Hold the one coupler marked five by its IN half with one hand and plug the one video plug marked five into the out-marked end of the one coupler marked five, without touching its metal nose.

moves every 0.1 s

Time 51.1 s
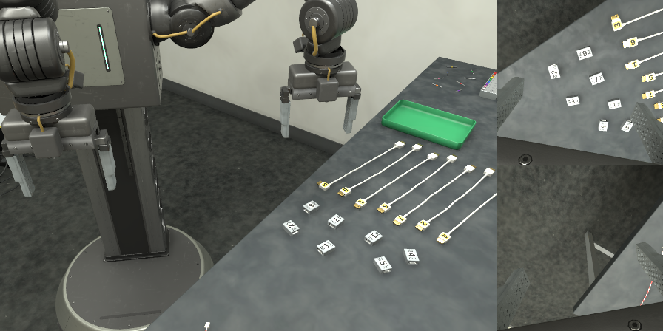C536 R433603377500600500599500512110e376515408 L532607424500600500599500513110e547521482

hold
L501501499500503500500
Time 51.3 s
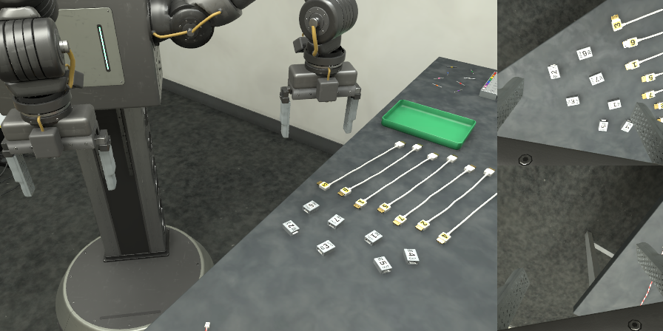C536 R433603377500600500599500512110e376515408 L532607424500600500599500513110e547521482

L503503496500508500500
L506507492500517500500
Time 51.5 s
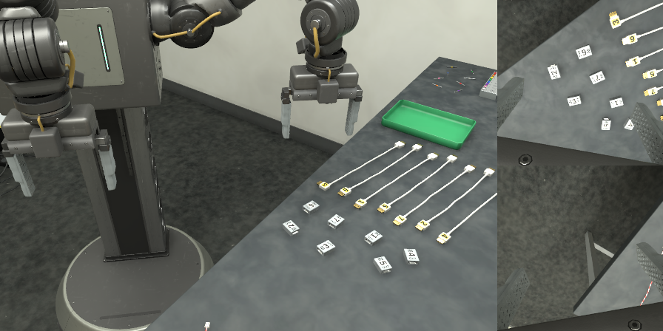C536 R433603377500600500599500512110e376516408 L533608423500600500600500508110e547521481

L510511488500527500500
L513515484500535500500
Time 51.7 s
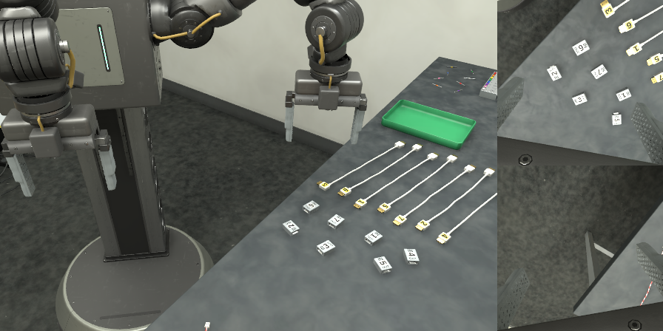C536 R433603377500600500599500512110e376516408 L535609421500600500600500492110e547521479

L515517481500540500500
L516518480500542500500
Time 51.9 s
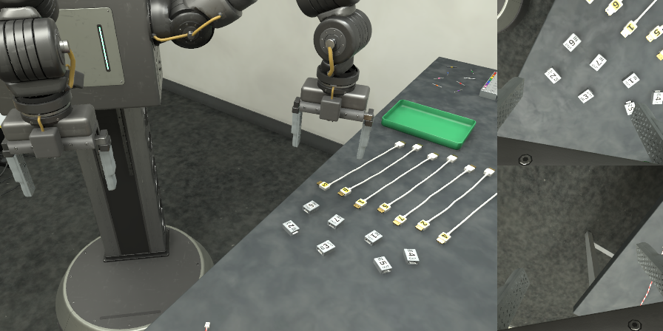C536 R433603377500600500599500512110e376516408 L538614416500600501592501460110e547522475

L517518480499543500500
L517518480499544500500
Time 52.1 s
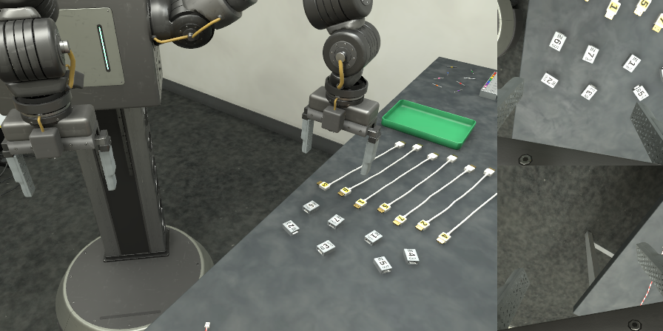C536 R433603377500600500599500512110e376516408 L541617413499600500577501436110e546523471

L517518480499545500500
L517518480500544499500
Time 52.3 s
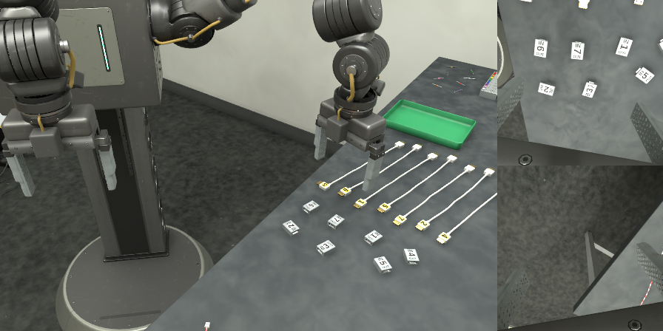C536 R433603377500600500599500512110e376515408 L545621409499600501554501416110e546524466

L516518480499543499500
L516518480499543499500
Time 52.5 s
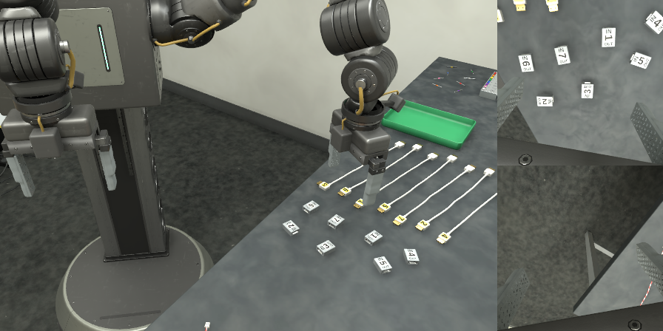C536 R433603377500600500599500512110e376515408 L548624405500600500528500404110e545525462

L516518480499544500500
L517518481500545500500
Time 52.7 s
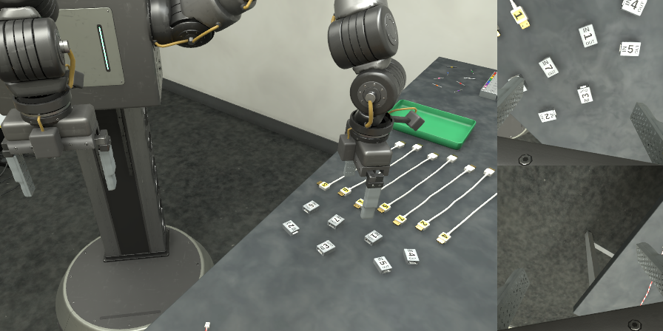C536 R433603377500600500599500512110e376515408 L550627402500600500506500400110e543526457

L517518480500544500491
L516519481499544500500
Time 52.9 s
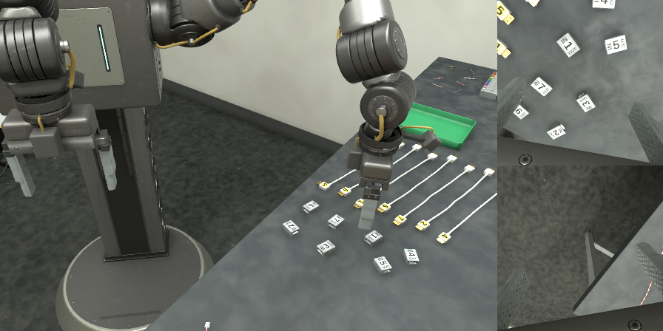C536 R433603377500600500599500512110e376515408 L554632397500600501470501405101e542527451

L515520482499543500470
L513522484499543500500
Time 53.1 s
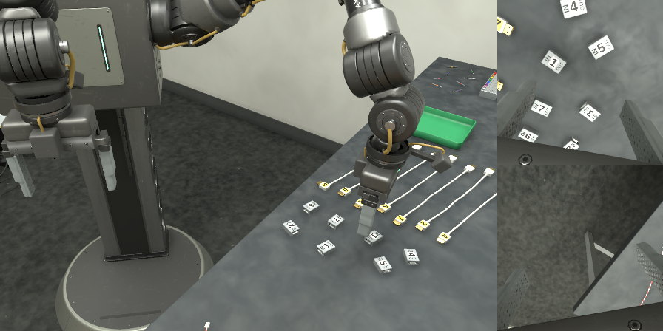C536 R433603377500600500599500512110e376516408 L557636394499600501444500417080e540529446

L512524486499544499463
L509525488499542499500
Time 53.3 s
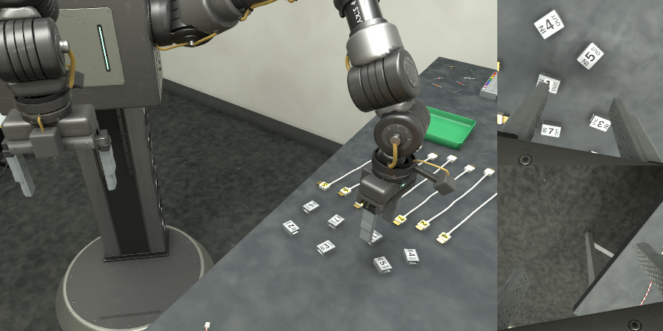C536 R433603377500600500599500512110e376515408 L559640391500600500422500437055e539532442

L508525491499539500478
L506520493500532500500
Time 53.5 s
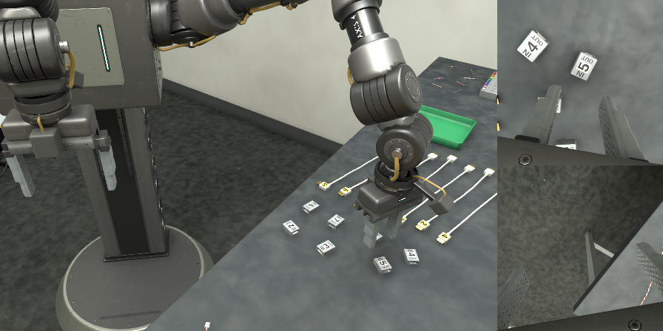C536 R433603377500600500599500512110e376516408 L561645389500600500409500458040e538535438

L504514495500523500500
L502508497499513500500
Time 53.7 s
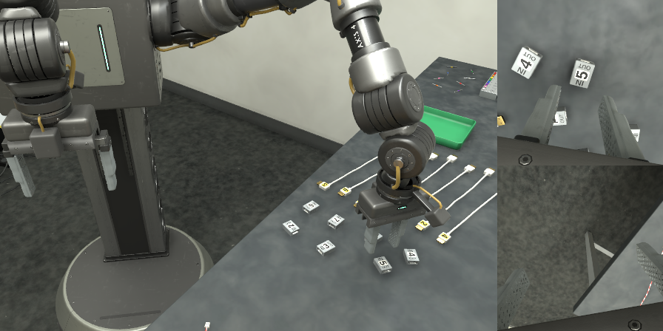C536 R433603377500600500599500512110e376516408 L562648388500600501404500472040e537537435

L501503499499505500500
L500500500
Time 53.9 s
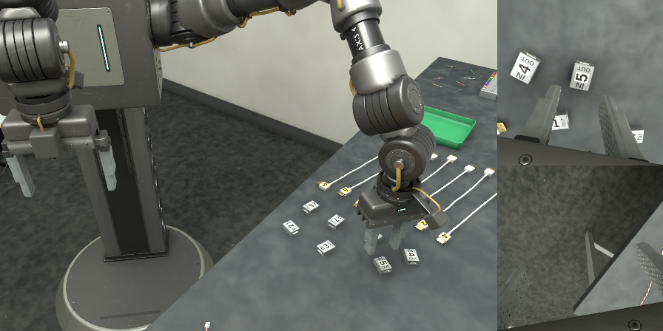C536 R433603377500600500599500512110e376516408 L562648388500600500403500474040e537538435

hold
hold
L500503500
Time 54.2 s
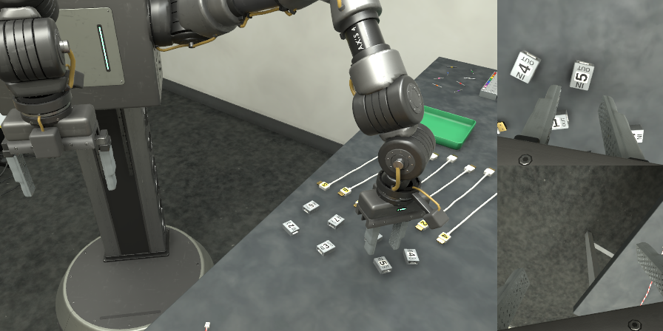C536 R433603377500600500599500512110e376516408 L562648388500600500404500474040e537538435

L500507500
L501513500
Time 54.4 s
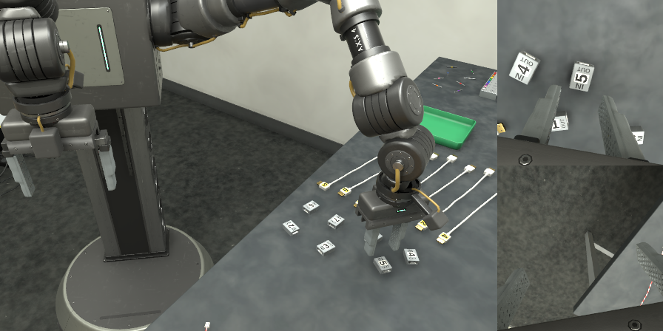C536 R433603377500600500599500512110e376516408 L562649388500600500404500474040e537539434

L501517499
L501517499
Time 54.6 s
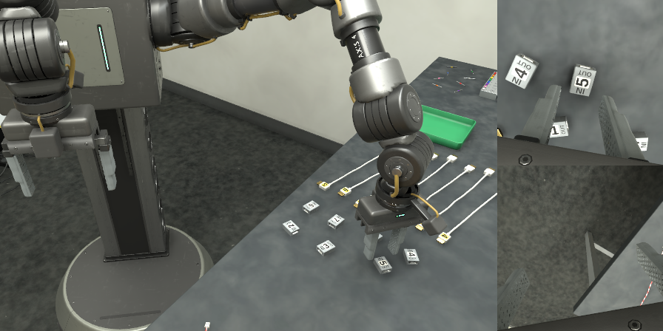C536 R433603377500600500599500512110e376516408 L562653388500600500404500474040e538541434

L500514499500500499500
L500509500
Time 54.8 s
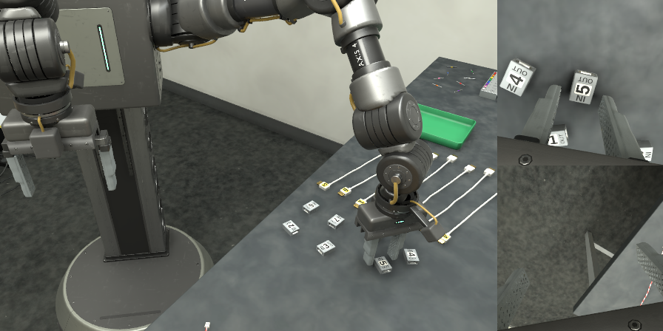C536 R433603377500600500599500512110e376516408 L562656388500600500404500474040e538543433

L499506500
hold
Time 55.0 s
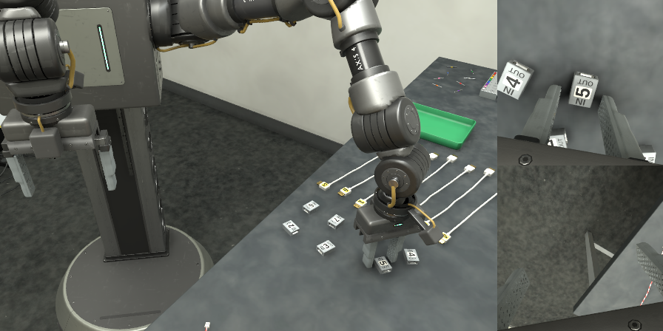C536 R433603377500600500599500512110e376516408 L562657388501600500404501474040e538544432

L500501500
hold
L500500501500500500460
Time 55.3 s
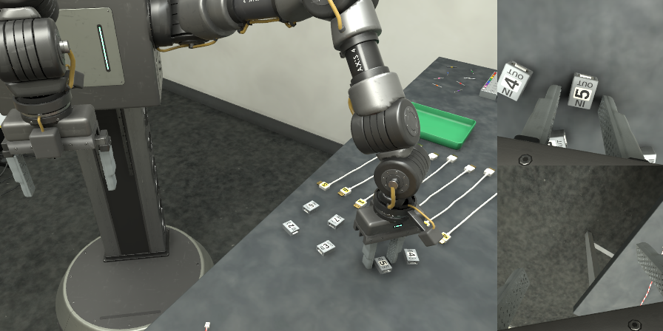C536 R433603377500600500599500512110e376516408 L562657388501600500404501474040e538544432

hold
hold
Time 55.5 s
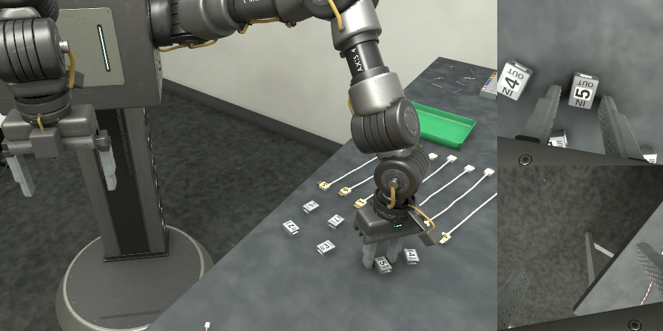C536 R433603377500600500599500512110e376516408 L562657388501600500404501474033e538544432

hold
hold
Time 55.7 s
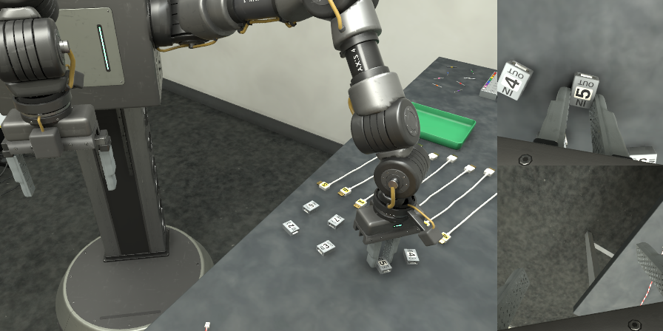C536 R433603377500600500599500512110e376516408 L562657388501600500404501474021e538544432

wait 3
R502502502499505498497 L499495500
R506506504499510495490 L498489500500499500500
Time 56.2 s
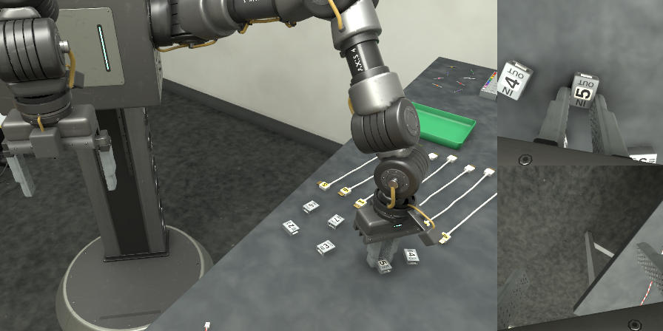C536 R433603377500600500599500512110e376516408 L562657388501600500404500474022e538544432

R511512507499519491500 L490481500500495500500
R516516509499526488482 L480475499500490500500
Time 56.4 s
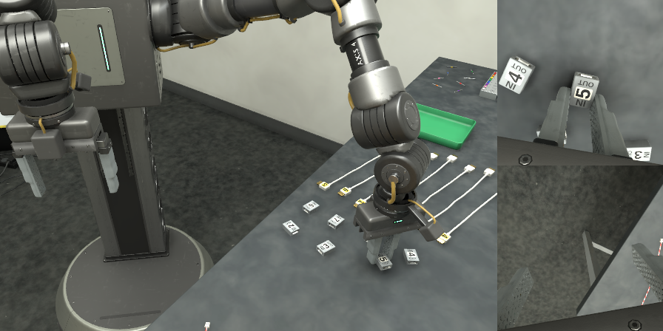C536 R435605378505600499600495500100e373517405 L561654388500600500404500471022e537541433

R519519511500531485500 L465476499500485500500e498480509
R521520512501533483492 L454481499501480501500e501487510
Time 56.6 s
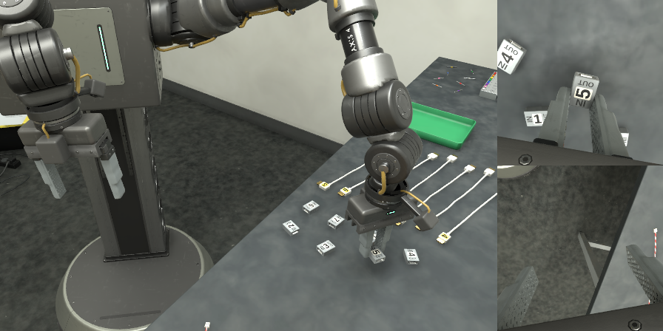C536 R439609380514599496597486480091e370521401 L555649388501600500407500463022e537537435

R522521513503534482500 L445490499501477501500e501493506
R522521513504534482492 L441496499501477500500
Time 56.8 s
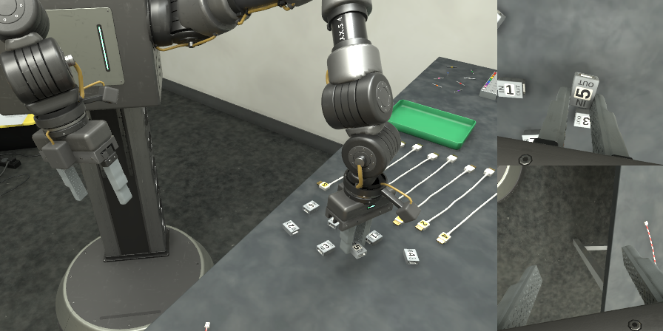C536 R442612382522597494590477464083e367526396 L548647388500600500412500452022e537535437

R522522512506534481500 L438500499500477500500
R521522512508533481492 L438501499500476500500
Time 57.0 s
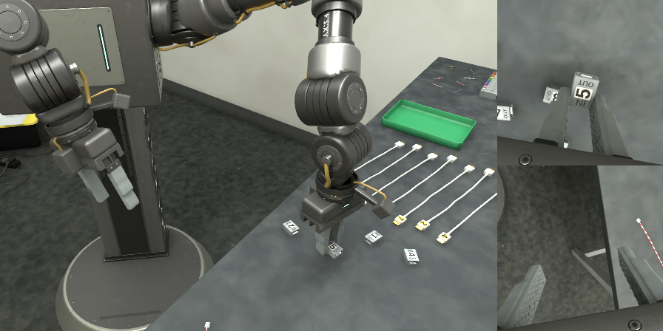C536 R447617385534594489572467439075e365531392 L534646387501600500423501437022e535534435

R521521513510532480500 L438502500500475501500e491503487
R522520513511531480491 L440502499500476501500e491508485
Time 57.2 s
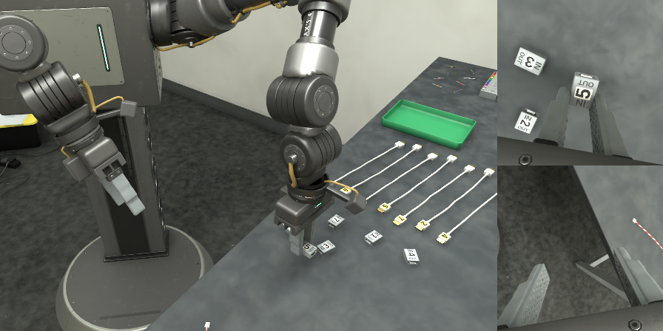C536 R450620387541590488558464427067e364538389 L525646387501600500431501427022e533534432

R522521512513530479500 L445507500500476501500e490510483
R522522513514529479492 L451511499500476501500e486511479
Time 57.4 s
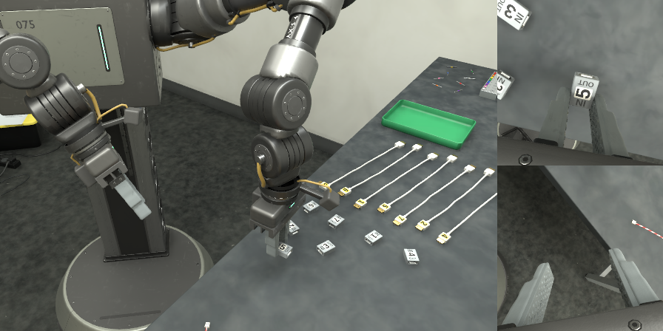C536 R455624389550585485537463415058e363546386 L513647387500600500444500417022e531536429

R521522512516528479500 L462517499501479500500e486512479
R521521512517526478493 L472519499500482500500
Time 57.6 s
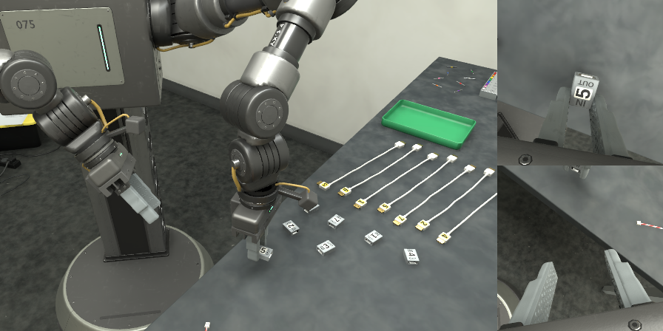C536 R460629392560578482509471405050e363554384 L502650387500600500460500408022e528538425

R521521512517524478500 L484518500500488500500
R519519511517522480497 L492514501500493501500
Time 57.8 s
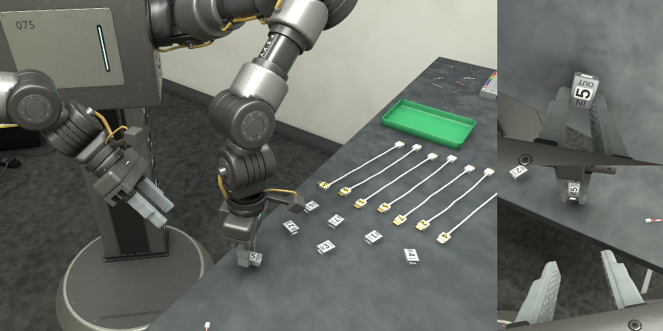C536 R464633394568570480489482402043e363565382 L499654387500600500469500405022e527541422

R515514509514516484500 L497509501
R510510506510511489500 L499505501500499500517
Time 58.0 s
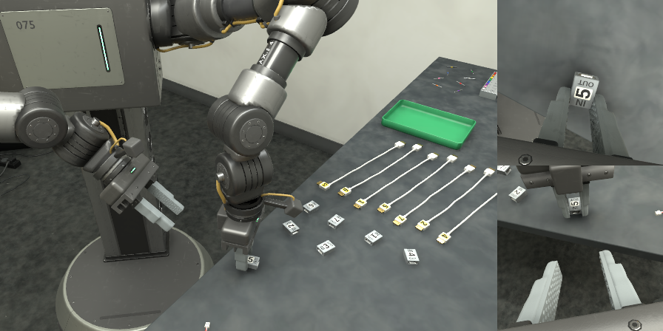C536 R467637396573565478476494403040e362574382 L498656387500600501471501404022e526543421

R505505503505506494500 L500502500
hold
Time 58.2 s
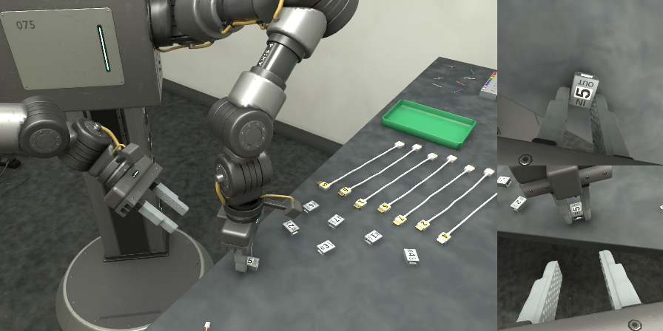C536 R469638396575562477471500404040e362579382 L498657387500600501472501404030e526543421

hold
hold
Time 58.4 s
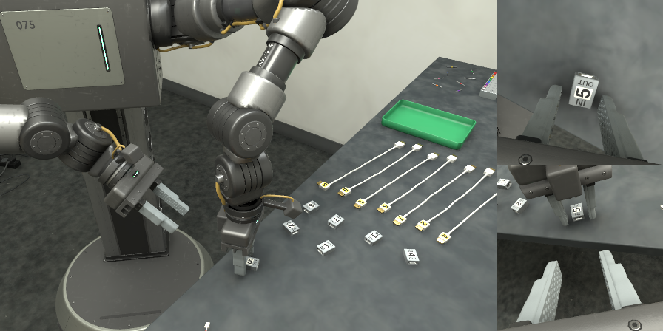C536 R469638397575562477470500405040e362579382 L498657387500600501472501404039e526543421

hold
L500494500
L502487501
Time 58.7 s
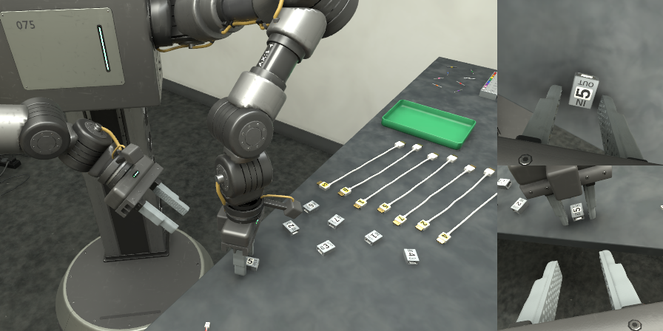C536 R469638397575562477470500404040e362579382 L498657387500600501472501404039e526543421

L508478504499497501500
L517472509499493502500
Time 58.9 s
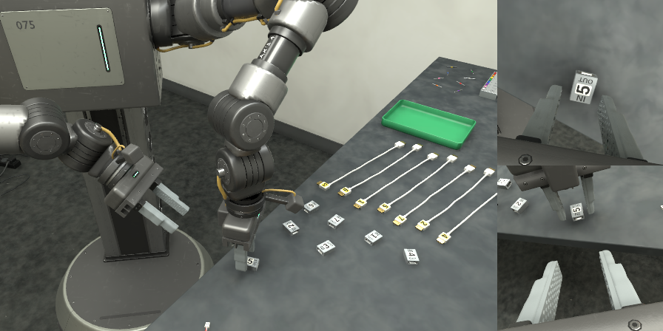C536 R469638396575562477470500404040e362579382 L499654387500600500472500404039e527540423

L529472515498487503500
L540478521498484504500
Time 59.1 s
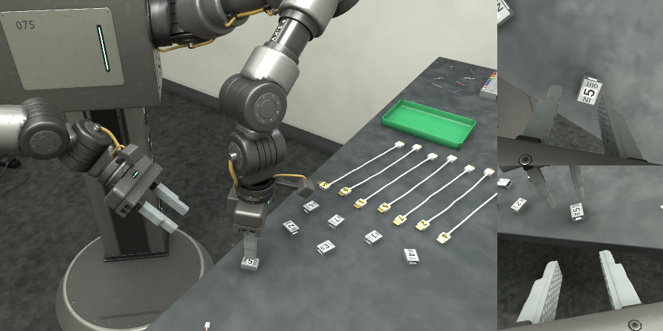C536 R469638396575562477471500404040e362579382 L502648389498600499477499403039e533537430

L548489525498481504500
L552497527498481504497
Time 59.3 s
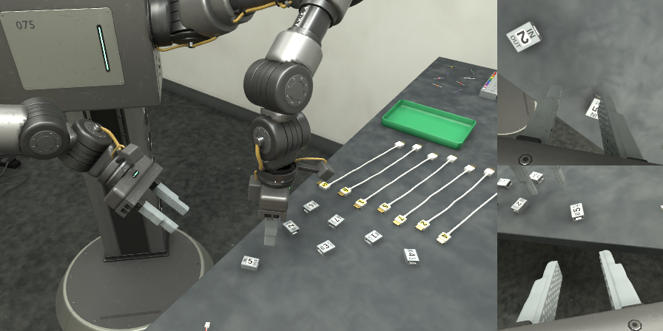C536 R469638397575562477471500404040e362579382 L513644395495600497492496400039e541537440

R502500500 L553502527498480504500
R504501499 L554504527498480505500e535521558
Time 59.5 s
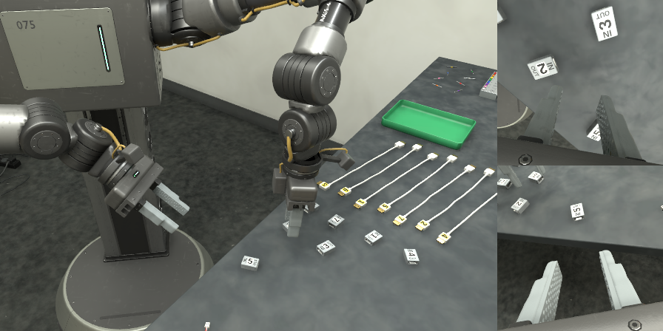C536 R469638397575562477471500404040e362579382 L521644399493600495502495400037e548539451

R511504497 L554505528498480505500e531526558
R519507494 L555505528498481505500e526529557
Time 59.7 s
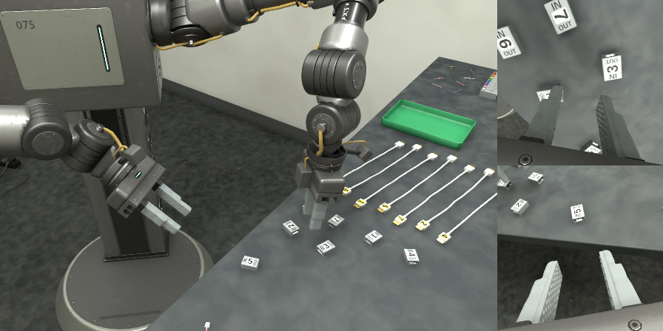C536 R470638396575562477471500404040e363579382 L534645405490599492519494402036e554544462

R528510492 L554505528499481505500e520529552
R534511490500499500500 L554505527499481505500e516531549
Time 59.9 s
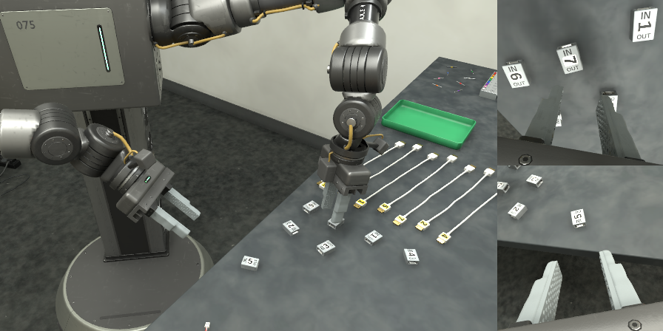C536 R475640395575562477471500404040e367581383 L544646410487599489531494405036e559550473

R536512489 L554505527500480505500
R536512489 L554505527500481506497
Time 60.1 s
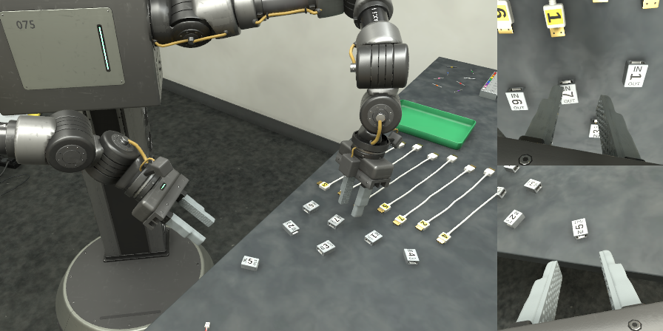C536 R483642392575562478471500404040e372583385 L554647416485598487544495410036e561556482

R534512490 L552504527500482506500
R532511491 L548504525500483505500
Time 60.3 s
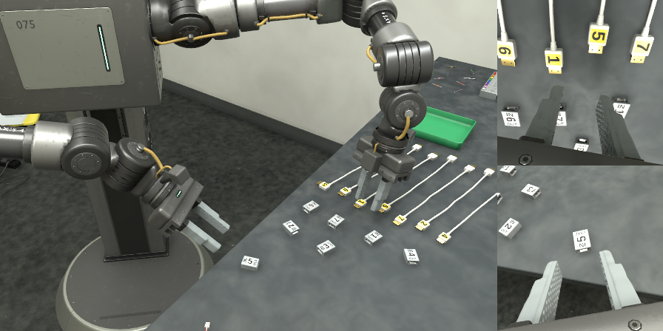C536 R490645390575562478471500404040e378585388 L565648421482597485554497416032e562563488

R525508493 L537503519501486504500
R517506495 L526501513501491502500
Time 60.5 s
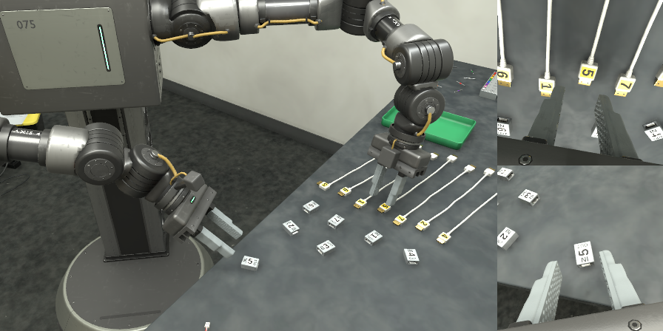C536 R495647389575562478472500404040e383587391 L572649425480596483563499422033e563568491

R507503496499500499500 L514499507501495501500
hold
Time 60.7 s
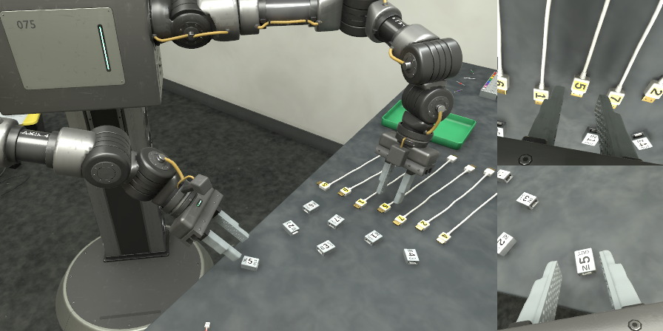C536 R497648388575562478472500404040e385587392 L576649426480596483566500425033e563568492

hold
hold
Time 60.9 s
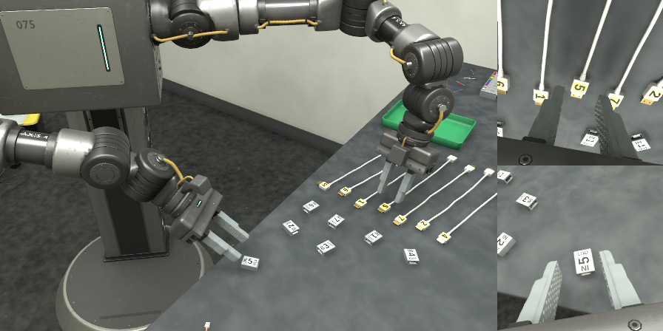C536 R497648388576561477472499404040e384587392 L576649426480596483566501425033e563568491

R500500500
R501501500 L500501500500501499500
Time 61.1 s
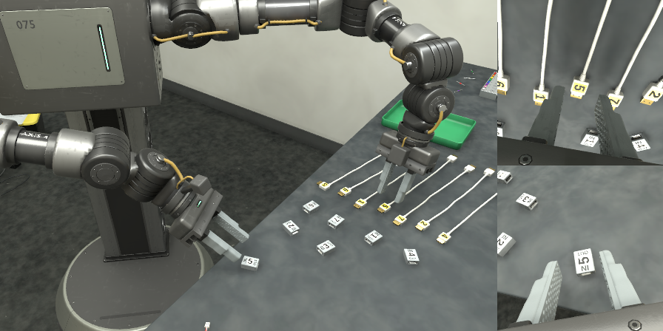C536 R497648388576561477472499404040e384587392 L576649427480596483566500425033e563568491

R502504499 L499504499500502499500
R504508498 L498509499500503499500
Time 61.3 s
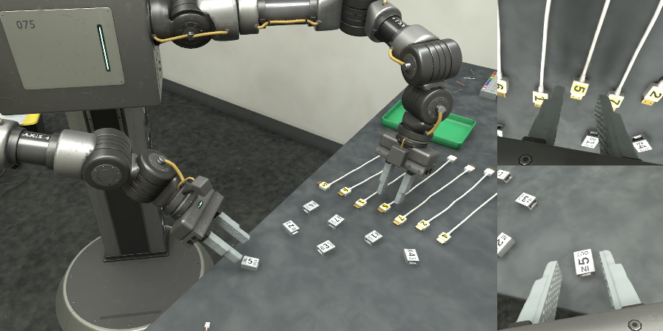C536 R497648388576561477472499404040e385588392 L576650426480597483565500424033e563568491

R506512497501501500500 L498513499500503499500
R506514497 L498514499500503500500
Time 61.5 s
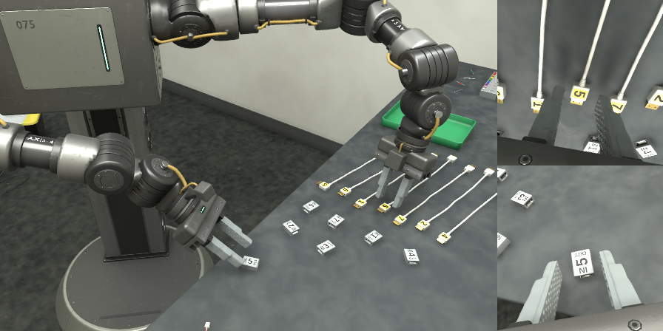C536 R499651387576561477471500404040e386589393 L575653426481597484563500423033e563567490

R504513498 L499512499500502500500
R502510499 L500508500
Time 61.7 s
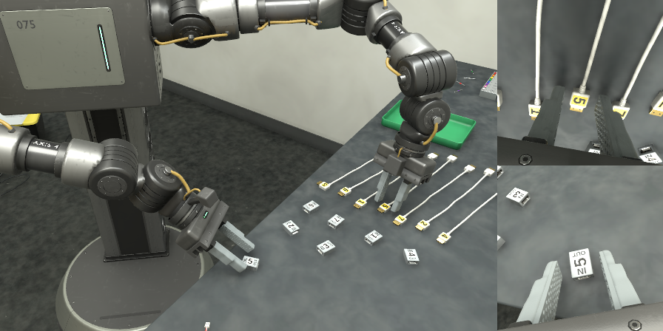C536 R500653387575561477471500404040e387591394 L575655426480597484562500422033e563566489

R500507500 L500504499
R500504500 L499502500
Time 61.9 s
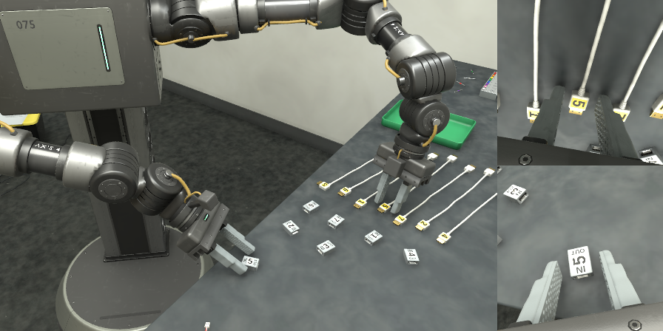C536 R500655387576561477471500404040e387592394 L575656426480597484562500422033e563566489

hold
hold
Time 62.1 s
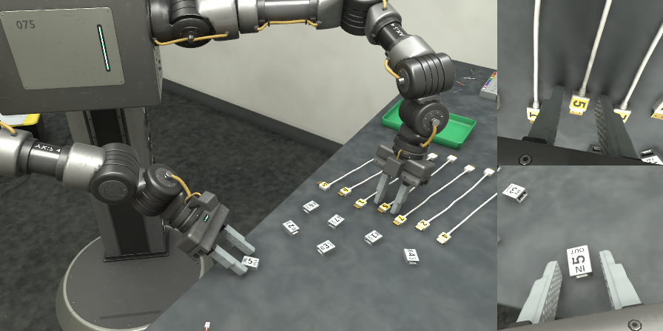C536 R500655387576561477471500404040e387593395 L575656426480597484562500422033e563566489

hold
R499500500500500501460 L500499500500500500468
hold
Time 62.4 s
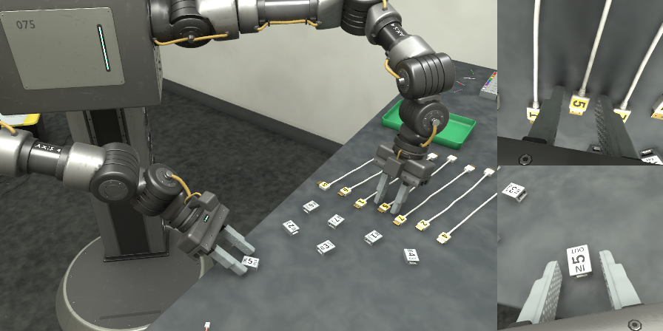C536 R500655387575562477471500404040e387593395 L575656426480597484562500422033e563566489

R500499500500500500500
L500500500
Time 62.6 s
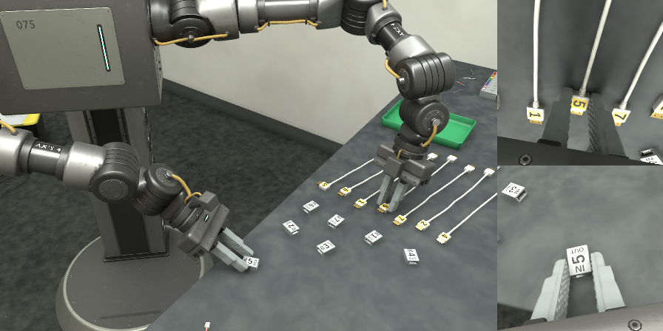C536 R500655387575562477471500404022e388592395 L575656426480597484562500422017e563566489

hold
hold
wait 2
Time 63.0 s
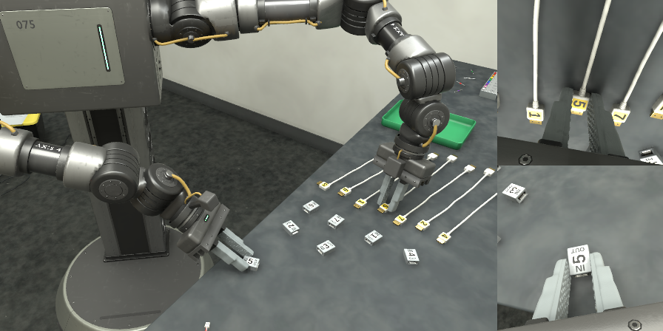C536 R500655387575562477471500404021e388592395 L575656426480597484562500422017e563566489

R499499500 L500497500
R499497500 L499493500
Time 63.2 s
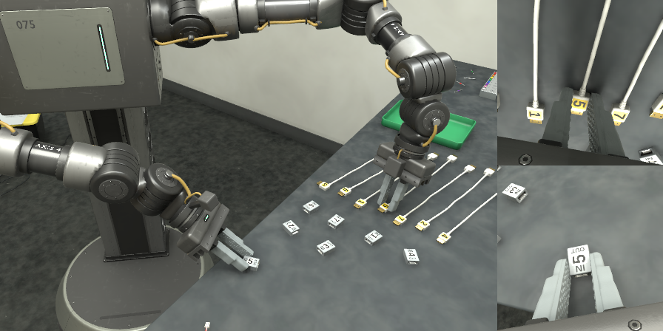C536 R500655387575562477471500404021e387592395 L575656426480597484562500422017e563566489

R500494500 L498485499499501499500
R500491501 L497477499499503498500
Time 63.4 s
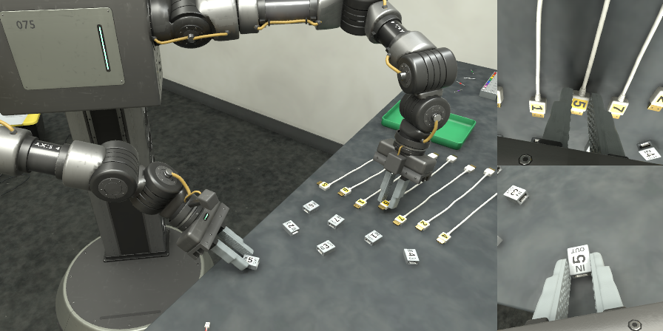C536 R500654386575562477471500404021e387592394 L575653426481597483562499421017e563566490

R500489501 L495466497498505497500
R499488501 L494458496498506496500
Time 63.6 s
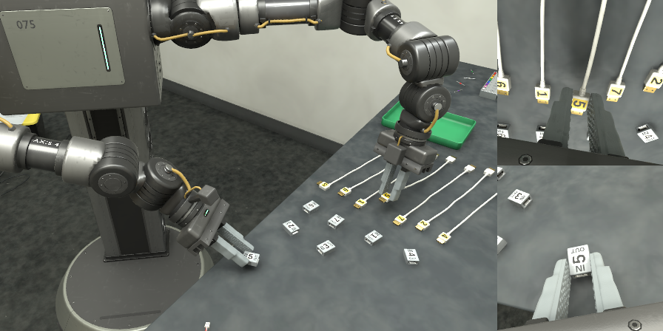C536 R500652387575562477471500404021e387591394 L574646425482597483559496419017e563567492

R499490500 L492454494497508495500
R500491500 L491455495497509494500e499485506
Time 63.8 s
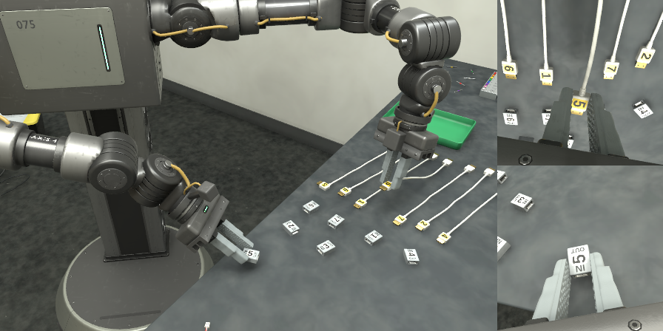C536 R500650387575562477471500404021e387589394 L573637424485597481554492416017e563568493

R500494500 L490452494497510493500e496465505
R500495501 L490447494497511492500e492446506
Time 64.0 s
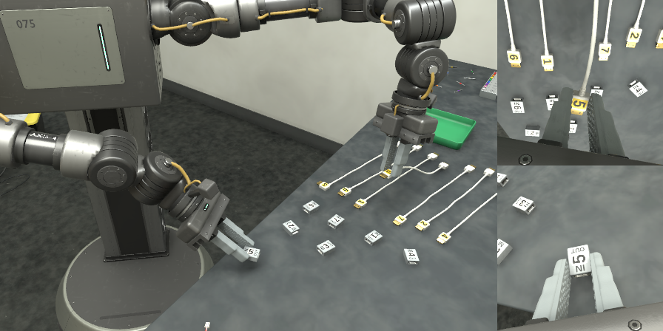C536 R500649387575562477471500404021e387588394 L571628423489597480548488413017e562562494

R499497501 L488442493496512492500e486434505
L488438491496513492500e480428505
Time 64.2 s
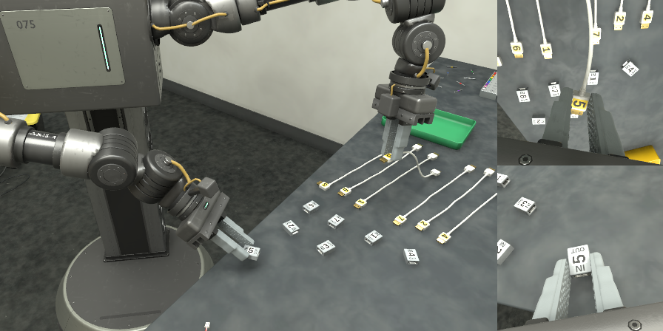C536 R500648387575562477471500404021e387588393 L570620421492597479542484411017e560550495

L488439491496513491500e474429503
L488441490496513491500e473440502
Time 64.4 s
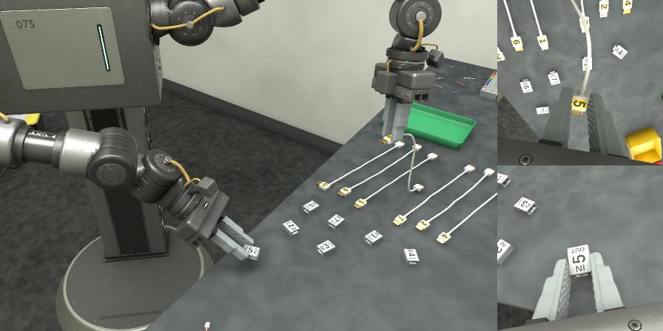C536 R500648387575562477471500404021e387588393 L567605419497597477531479407017e555536495

R500500500 L489444487496513491500
L492450483497513491500
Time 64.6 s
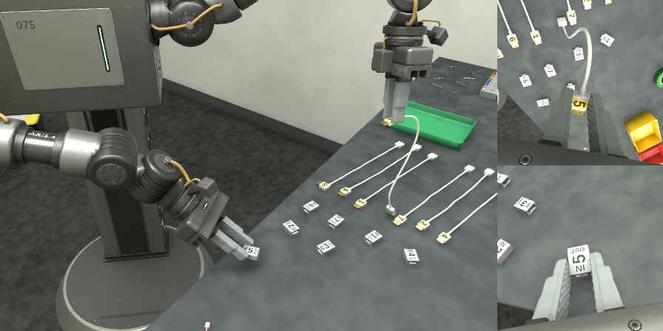C536 R500648387575562477471500404021e387588393 L565594417500597474521475406017e550526496

L496459475498513491500
R500500500 L500471466498513491500
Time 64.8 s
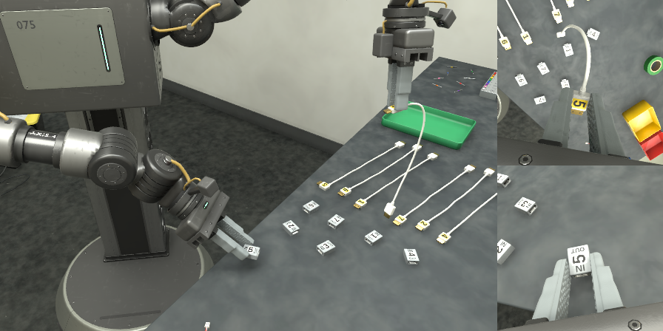C536 R500648387575562477471500404021e387588393 L564587412504596473511473404017e546520493

L504482457498513490500
L508492449497513490500e492492458
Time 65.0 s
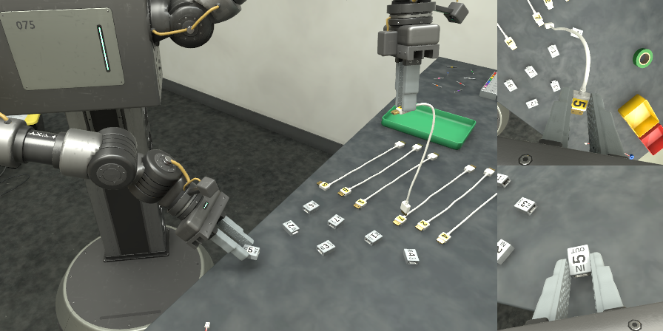C536 R500648387575562477471500404021e387588393 L565584404508596472501472404017e543516486

L512499443497512489500
L513503440498512489500
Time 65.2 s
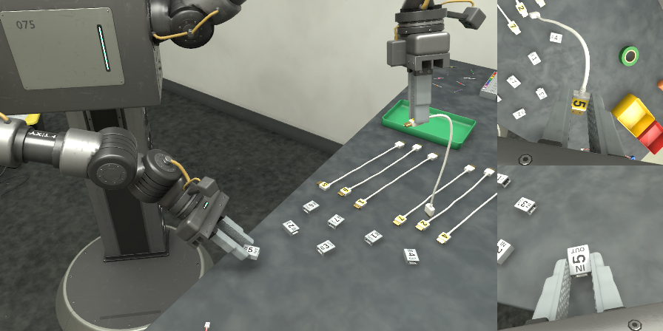C536 R500648387575562477471500404021e387588393 L567584392512595470491470405017e542515477

L512505442499512490500
L508506445499512491500
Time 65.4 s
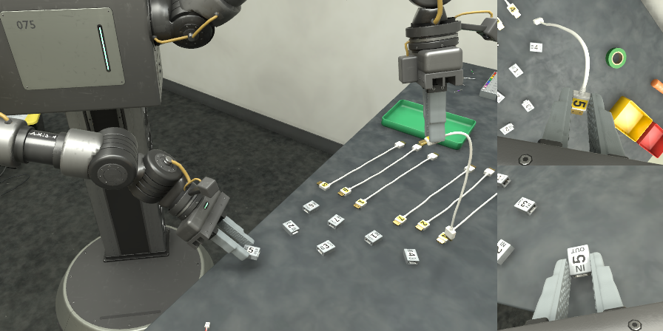C536 R500648387575562477471500404021e387588393 L569585381515594469482471406017e539514466

L502509454500510493500
L493513465501508495500
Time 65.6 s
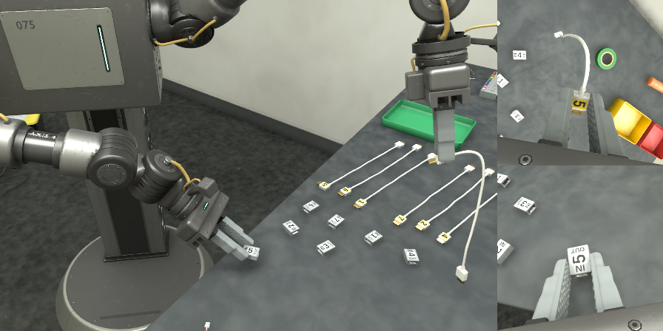C536 R500648387575562477471500404021e387588393 L569587372517593468474473407017e536515457

L482518478503506499500
L471523491505504503500
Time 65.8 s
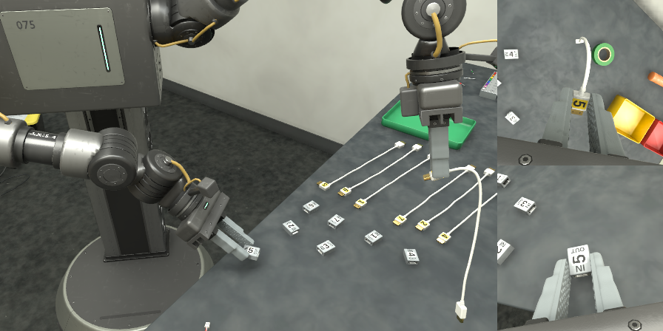C536 R500648387575562477471500404021e387588393 L565591369516594470471475408017e534516451

L462527502507503507500
L455531510508502509500
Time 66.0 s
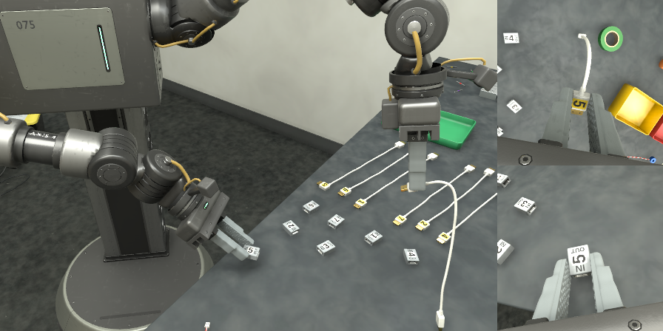C536 R500648387575562477471500404021e387588393 L560595369513595473470478407017e533517449

L453534514509501510500
L454537514510501510500
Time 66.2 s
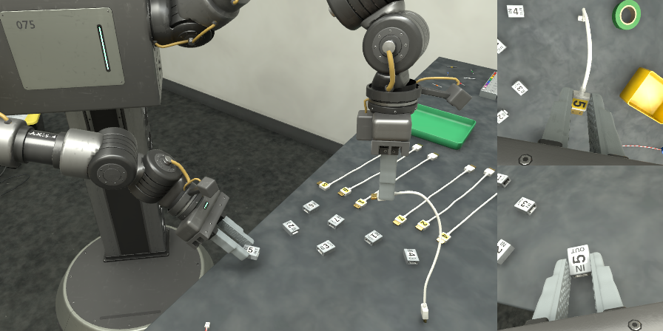C536 R500648387575562477471500404021e387588393 L549603372505598480471482406017e534518448

L457540513510501510500
L460544512510501510500
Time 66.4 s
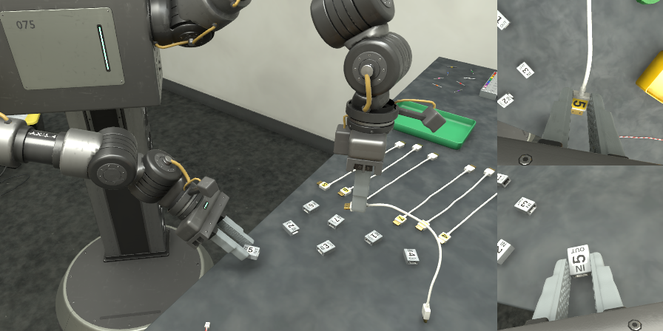C536 R500648387575562477471500404021e387588393 L541611374499599486471487405017e534521446

L463547511509501511500
L466550511509501511500
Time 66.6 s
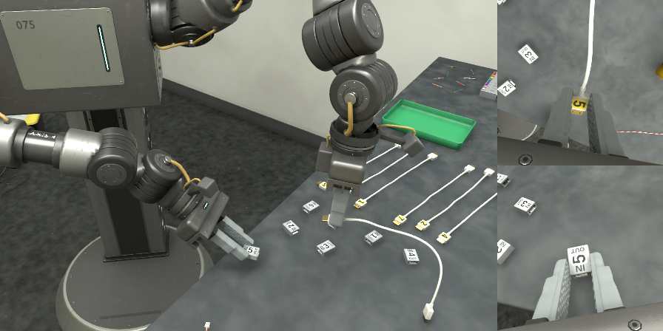C536 R500648387575562477471500404021e387588393 L534620377492599493471491405017e535525442

L468550510509501510500
L470550510509500509500
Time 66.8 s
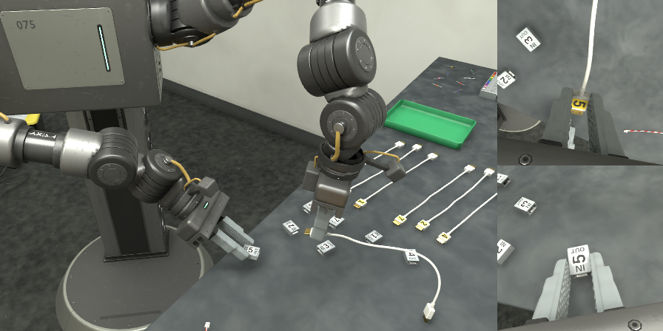C536 R500648387575562477471500404021e387588393 L528630379485599499471495404017e535530438

L470545508507500508500
L472540508506500507500
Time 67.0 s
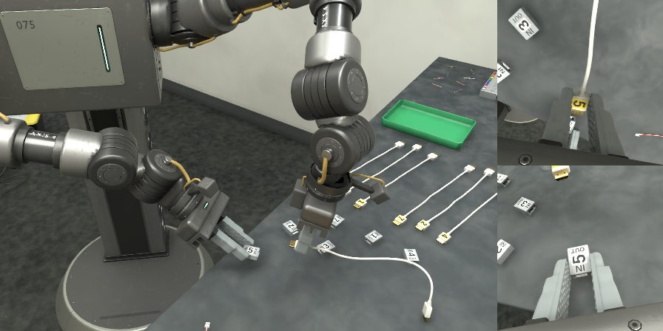C536 R500648387575562477471500404021e387588393 L522639380480598504471498404017e535535434

L474532508504501505500
L478524507502500504500
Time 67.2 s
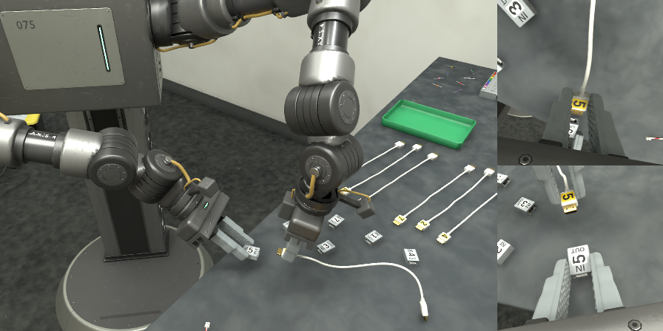C536 R500648387575562477471500404021e387588393 L518644381478597506471500404017e535540432

L481516505501500502500
L485510504
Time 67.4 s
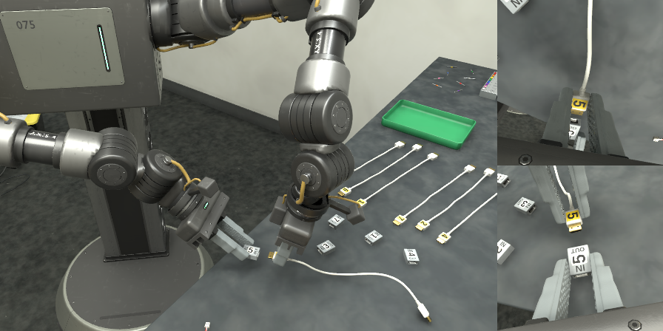C536 R500648387575562477471500404021e387588393 L514648383476597507471500404017e536542431

L489505503
L493502502
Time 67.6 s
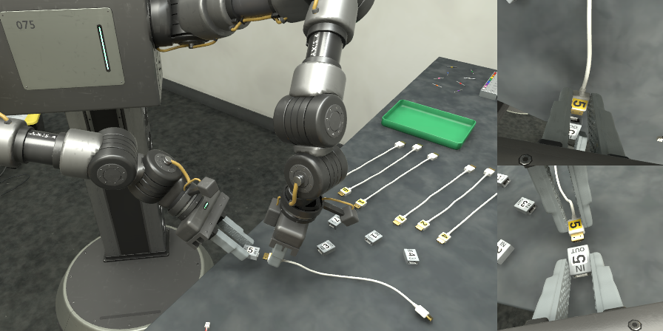C536 R500648387575562477471500404021e387588393 L512649383476597507471500404017e535542430

L496500502
hold
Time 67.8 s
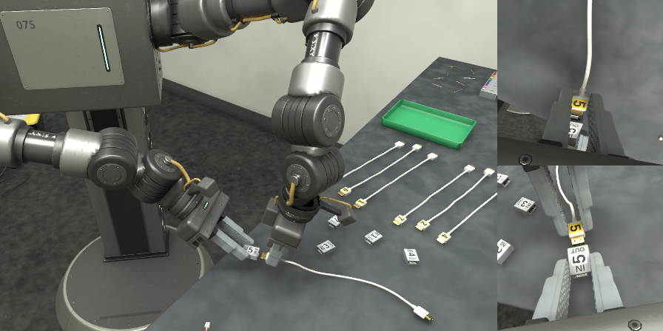C536 R500648387575562477471500404021e387588393 L511649383476597507471500404017e535542430

hold
hold
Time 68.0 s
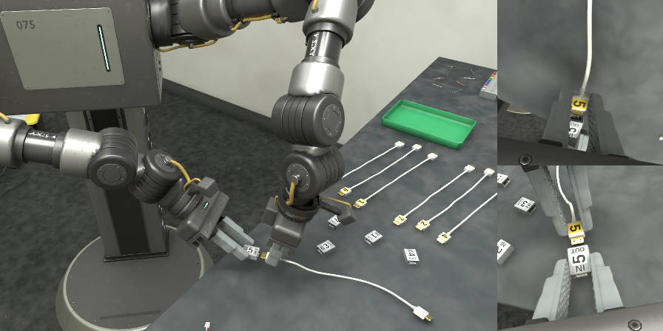C536 R500648387575562477471500404021e387588393 L511649383476597507471500404017e535542430

hold
hold
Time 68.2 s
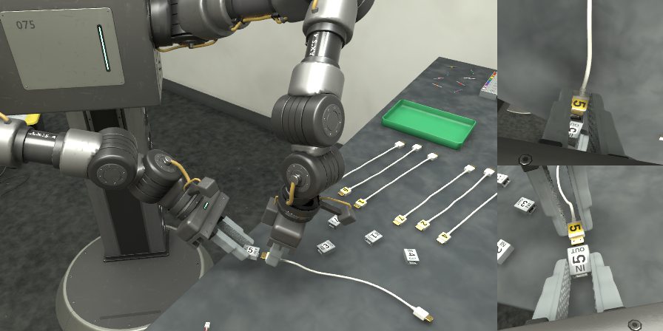C536 R500648387575562477471500404021e387588393 L511649383476597507471500404017e535542430

hold
L499499500
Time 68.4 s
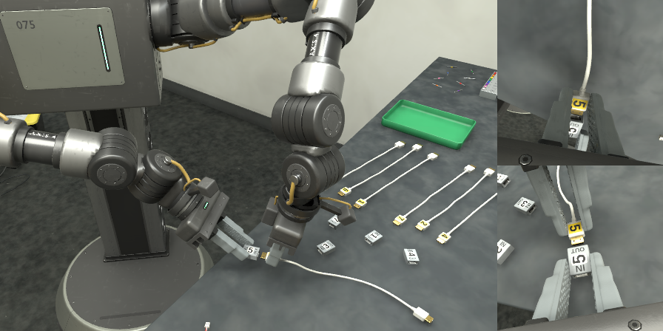C536 R500648387575562477471500404021e387588393 L511649383476597507471500404017e535542430

L497499501500501500500
L495499502
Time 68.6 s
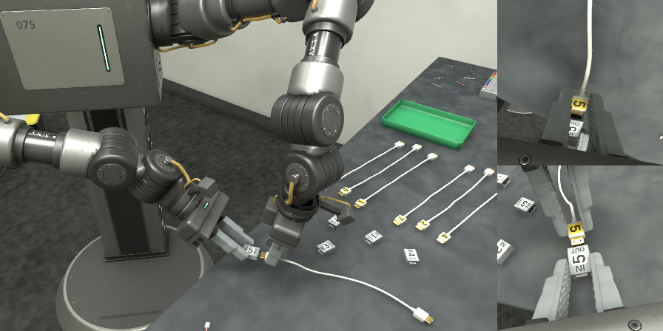C536 R500648387575562477471500404021e387588393 L511649384476597508470500404017e535542430

L493499503
L492500503
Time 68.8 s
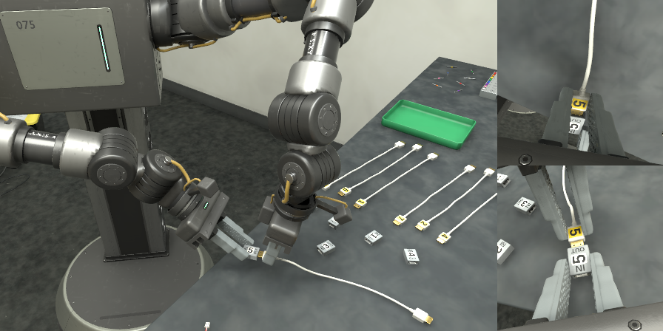C536 R500648387575562477471500404021e387588393 L510649384476597507470500405017e535542430

L492500503
L490500503
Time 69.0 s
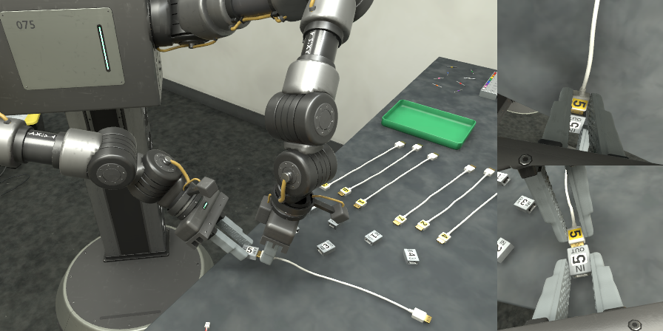C536 R500648387575562477471500404021e387588393 L509649384477597507471500404017e535542430

L489499503
L488499503
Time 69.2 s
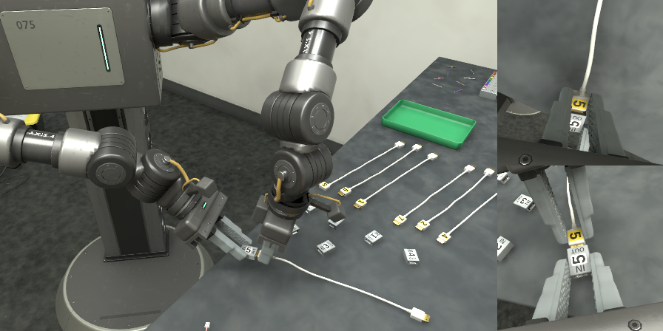C536 R499648387575563477471500404021e387588393 L508649385478597507471500404017e535542430

L487499504
L488499504
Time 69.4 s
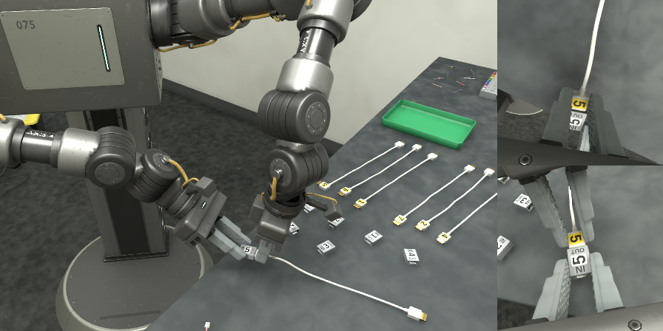C536 R499648387575563477471500404021e386588393 L506649385478597507471500404017e535541430

hold
L496500501
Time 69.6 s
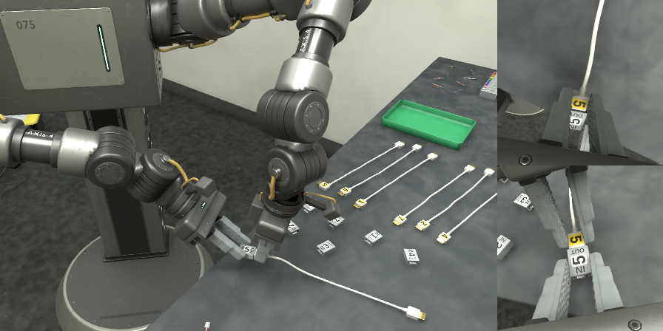C536 R499648387575563477471500404021e386587393 L506649385478597507471500404017e535541430

L501500499
L505500498
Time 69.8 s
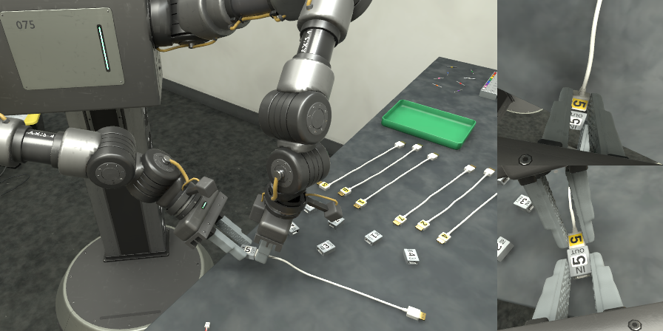C536 R499648387575562477471500404021e387588393 L507649385477597507470500404017e535541430

L507500498
hold
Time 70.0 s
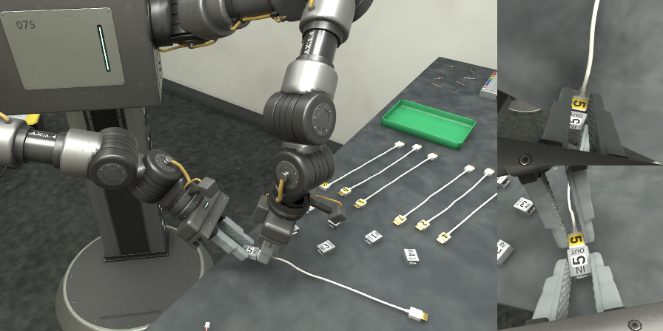C536 R500648387575562477470500404021e387588393 L508649385475597508470500405017e535542430

hold
L502500500
hold
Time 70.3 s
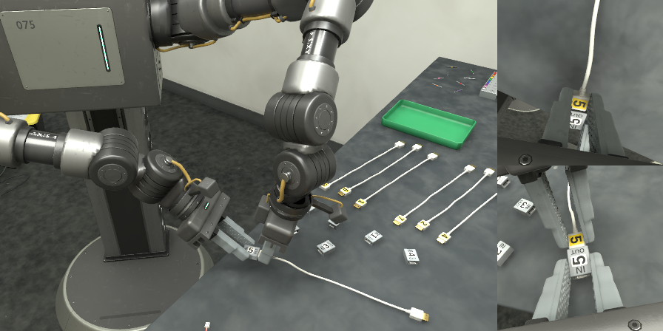C536 R500648387575562477470500404021e388588394 L508649385475597508470500405017e535542430

hold
R500500500500500500500
hold
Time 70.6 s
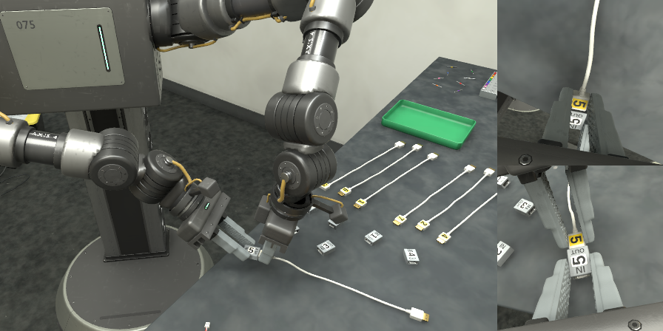C536 R501648387575561477470500404021e388588394 L508649385475597508470500405017e535542430

hold
hold
R500500500
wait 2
L500500500
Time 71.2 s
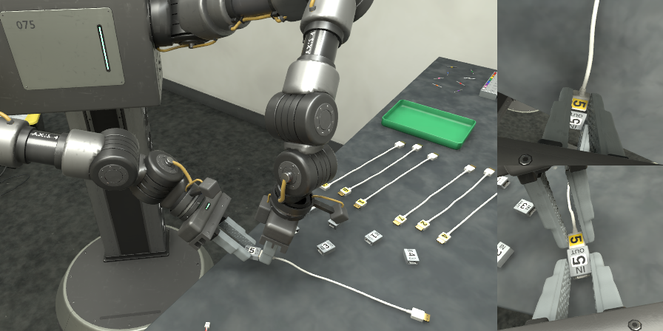C536 R501648387575561477471500404021e388588394 L508649384476597508470500405017e535542430

hold
R499499500500500500510
R499499500500500500504
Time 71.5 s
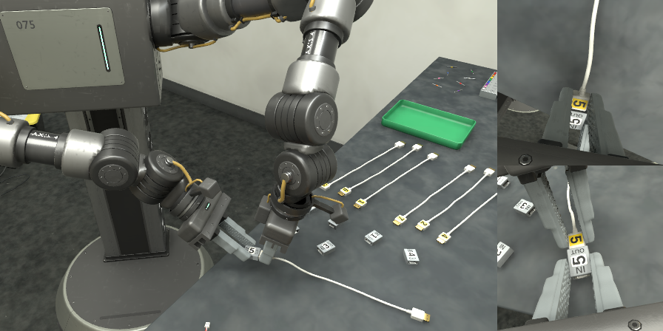C536 R501648387575561477471500404027e388588394 L508649384476597508470500405017e535542430

R498499501500500500517
R497500501
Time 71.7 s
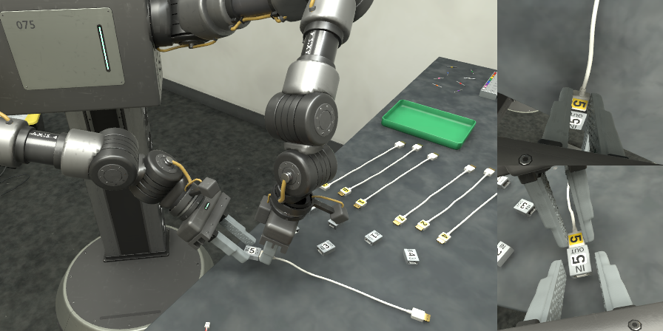C536 R500648387575561477471500404031e388588394 L508649384476597508470500405017e535542430

R494498502 L500500500
R490495503 L500502500
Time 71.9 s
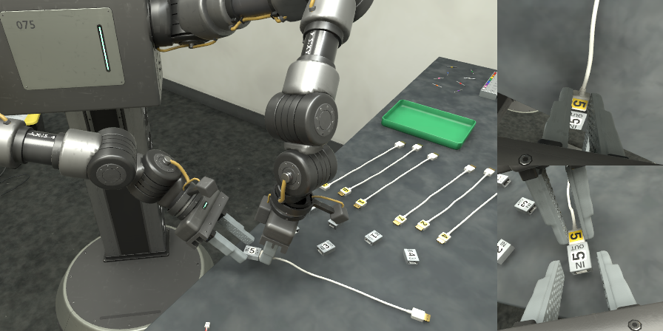C536 R500648387575561477471500404035e387588393 L508649384476597508470500405017e535542430

R484490505 L500506500
R477485508 L499511500
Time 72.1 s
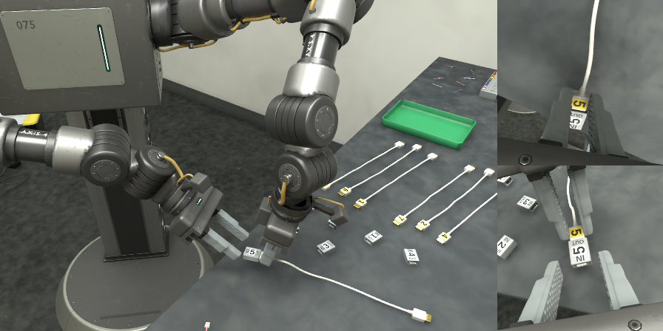C536 R496646388575561477470500404038e384587392 L509650384476597508470500405017e535542430

R471478509 L499514500
R467473510500499501500 L500514500
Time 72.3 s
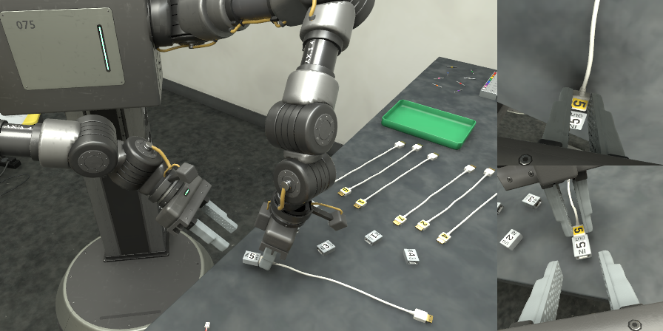C536 R490641390575561477470500404038e380584389 L508653384476597508470500405017e535544429

R466469510 L500511500
R467468511 L500508500
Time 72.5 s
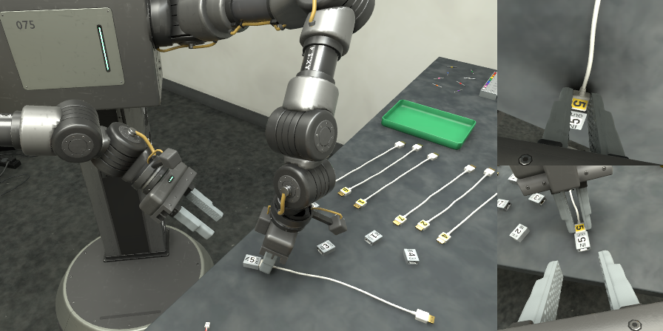C536 R484635392575562477471500404038e374580386 L508655384476597508470500405017e535546428

R472472509500500500500
R479479507 L500501500
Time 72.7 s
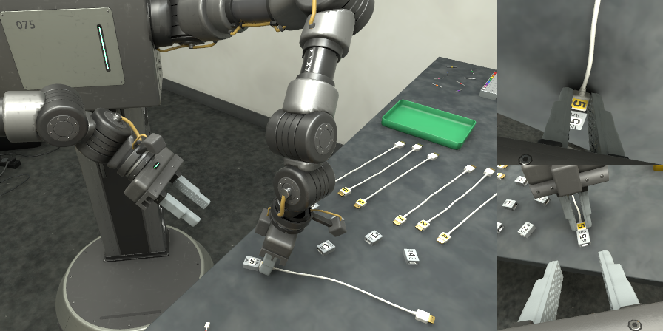C536 R478630394575562477471500404038e370576384 L508656384476597508470500405017e535546428

R488488504 L500500501500500499517
hold
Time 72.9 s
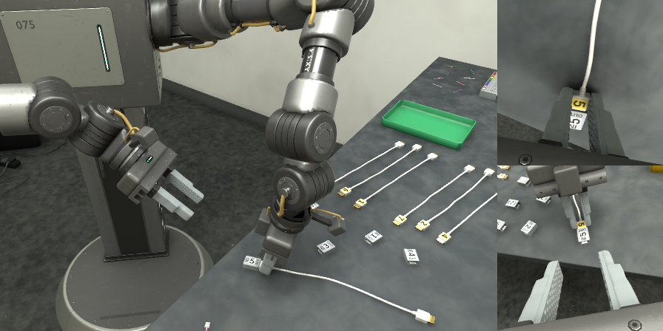C536 R476628395575562477471500404038e368574383 L508656385476597508470500405017e535546428

L500501500
R500500500
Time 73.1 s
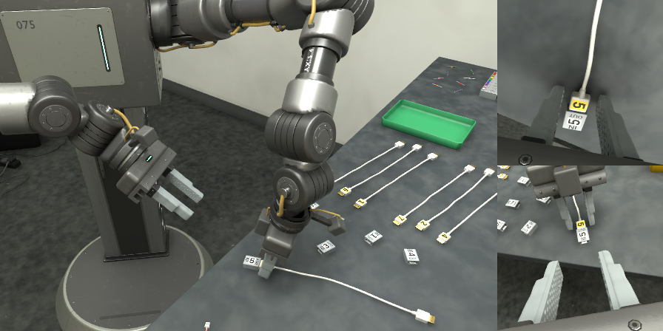C536 R476628395575562477471500404038e368573383 L509656385477597508470500405034e535546428

hold
hold
hold
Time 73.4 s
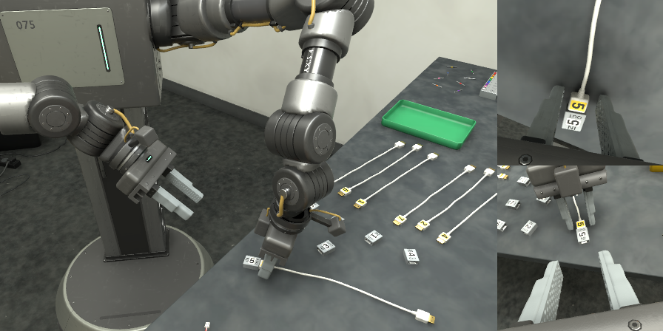C536 R476628395575562477471500404038e367573383 L508656384477597508470500405034e535546427

hold
L500495500
L500490500
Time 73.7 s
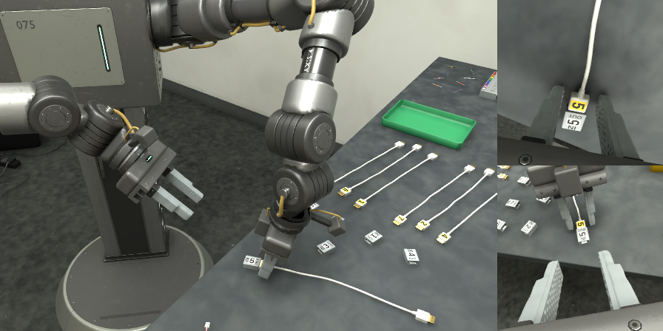C536 R476628395575562477471500404038e367573383 L508656384477597508470500405034e535546428

L499481501
L499473502
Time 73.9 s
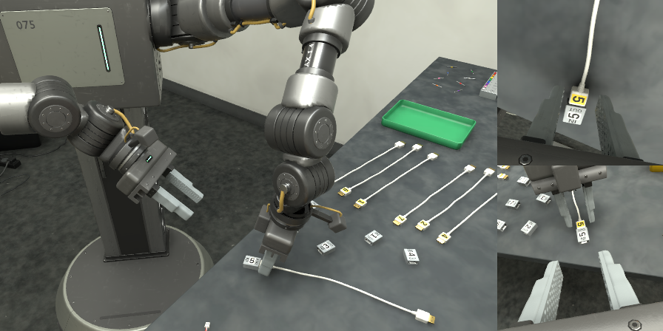C536 R476628394575562477471500404038e367573383 L509654384477597508470500405034e535544429

L498465504
L497461507
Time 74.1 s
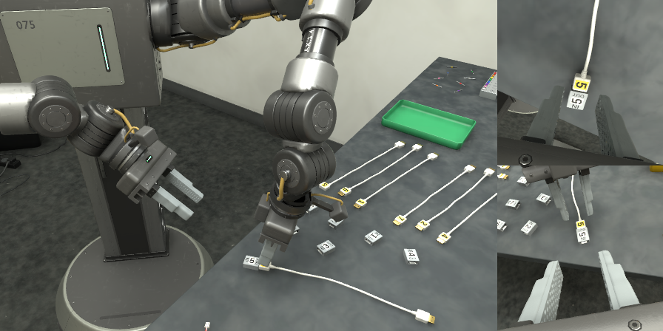C536 R476628395575562477471500404038e367573383 L508648385477597507470500405034e535540431

L497458509
L496459510
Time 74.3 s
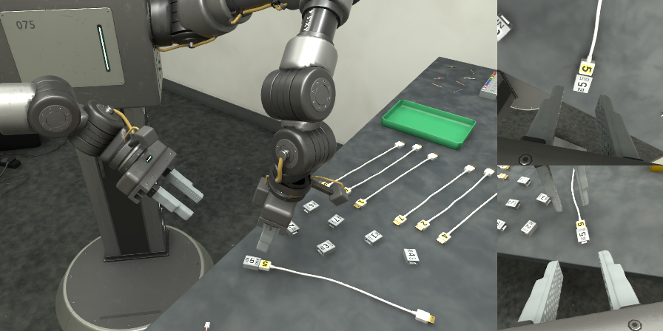C536 R476628395575562477471500404038e367573383 L508641386477597507470500405034e535535435

L497467508
L498478506
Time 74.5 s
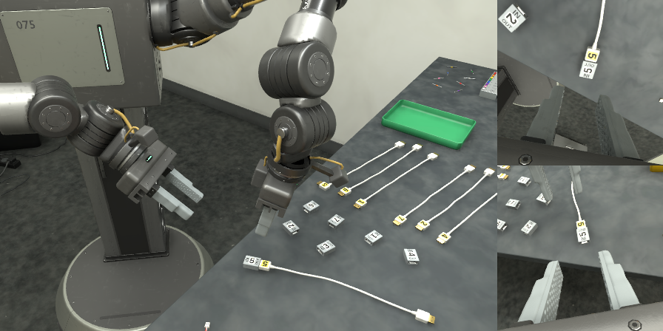C536 R476628395575562477471500404038e367573383 L507631388477597507470500404034e535530438

L499489503
hold
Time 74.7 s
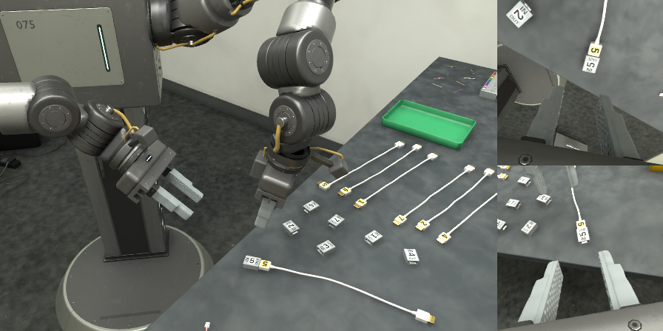C536 R476628395575562477471500404038e367573383 L507629389477597507470500405034e535529439

hold
hold
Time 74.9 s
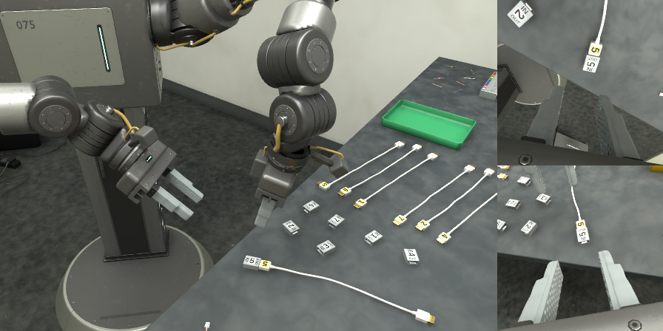C536 R476628395575562477471500404038e367573383 L507629389477597508470500405034e535528439

hold
hold
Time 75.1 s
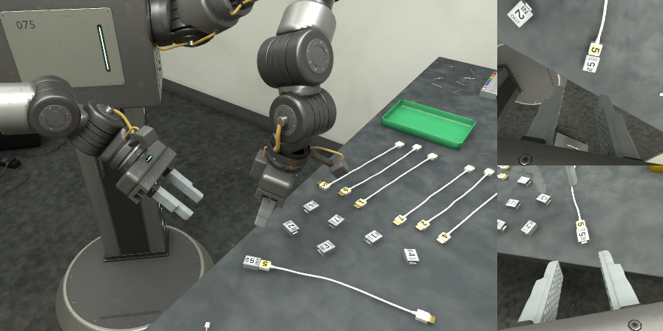C536 R476628395575562477471500404038e367573383 L507629389477597508470500405034e535528439

hold
hold
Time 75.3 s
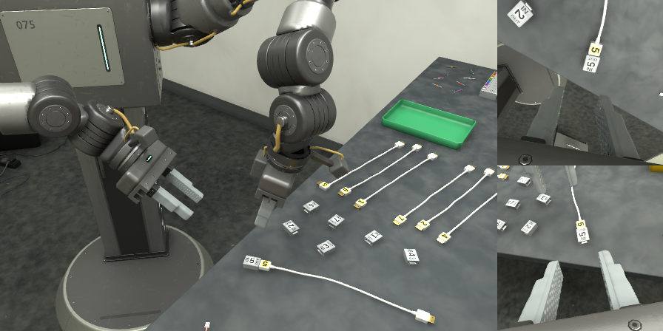C536 R476628395575562477471500404038e368573383 L507629389477597508470500405034e535529439

hold
hold
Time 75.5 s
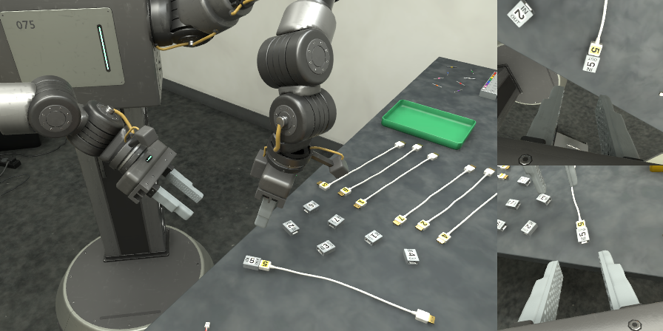C536 R476628395575562477471500404038e368573383 L507629389477597508470500405034e535529439

done
